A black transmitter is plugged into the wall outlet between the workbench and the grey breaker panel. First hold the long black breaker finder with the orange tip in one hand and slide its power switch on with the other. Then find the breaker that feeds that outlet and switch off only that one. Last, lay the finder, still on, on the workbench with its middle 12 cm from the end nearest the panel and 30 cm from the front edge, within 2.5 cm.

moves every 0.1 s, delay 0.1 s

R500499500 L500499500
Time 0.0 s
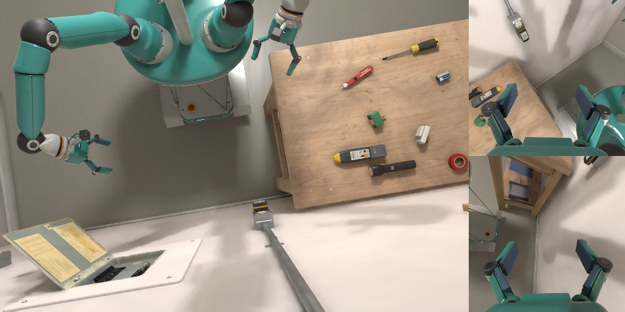C587 R397799269574565484519456412096e369742347 L523756330473565429412514545096e518742437

L505502496498496502500
L514506490496490505500
L519509487495486507500
L521509486494485507497
L522510485493485507500
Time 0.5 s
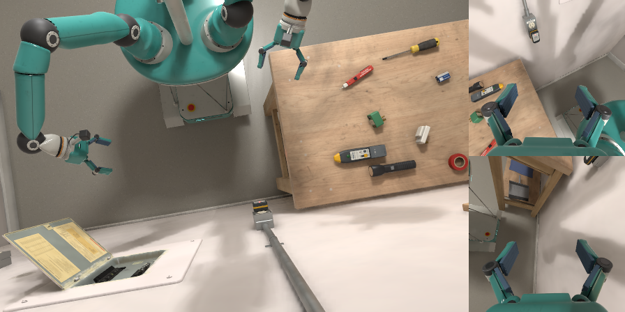C587 R397799269574565484519456412096e369743346 L530760325482557420404507527096e512741436

L523511485493484507496
L524512484494484507500
L525512484494484506500
L526513484494484506500
L526513484494484506500
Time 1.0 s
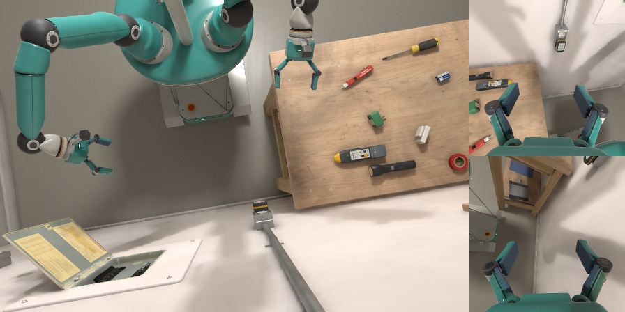C587 R397799269574565484519456412096e369742346 L542767317498547412400497500092e509738432

L527515483495484505500
L528516482496483504497
L528517482497482504500
L528518481498483504496
L523514484499486503500
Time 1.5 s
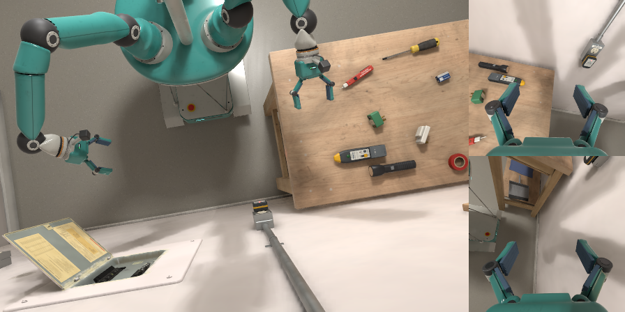C587 R397799269574565484519456412096e369742346 L557776307523541412406487470089e514735423

L514508490499491501500
L508505495500494501500
L507505497501495501500
L507505496502495500500
L507504495502495500500
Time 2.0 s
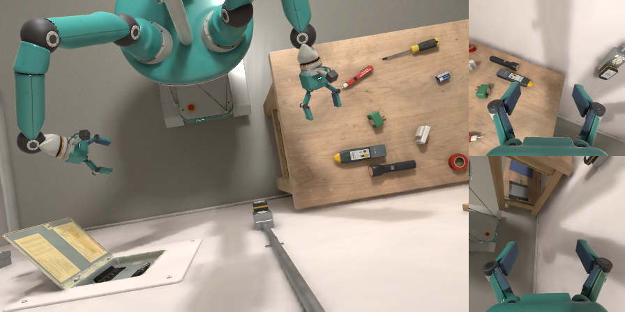C587 R397799269574565484519456412096e369743346 L565781302534541416412484456088e519734415

L507504495501495501500
L508505494501495501500
L516510490502490501500
L524516485504485501497
R500499500 L526519483505483501500
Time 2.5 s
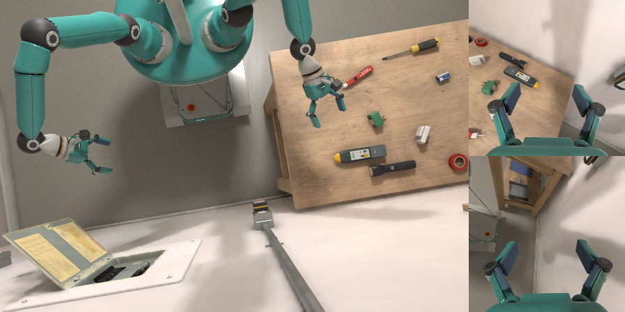C587 R397799269574565484519456412096e369743346 L572786298545545423419484443088e524733408

L525519484505483501500
L524519486506483501500
L524519486506483500500
L523519486506483500500
L522518487506483500500
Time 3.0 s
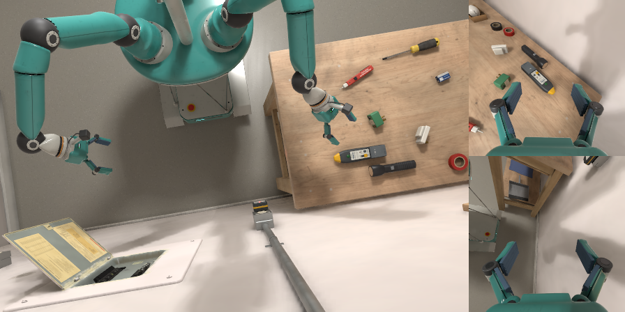C587 R397799269574565484519456412096e369742347 L586798289566553447442491419085e532736386

L521517488506483500497
L520517488506483501500
L519516488505483501500
L519516489504483501500
L519516490503483501500
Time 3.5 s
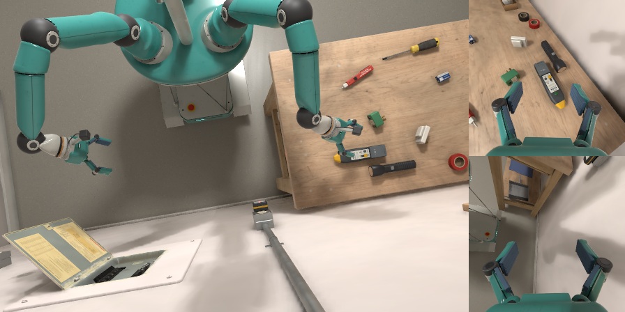C587 R397799269574565484519456412096e369742347 L598809282578560480475500403082e538748358

L518516490502483501500
L517515490500483502500
L516514490499483502497
L516514490498483502500
L515514491498484502500
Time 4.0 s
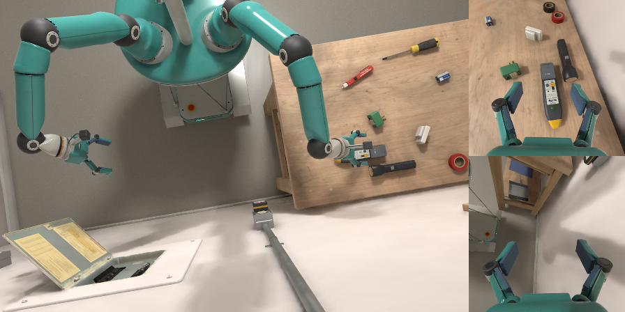C587 R397799269574565484519456412096e369742347 L607818276577563504505501400082e541761342

L509508495499490501500
hold
hold
hold
hold
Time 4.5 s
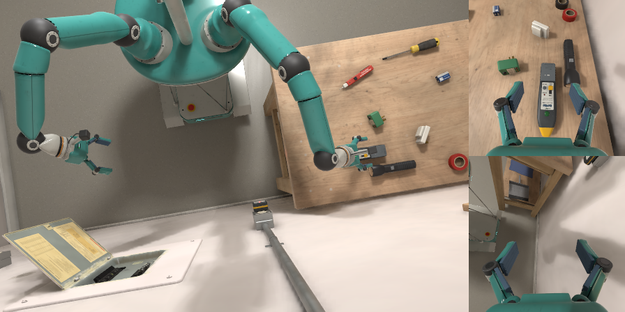C587 R397799269574565484519456412096e369742347 L610821274575564513517500401079e541773334

hold
hold
hold
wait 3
L500498501
L500497501
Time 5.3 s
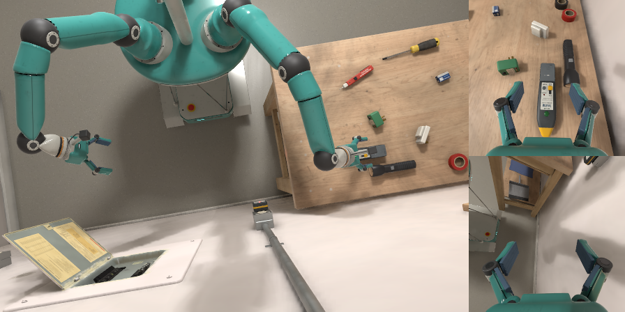C587 R397799269574565484519456412096e369742346 L610821274576564513517500401079e541773334

hold
L500498501
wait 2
L501517500
L502535499
L503539498
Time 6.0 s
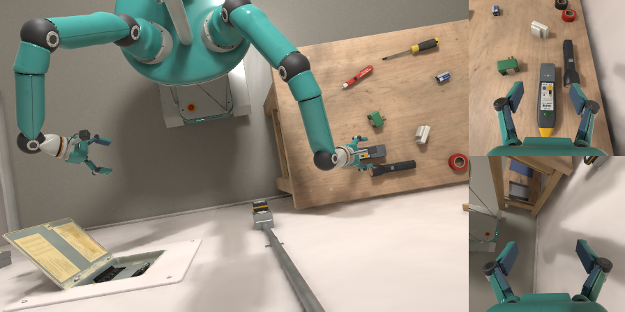C587 R397799269574565484519456412096e369742347 L610823274575564513517500401079e542773334

L502533499
L500526501
L500520501
L500511501
hold
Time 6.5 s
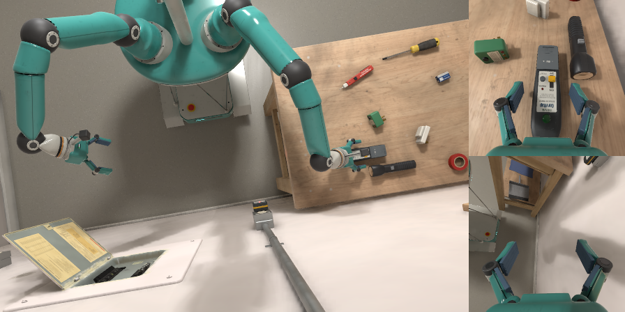C587 R397799269574565484519456412096e369742347 L611841274576564513517500401079e544781331

hold
L500498500500500500460
L500499500500500500460
L499499500500500500460
hold
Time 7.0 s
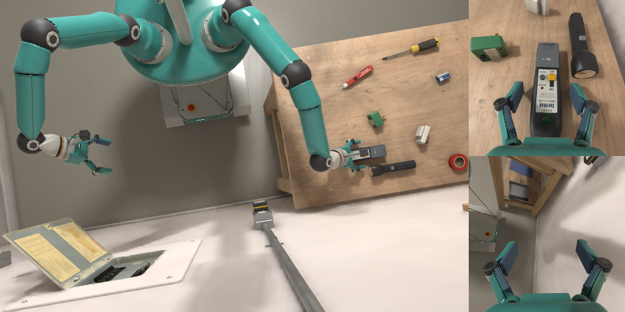C587 R397799269574565484519456412096e369742347 L611842274576564513517500401078e544782331

L500498501500500500460
L500499501500500500460
L500499501500500500460
L500499501500500500490
L500499501500500500490
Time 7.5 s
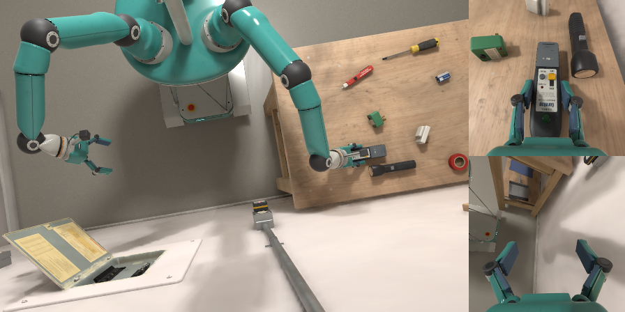C587 R397799269574565484519456412096e369742347 L611842274576564513517500401047e544781331

L500499501500500500490
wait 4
L494486506
L487473512500499500500
L483467515500497500500
L481473516500495500500
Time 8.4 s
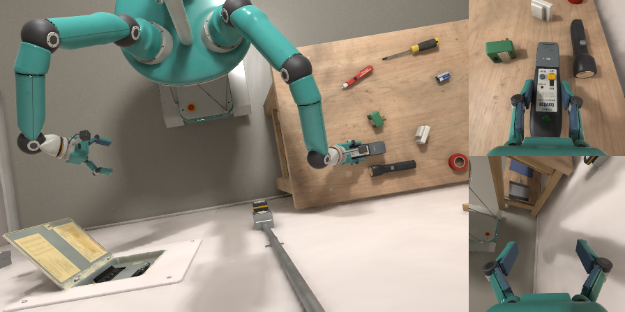C587 R397799269574565484519456412096e369743346 L607835277575564513518500402047e543775333

L481483516500492500500
L480490517500488500500
L478496519500485500500
L476499520500483500500
L476500520501482500500
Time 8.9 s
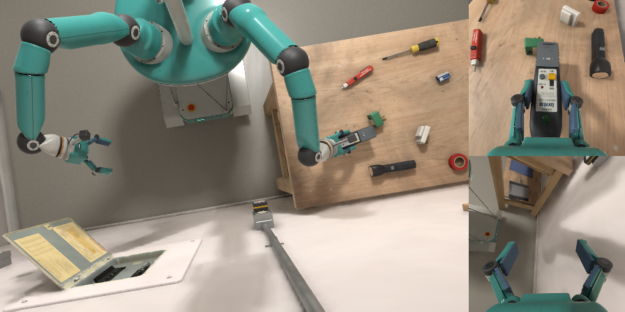C587 R397799269574565484519456412096e369742346 L596829286571564528537499407047e539767336

L477501520501482500500
L476501520500482500500
L476501520500482500500
L476500520500483500500
L476501520500482500500
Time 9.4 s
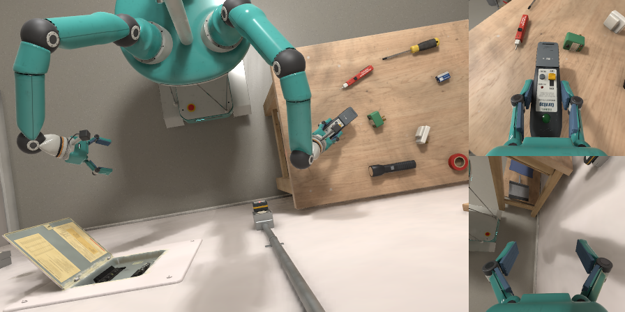C587 R397799269574565484519456412096e369742347 L583830297558564550565500424047e537767335

L476501520501482500500
L476501520501482500500
L476501520500483500500
L476501519500483500500
L479503517500485500500
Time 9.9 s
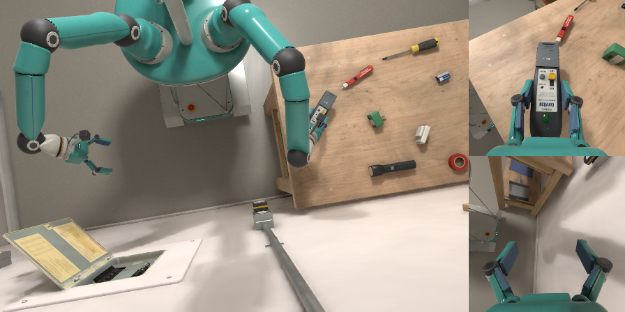C587 R397799269574565484519456412096e369742346 L570831308539564566586499450047e536766335

L484507513500488501500
L489511509500491501500
L493515506500495500500
L497518503
L499517501500499500500
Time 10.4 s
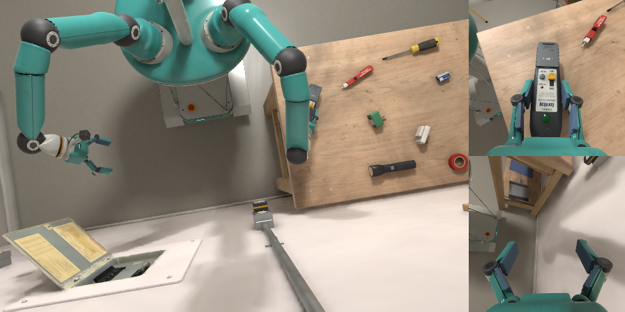C587 R397799269574565484519456412096e369742346 L563838314527564571594500465047e537767336

L500510500
hold
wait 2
L500499500500500500533
hold
hold
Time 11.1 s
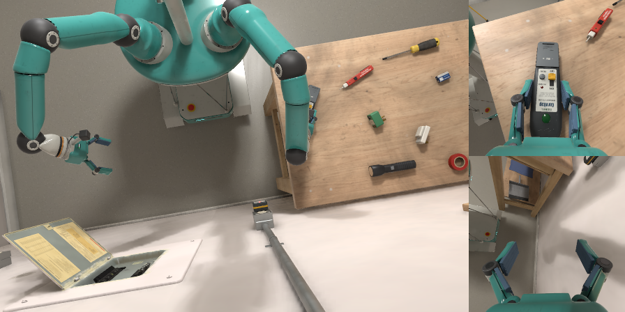C587 R397799269574565484519456412096e369742347 L563842313526564572594500466047e538769334

hold
L500499501
hold
hold
hold
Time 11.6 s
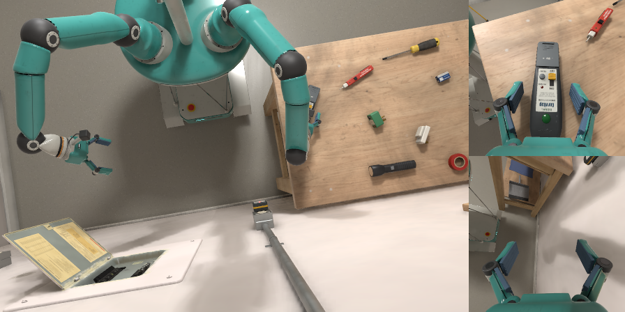C587 R397799269574565484519456412096e369742347 L563842313526564572594500466080e538769334

L500495500500501500500
L500480501499502500500
L500465501499503501500
L500469502499507502500
L501482502498511503500
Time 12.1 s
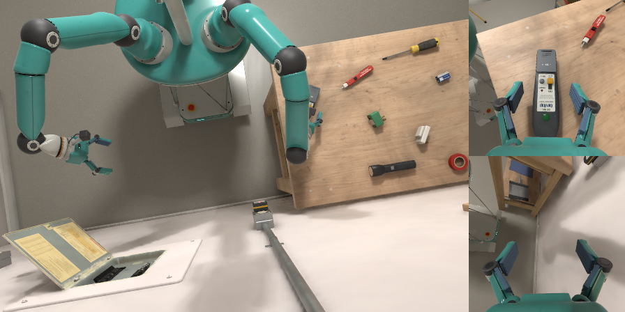C587 R397799269574565484519456412096e369742346 L563834313528565571593500463080e537765337

L502491502497514503500
L502495502497515503500
L501497503497516504500
L501498502496517504500
L501498502496517504500
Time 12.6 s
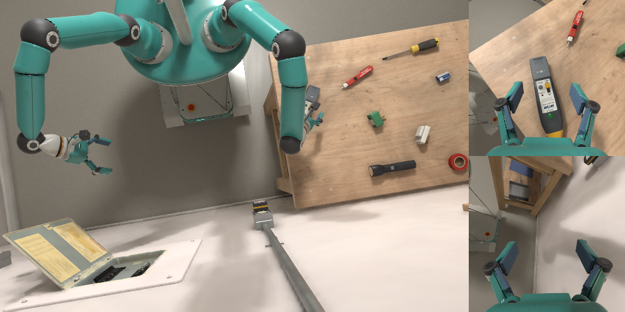C587 R397799269574565484519456412096e369743346 L564829314541570558580503440080e535755345

L501498502496517504500
L502498502496518504500
L502497502496518504500
L501497502496517504500
L500498502496517504500
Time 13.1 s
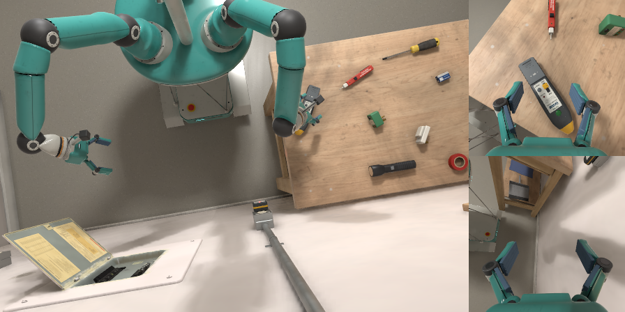C587 R397799269574565484519456412096e369743346 L565829315552578536555503416080e534746356

L501498503497517504500
L501498503496517503500
L501498503496518503500
L501498502496518503500
L502498502496517503500
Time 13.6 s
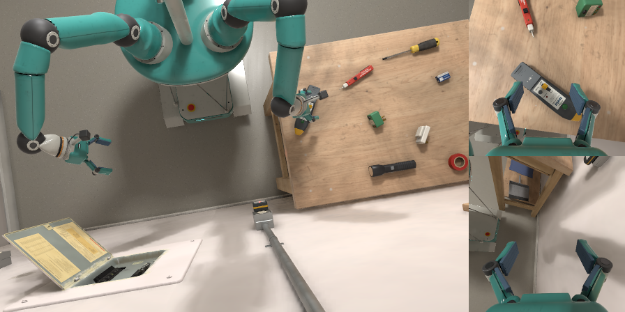C587 R397799269574565484519456412096e369743346 L565828316555583513524499403080e533740369

L502498503496517502500
L501498503496518502500
L500498503496518502500
L501498503496517501500
L501498503496517500500
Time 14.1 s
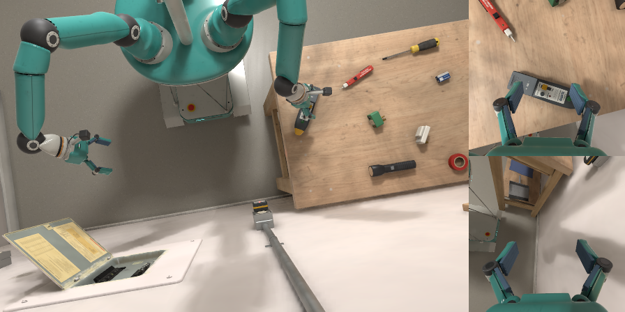C587 R397799269574565484519456412096e369743346 L566828318551585488490492401080e532736383

L501498503496518500500
L501498504496518500500
L501498504497518499500
L501498503497518498500
L501498503496518498500
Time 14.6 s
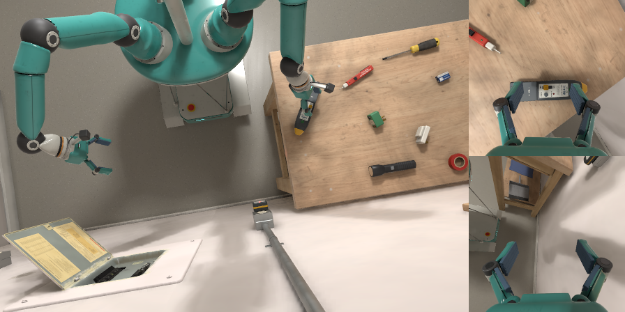C587 R397799269574565484519456412096e369743346 L566828319543583464454486413080e530734396

L501498504496517498500
L501498504497517498500
L501498504497518497500
L501499504497518496500
L501499504497517496500
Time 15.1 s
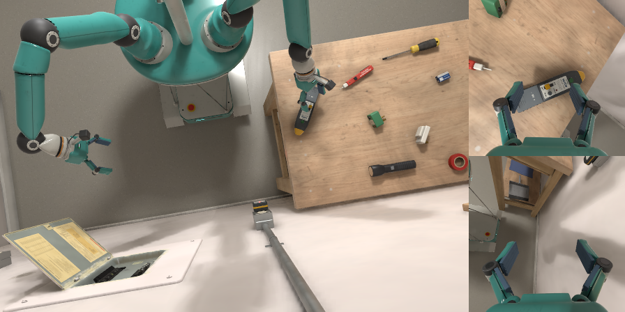C587 R397799269574565484519456412096e369742346 L567827321531578446426484435080e526733401

L501499504497517497500
L501499504496517496500
L501499504496517496500
L501499504496517496500
L501499504496518496500
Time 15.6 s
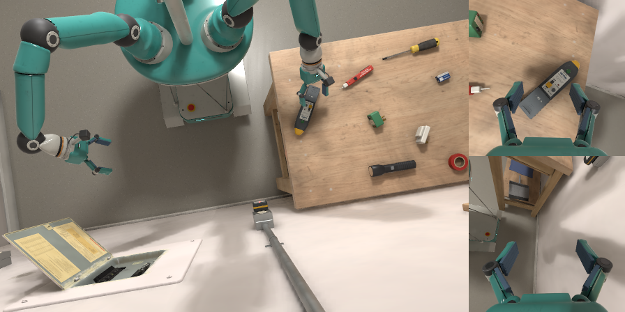C587 R397799269574565484519456412096e369742346 L567828323516572433408487464080e527733401

L501499504496517496500
L501500504495517497500
L501500504494517497500
L501500504494517497500
L500500504494517497500
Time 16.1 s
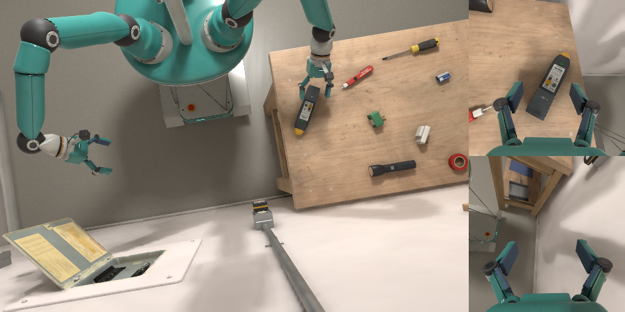C587 R397799269574565484519456412096e369742347 L567828325499565424401491494080e531735398

L500500504493516497500
L501500504493516497500
L501500504493516498500
L500499503493515498500
L500499502495509499500
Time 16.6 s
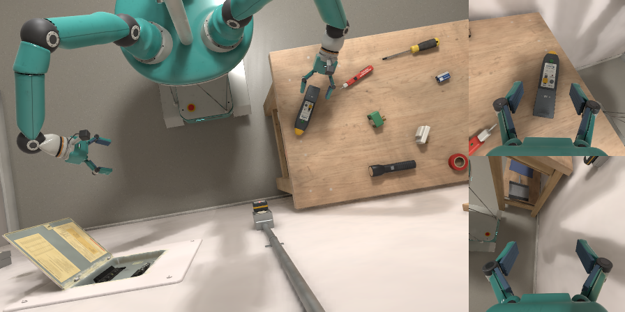C587 R397799269574565484519456412096e369742346 L568828327477556420404498526080e541740395

hold
L500499500500501500500
L500499500
hold
L500502501
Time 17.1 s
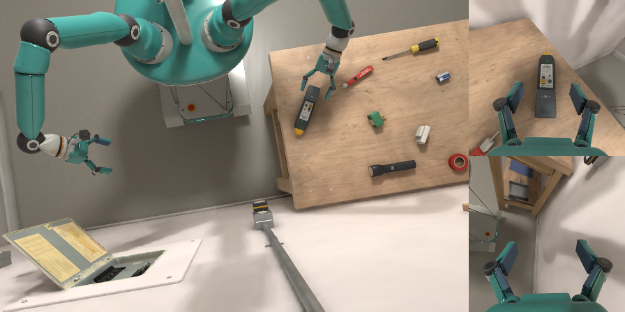C587 R397799269574565484519456412096e369742347 L568828328471553420406500535080e544742394

L500515500500499500500
L500529500
L500531500
L500524501
L500513501
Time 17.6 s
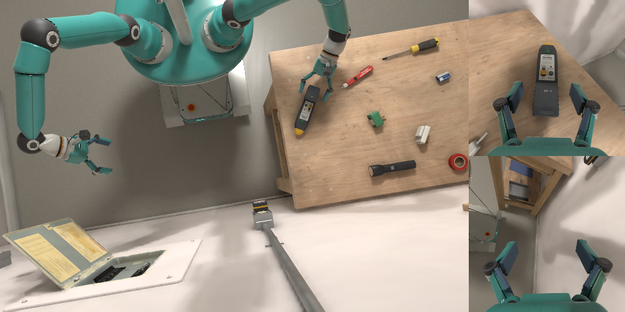C587 R398799269574565484519456412096e369742347 L568839328471553420406500534080e551747392

hold
hold
L499498500500500499460
L499498500500500499460
L500499500500500500460
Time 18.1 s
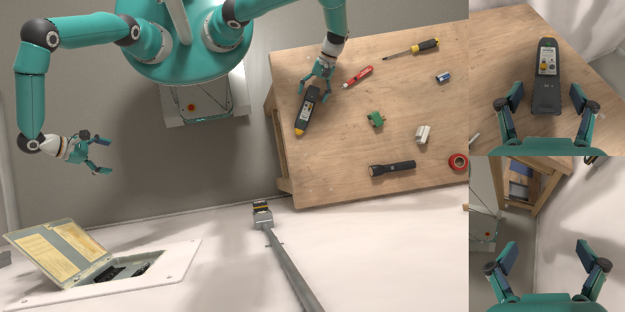C587 R397799269574565484519456412096e369742347 L568842328472553420406501534077e553748391

L500499501500500500460
L500499501500500500460
L500499500500500500460
L500499500500500500490
L500499500500500500490
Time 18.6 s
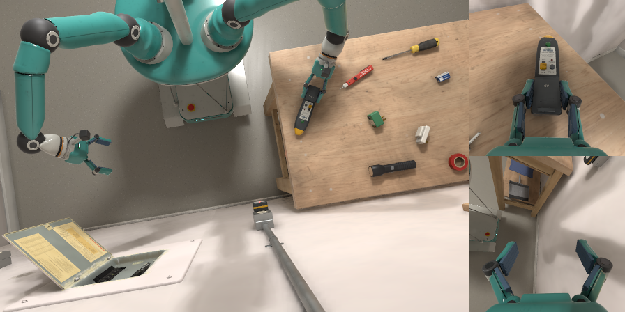C587 R397799269574565484519456412096e369742347 L568842328472553420406501534043e553748391

L500499500500500500490
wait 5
L500498500
R500494500e500495500 L500494500e500495500
R500487500e500488500 L500487500e500488500
R500479501e500482500 L500479501e499481500
R500474501e500479501 L500473501e497477501
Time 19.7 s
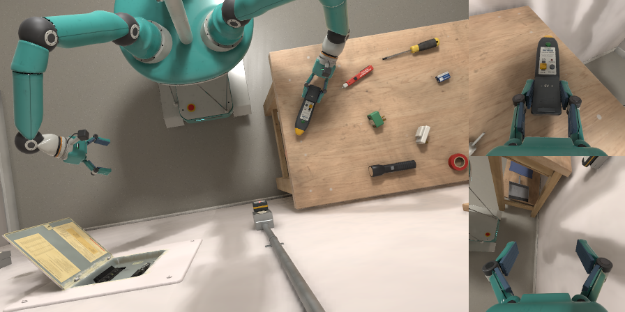C587 R398795269574565484519456412096e369740347 L568839328472553420406500534043e553746391

R500473501e500479501 L500473501e497476501
R499478500e500480500 L500477500e500480500
R500480500e500480499 L500480500e501481500
R500479500e500480500 L500479500e501480500
R500479501e500480500 L500479501e501480500
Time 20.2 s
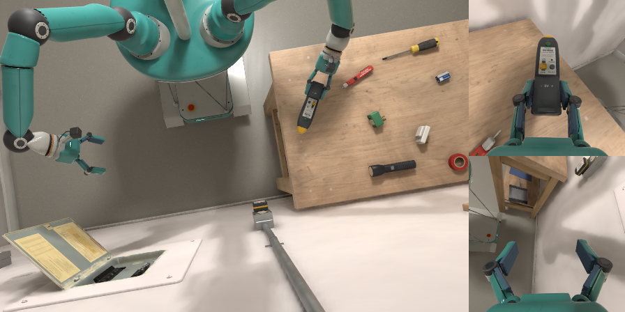C587 R398783269574565484519456412096e369729347 L568826328472553420406501534043e552734392

R499484501e499481499 L500483501e504483499
R499492500e499487498 L500491501e505490499
R500497500
hold
R500498501
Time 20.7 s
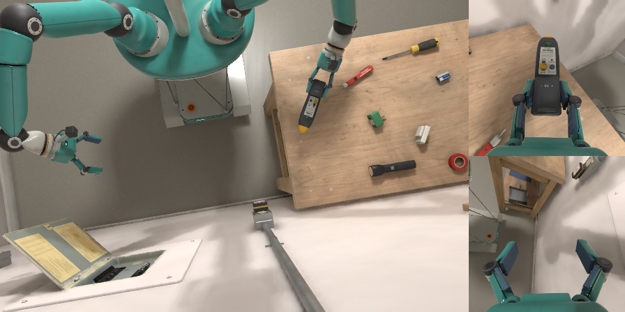C587 R397778269574565484519457412096e368721346 L568821328472553420406500534043e554727391

hold
R501498501500500500490 L499496500
R513489504503502499500 L494482493501497496500
R528477508507504498480 L487463485503494491500
R535471511509505497500 L481453483503492488500
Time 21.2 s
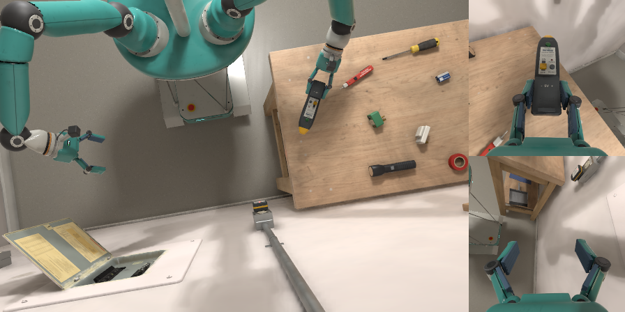C587 R402775270574565485517459410090e369720348 L566816325477556420405504531043e550724392

R537471512510505497482 L480451483501492488500
R539472512510504497500 L480452482499492490500
R540472512510504497486 L479454482497492492500
R540473512509504497500 L476455482495492494500
R540475512509504497485 L473455483493493496500
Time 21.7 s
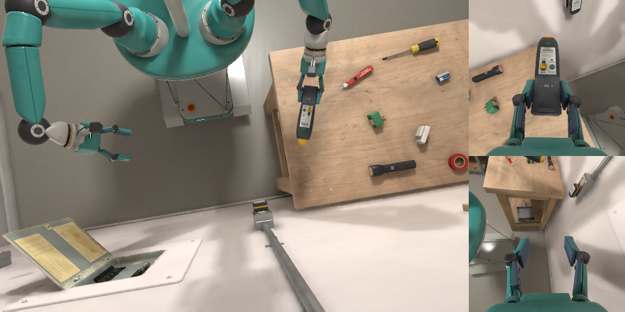C587 R423759276576564490507477403058e375715353 L555791315501559419404523515043e522711405

R541476512510503497500 L470456484492493499500
R541477512510503497485 L468458485492494502500
R532482509508502497500 L473468489494496503500
R521488506506501498500 L482478493495498502500
R515492504504501498500 L486483495497499502500
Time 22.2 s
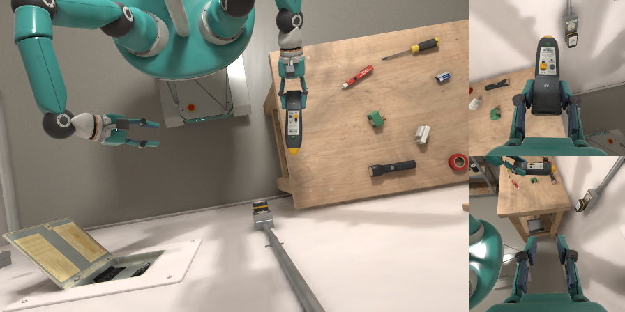C587 R443748282579562496501493400037e379714354 L539771307512549414403524501043e518713422

R514492504504501499500 L486485496498498503500
R514492505504501499500 L486485496498498503500
R517491506504502499490 L483483495497499503500
R528487508507502499500 L471477493497498506500
R538483510510503499481 L458472492498496509500
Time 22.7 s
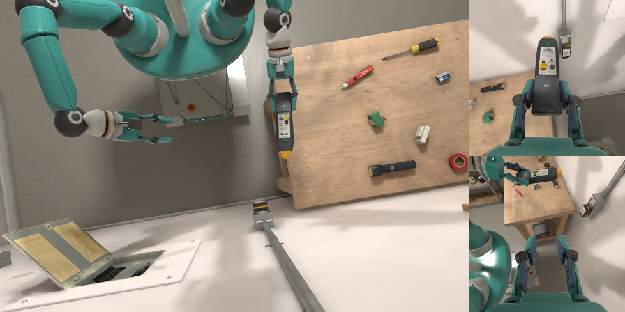C587 R453744285579561499498502400037e382713353 L530763304512546412402518496043e523716425

R542483511511503499500 L451473492500496510500
R541484512511503498479 L449477494501496510500
R540485512511504498500 L447482496504494508500
R540485512511504499490 L451487498505494506500
R540486511511504500500 L470493499503497504500
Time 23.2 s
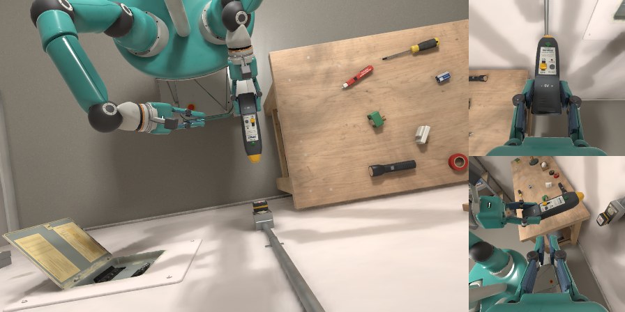C587 R476736291581559507492523403007e391713348 L503751301514551415401502485043e534716413

R536489510510504499500
R522493507506502499500
L501498501
R498498500 L498498500500500499500
hold
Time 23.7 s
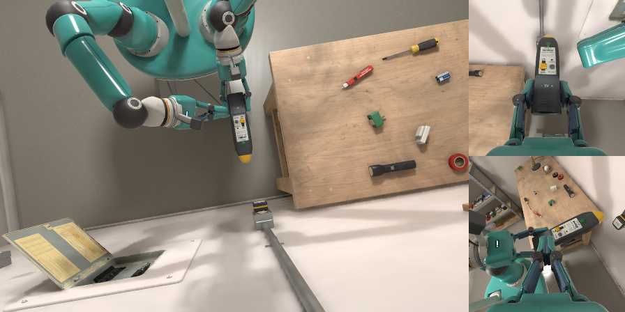C587 R488732294581558511488534407000e399714345 L498750301514553417401500483043e533715407

hold
hold
hold
R499498501
hold
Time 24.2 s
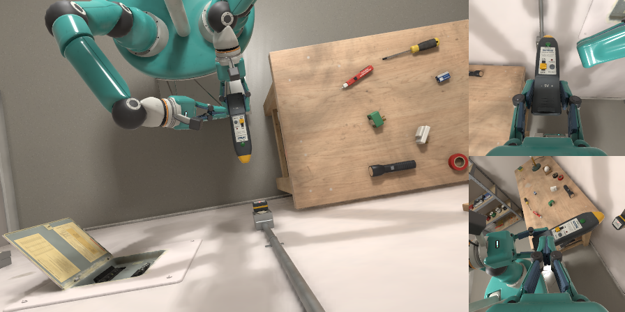C587 R488732294581557511488534407000e399714345 L498750301514553417401501483043e532715407

R500498501
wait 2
R502500501
R515507503
R527514505501500500500
R528517504
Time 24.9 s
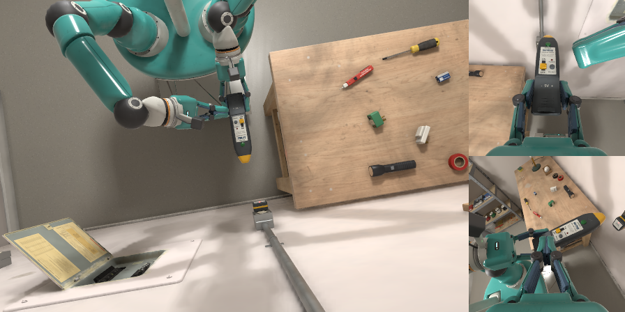C587 R490734295581557511488534407000e400714344 L498750301514553417401501483043e532715407

R522515502500501500500
R513514501
R506511500
R503506496
R502501493
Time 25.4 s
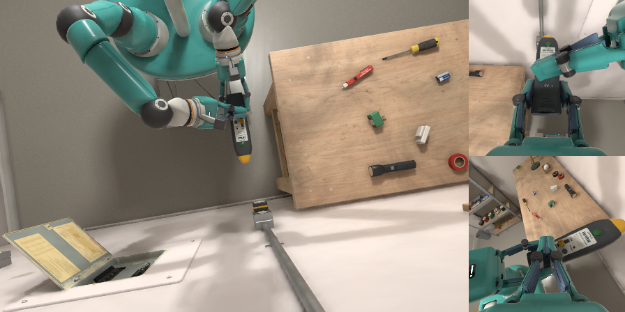C587 R501743296581557511487535407000e406715342 L498750301514553417401501483043e532715407

R501499492
R501499493
R500498496
R500498499
hold
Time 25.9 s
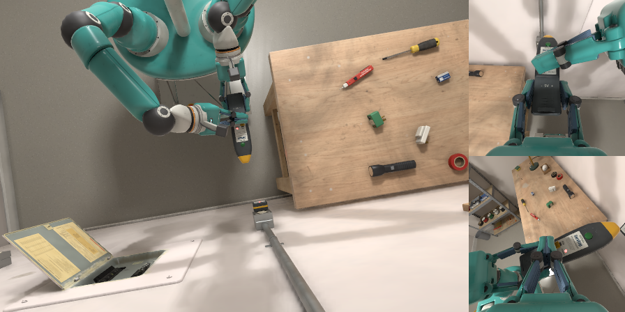C587 R501743292581557511487535407000e407716340 L498750301514553417401501483043e532715407

hold
R487486499
R475474497499502500510
R469476493498506499506
R468484489497510498508
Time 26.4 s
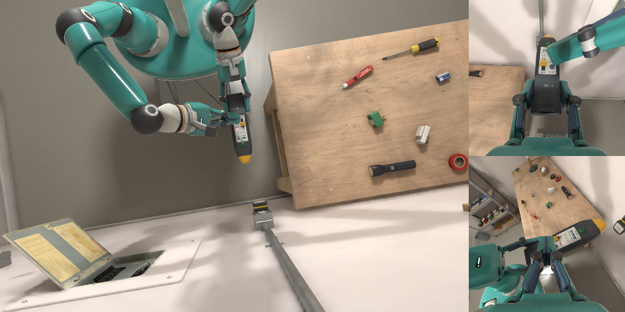C587 R494736291582557508485534407002e404716341 L498750301514553417401501484043e532715407

R468491486496514498500
R467495484495517497508
R466496483493517497500
R465496483493517497500
R466496483493517497500
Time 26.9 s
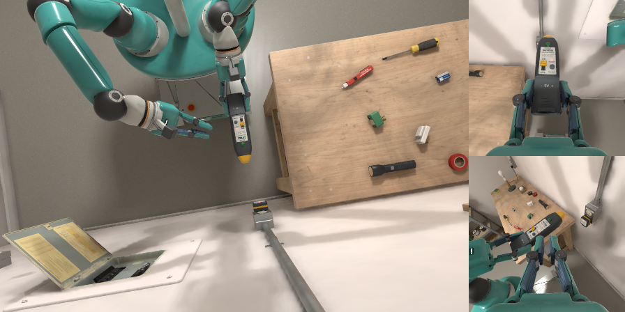C587 R476733282583552479461527412010e390712352 L498750301514553417401501484043e532715407

R466496482493517498506
R466496482492517498500
R465496483492516497504
R465496483492516497500
R465496482492516498504
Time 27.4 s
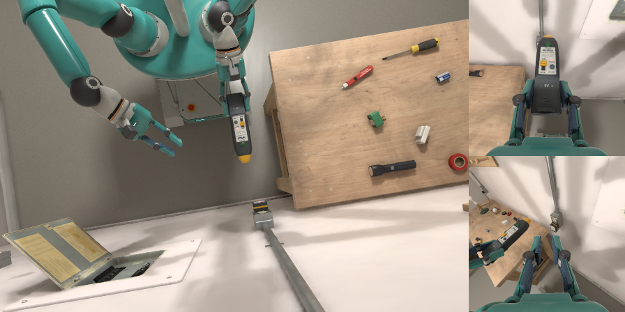C587 R457731272574542447436519425019e379711364 L498750301514553417401501483043e532715407

R464496482491516498500
R463496482491517498504
R463495482491517498500
R464495483491516499504
R470497486493513499500
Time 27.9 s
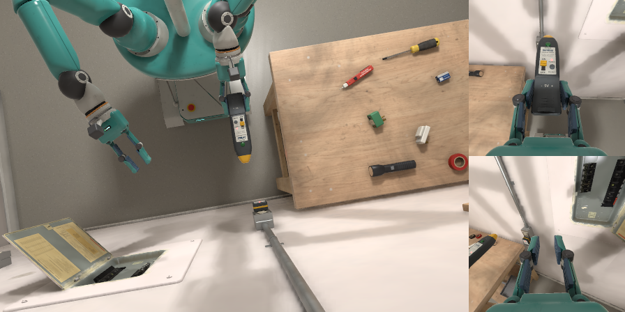C587 R435729261552526419415510448030e374712373 L498750301514553417401501483043e532715407

R476498488494510499500
R479498489495508499500
R477497489494509500503
R469497485493513500500
R462497482491515500504
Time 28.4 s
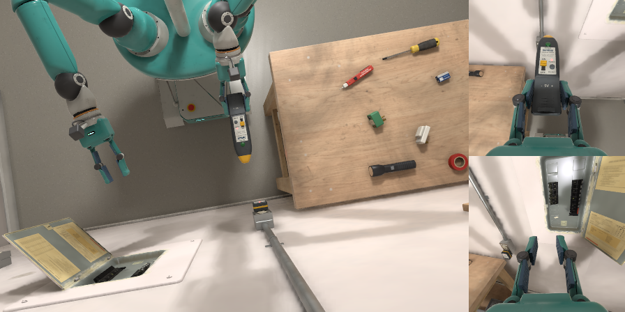C587 R423728255539516409408506462033e373712374 L498750301514553417401501483043e532715407

R459497481490516500500
R460496481490516500504
R460496481490515500500
R459495481489515501504
R458495482488515501500
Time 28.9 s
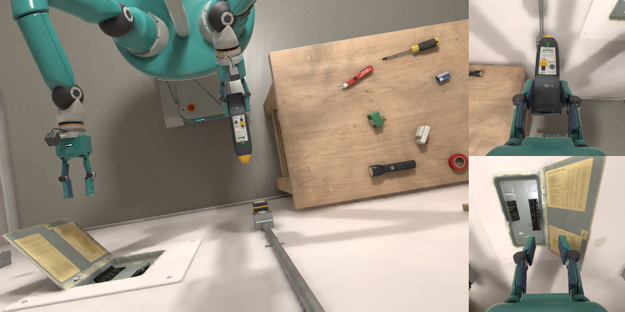C587 R401726244511498401401502489043e374712370 L498750301514553417401501483043e532715407

R464496484490513501500
R480497491494508500500
R495498498498503500500
hold
hold
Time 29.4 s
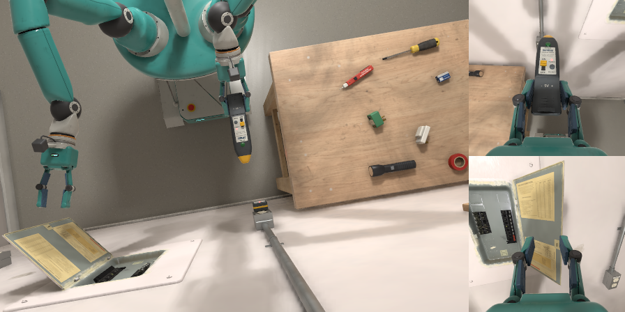C587 R389725239496486401400500504045e375713364 L498750301514553417401501483043e532715407

hold
hold
R500499500
R500499500
R500499500
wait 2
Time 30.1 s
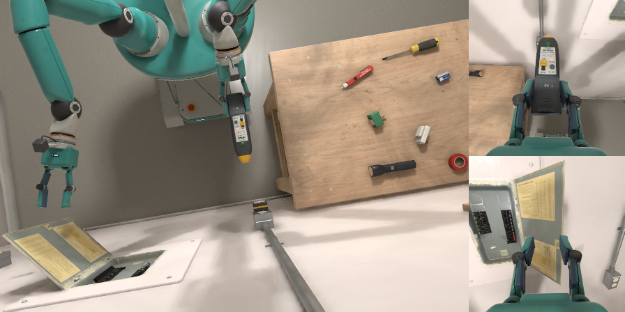C587 R389725239496486401400500504045e375713363 L498750301514553417401501483043e532715407

L482496486499502504500
L463494471498504508500
L455494464498505509500
L455494465497506509500
L456493467497506510500
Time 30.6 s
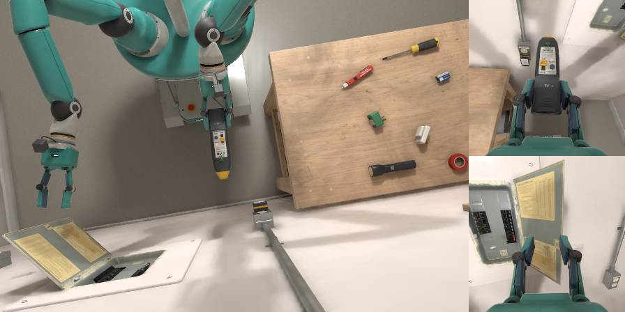C587 R389725238496487401400500504045e375713363 L483748288504553415401490489043e526711397

L457493467497505510500
L456493466497505509500
L456493466497506509500
L456493466497506510500
L457492467497506510500
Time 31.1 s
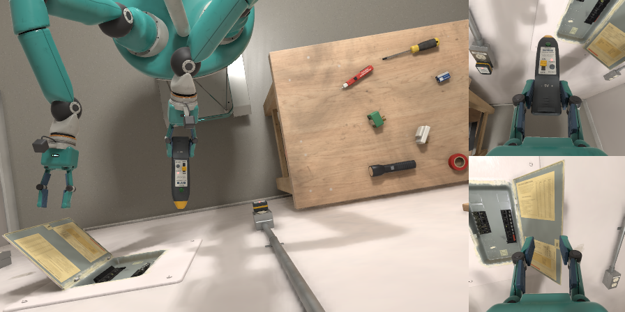C587 R389725239496486401400500504045e375713363 L459746269486549414404472500043e512710378

L456492467497505509500
L456492466497505509500
L457492466497506510500
L460492467497506510500
L471492468497504507500
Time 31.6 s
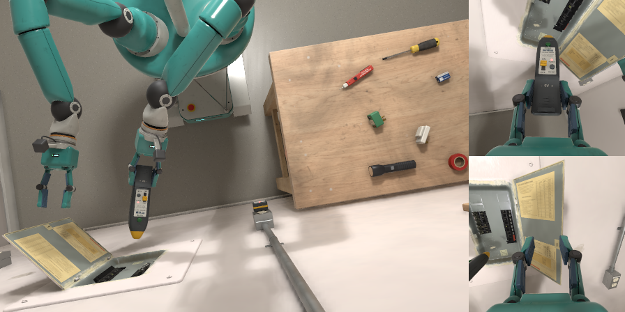C587 R389725239496486401400500504045e375713363 L435743250470542414411456510043e497715359

L483492470497502505500
L495491473497501503500
L502489477497501501500
L504483485496501501500
L502477493494500501500
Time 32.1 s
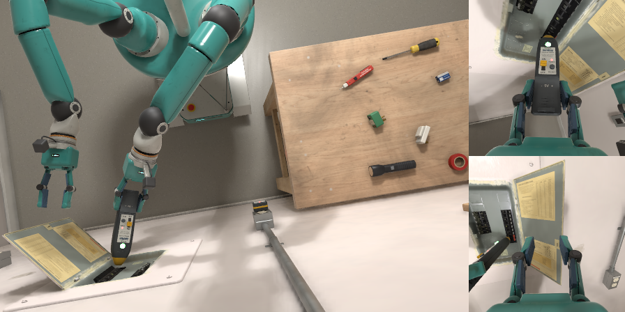C587 R389725238496486401400500504045e375713363 L429739235464536414414451515043e489723347

L501473499493500501500
L501472501493501501500
L501472500493501501500
L502475499495500500500
L509478502499497500500
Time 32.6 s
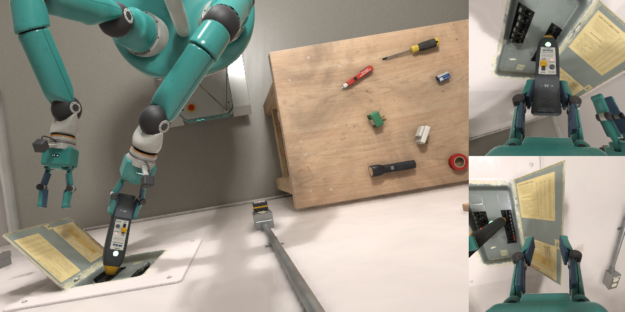C587 R389725239496486401400500504045e375713363 L430726234463525411415452522043e489723347

L516483507504493500500
L519486509506491500500
L518491509507491500500
L511502505506494500500
L503512502504498500500
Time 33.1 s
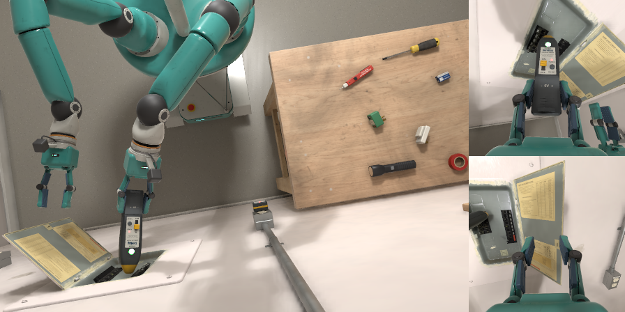C587 R389725239496486401400500504045e375713363 L438720237475534409413451506043e488721349

L500517500503499500500
L499517501502499500500
L498517502503499500500
L499515502
L500509501502500500500
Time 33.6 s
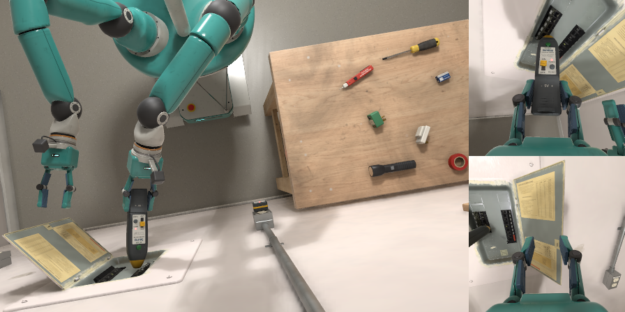C587 R389725239496486401400500504045e375713363 L438730238477539411413451501043e489721349

L500502501
hold
hold
hold
hold
L500493500498500500500
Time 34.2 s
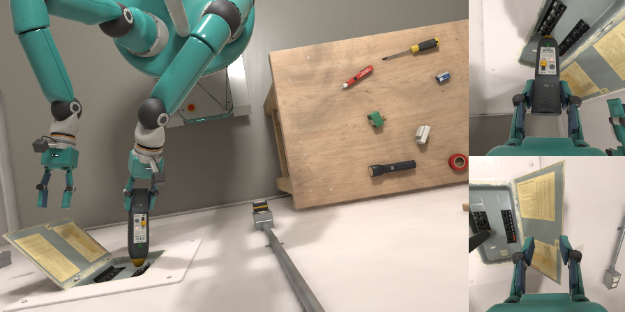C587 R389725239496486401400500504045e375713363 L438731238477541412413451500043e489721349

L500489500
L500491501
L500496501499500500500
hold
hold
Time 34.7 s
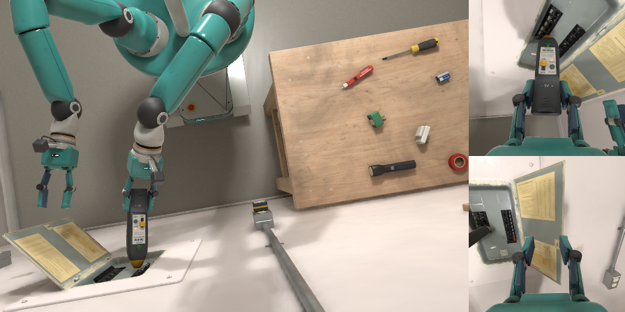C587 R389725239496486401400500504045e375713363 L438729237477539411413451501043e489721349

L501493501499500500500
L501488501498501500500
L500490501
hold
hold
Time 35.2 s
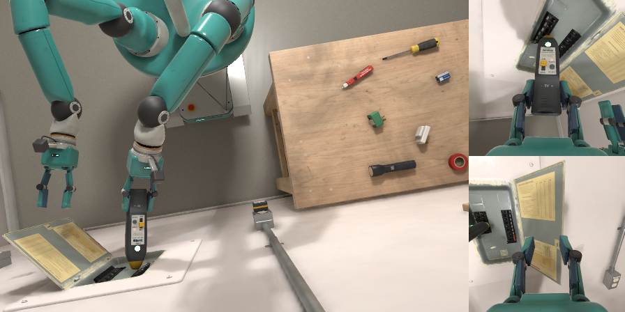C587 R389725239496486401400500504045e375713363 L438726237476538411413451503043e489721349

R516498491495498499500 L502499518
R532497482489496499500 L505500535500499499500
R540497479487496500500 L512503541501498496500
R539497479488496499500 L517509540503497493500
R537497479488495499500 L522514539504496491500
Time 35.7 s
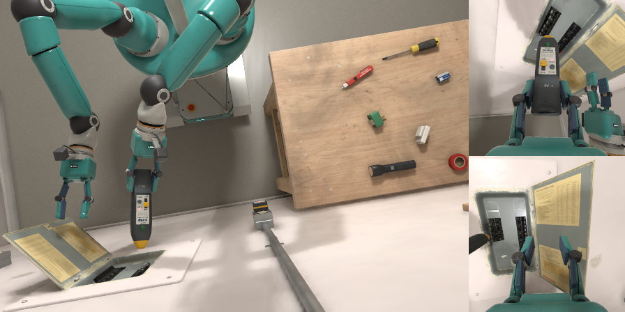C587 R402724231500472404400501499045e379715352 L442728251479539410411454501043e495715359

R537497479487495499500 L526517539504495489500
R538497480487495499500 L529518539504495488500
R538498480487496500500 L529518538504495489500
R537498480488496500500 L528519538504494489500
R537498479488495499500 L528519539504494488500
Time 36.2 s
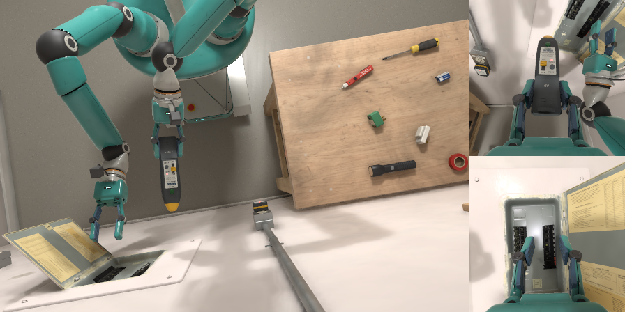C587 R423724219508450413400501490045e390723331 L456738272495547412404473491043e507709375

R537497480487495499500 L528518539505494488500
R535497482488496500500 L528518539505494488500
R521498489493497500500 L529518538504494488500
L526516536504495489500
R499498502 L515509524503497493500
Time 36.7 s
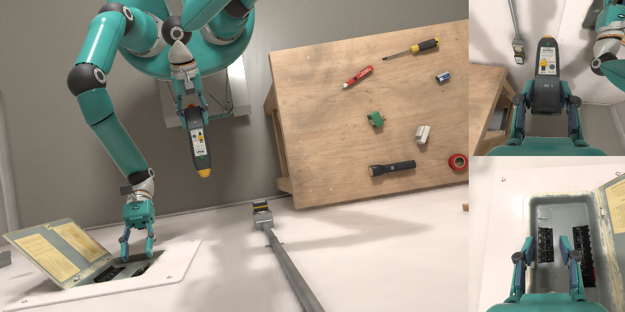C587 R439723209513436425401500483045e402736315 L472749293515552416402495480043e516709388

L505502509
hold
hold
hold
hold
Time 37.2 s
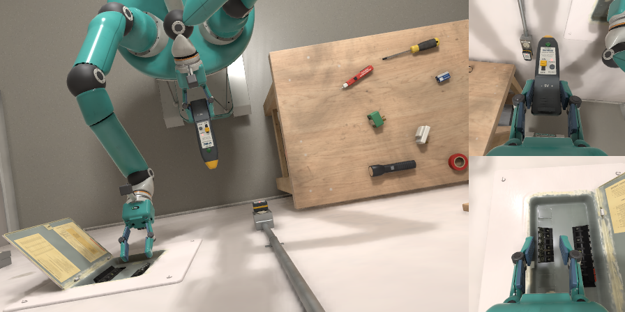C587 R439723209513436424401500483045e402736315 L474750297518553417402500478043e518709391

R499497502 L500498502
R499497502
hold
L500498502
hold
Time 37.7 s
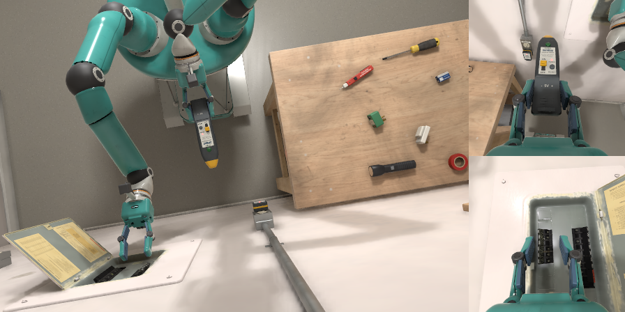C587 R439723210513436424401500483045e402735315 L474750297519553417402500478043e518709391

hold
R501499494
R502499488
R503500485500501500500
R502501486
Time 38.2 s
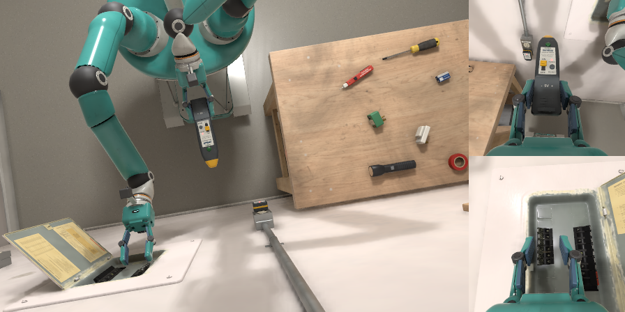C587 R440723206513436424401500483045e403738313 L474750297519553417402500478043e519709391

R499499493
R495499497
R493499497
R490499497
R487499498
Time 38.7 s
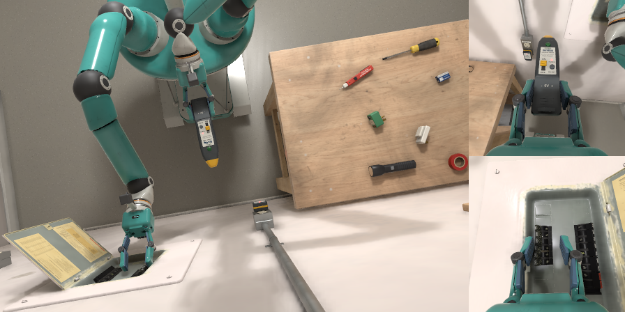C587 R439723204513436425402500483047e404741311 L475750298518553417402500478043e519709391

R483499500
R481500508
R481500516500502499507
R489499521500501500510
R495497522500500500500
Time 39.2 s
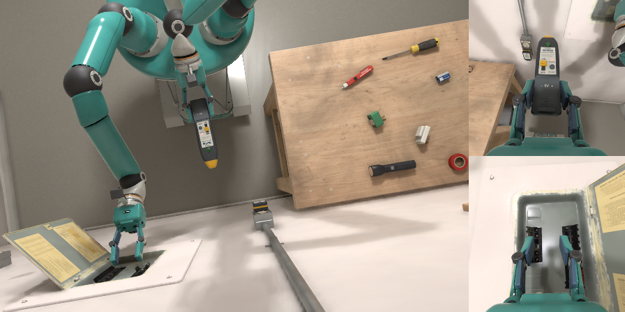C587 R433724208512436424401500484045e400737314 L474750297519553417402500478043e519709391

R499497514
R498498504499500500494
R499499500 L499499500
R500499501500500500500
R501498502
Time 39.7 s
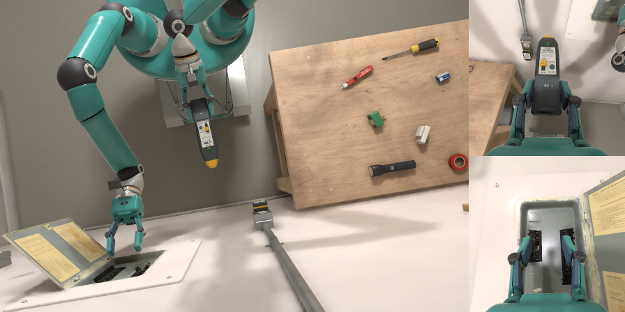C587 R432723212512436425401500484049e398733317 L474750297519553417402500478043e519709391

hold
hold
hold
hold
hold
hold
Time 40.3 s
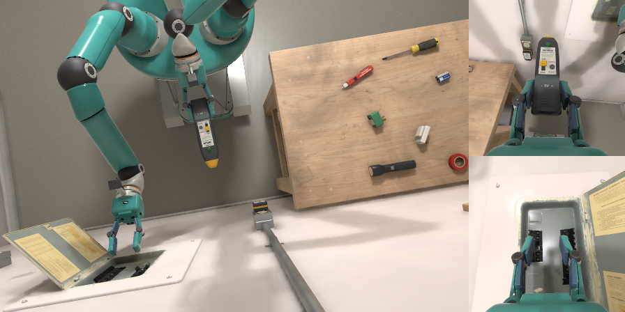C587 R432723213512436424401500484045e398733317 L474750297519553417402500478043e519709391

R500499500
hold
R500499500
hold
hold
R493501512502500500500 L517515502500492499500
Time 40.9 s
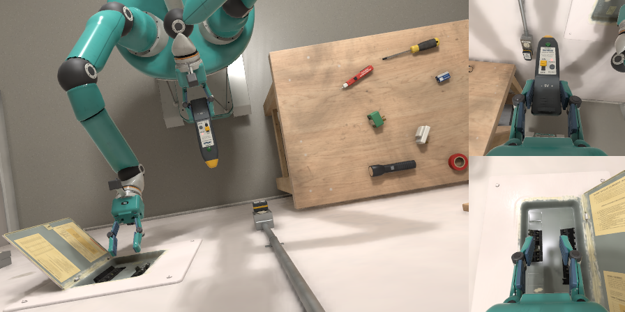C587 R432723212512436424401500484045e398733317 L474750297519553417402500478043e519709391

R486503523505500500500 L534531502500484499500
R483503528505500501500 L540537503499482500500
R484503527505500501500 L540537504500481500500
R484504526505499501500 L541537504500481500500
R484504526505499501500 L540537503500481500500
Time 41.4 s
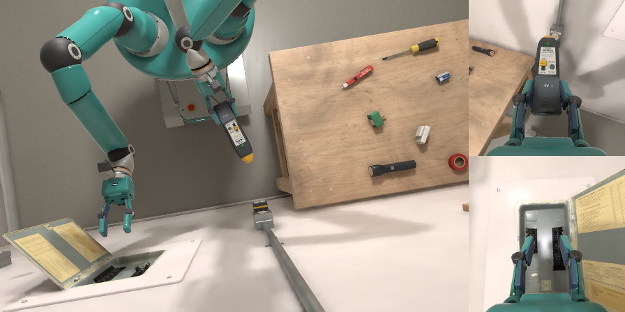C587 R425726225513443419401500484045e391725327 L493768298542553426413500451043e517709387

R484503526506500501500 L540536504500481499500
R484503526506500501500 L540536504500481499500
R484503526505500501500 L540537504500481500500
R485503524505500501500 L540537503500481500500
R491502515 L539537503500482499500
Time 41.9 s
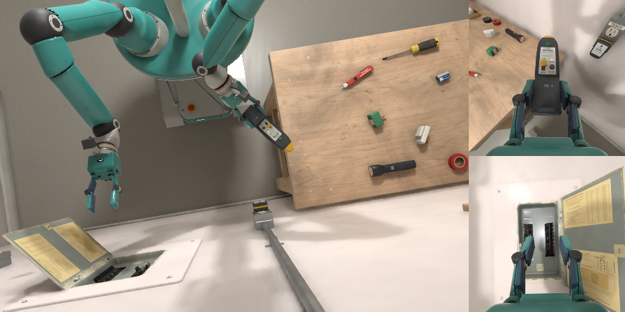C587 R416729239515452414401500483045e382718342 L515789300565553446436500423043e514711374

L539537504500482499500
R500499500 L540537503500481500500
L540537503500481500500
L539537504500481499500
L538537505499482499500
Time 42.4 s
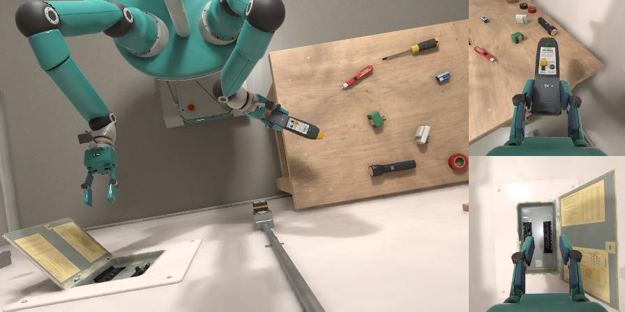C587 R414729241515453413401500483045e381716346 L537811301580553472467501406043e516720353

L538536504499482500500
L537536503500483500500
L529532503500486500500
L519528502500491500500
L509523502500495499500
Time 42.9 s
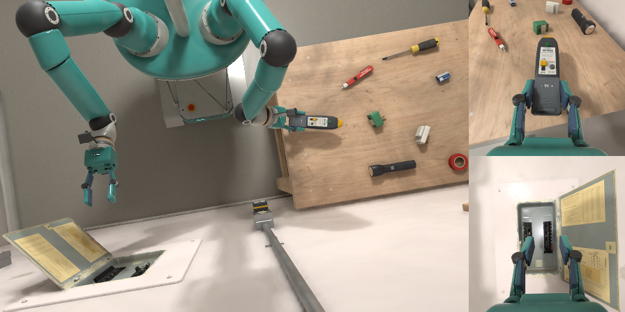C587 R415729241515453413401500483045e381716346 L556831303585553497496501400043e525736336

L504519501
L501518500
L500517501
L500509501
hold
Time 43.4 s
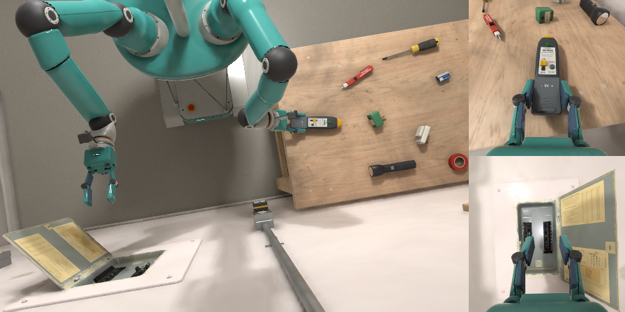C587 R414729241515453413401500483045e381716346 L558842303585552500499501400043e527746329

L499498501
hold
hold
hold
L500499500
L500499499
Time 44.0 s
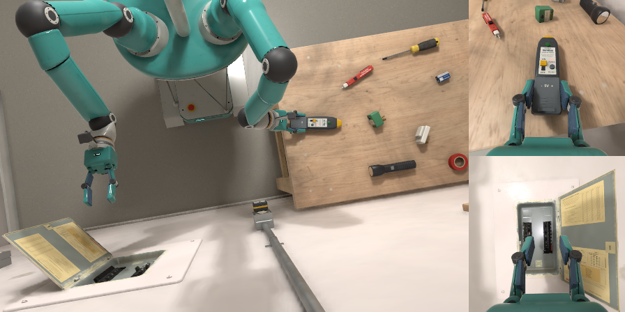C587 R414729241515453413401500483045e381716346 L558842303585552500499501400043e527747329

hold
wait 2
L500498500500500500527
hold
hold
L500499501
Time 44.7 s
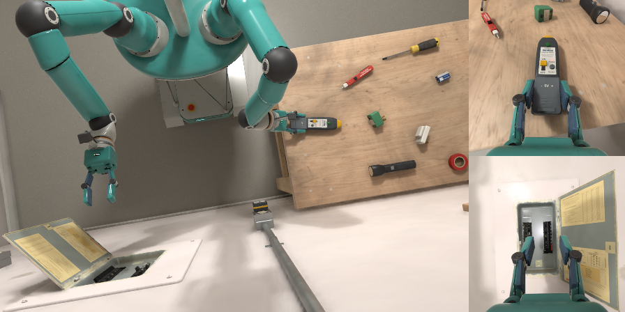C587 R414729241515453413401500483045e381716346 L558842302585553500499501400044e527747329

hold
hold
L498491501
L494477501
L491467501500500500503
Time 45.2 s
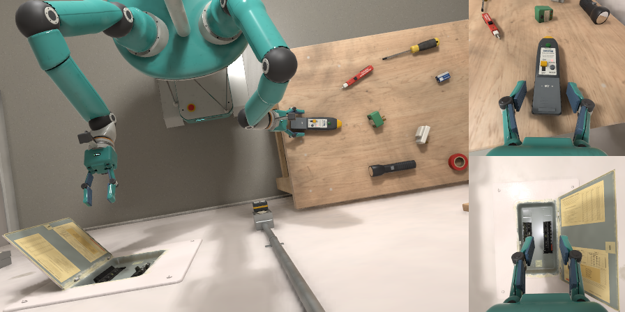C587 R414729241515453413401500483045e381716346 L557841303585552500499501400070e527746329

L489464501
L487463500500499500514
L484462500
L483461501500500500516
L482460501
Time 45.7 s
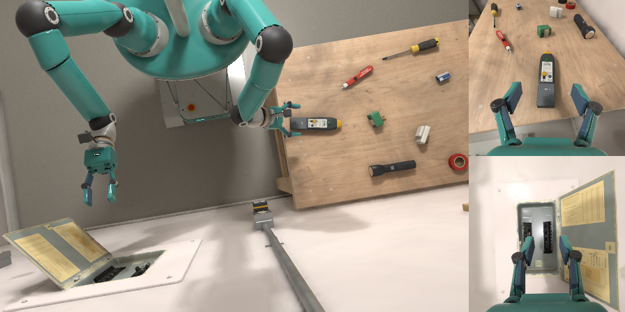C587 R414729241515453413401500483045e381716346 L551822302585553500499501400084e522732339

L486469501
L494485501
L499497500
hold
hold
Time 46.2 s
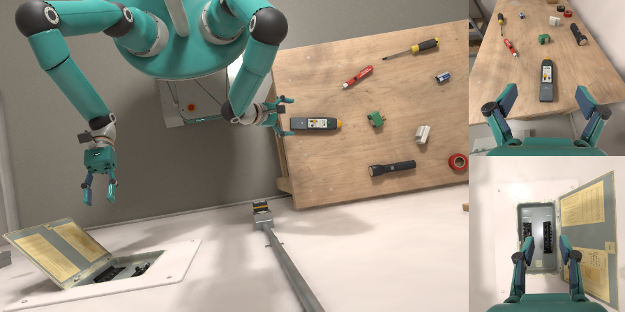C587 R414729241515453413401500483045e381716346 L545810303585553500499501400096e518725346

hold
hold
hold
hold
hold
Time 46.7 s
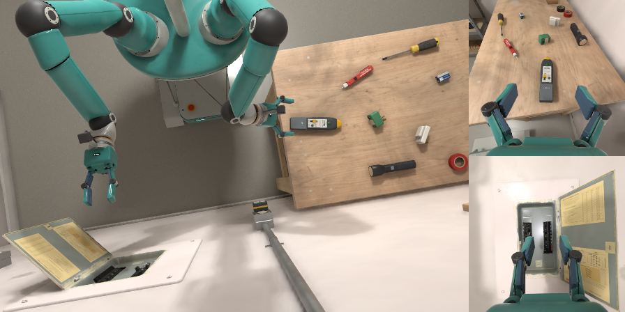C587 R414729241515453413401500483045e381716346 L545810303585553500499501400096e518726345

hold
hold
hold
hold
hold
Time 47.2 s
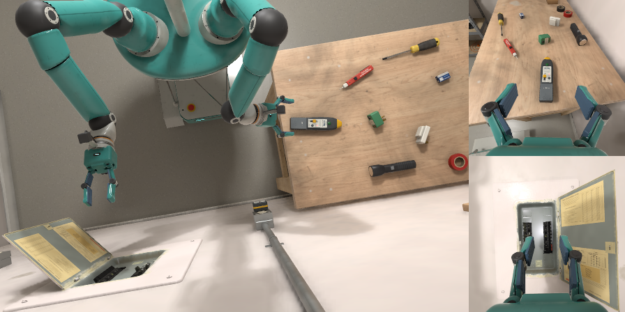C587 R414729241515453413401500483045e381716346 L545810303585552500499501400096e518726345

done
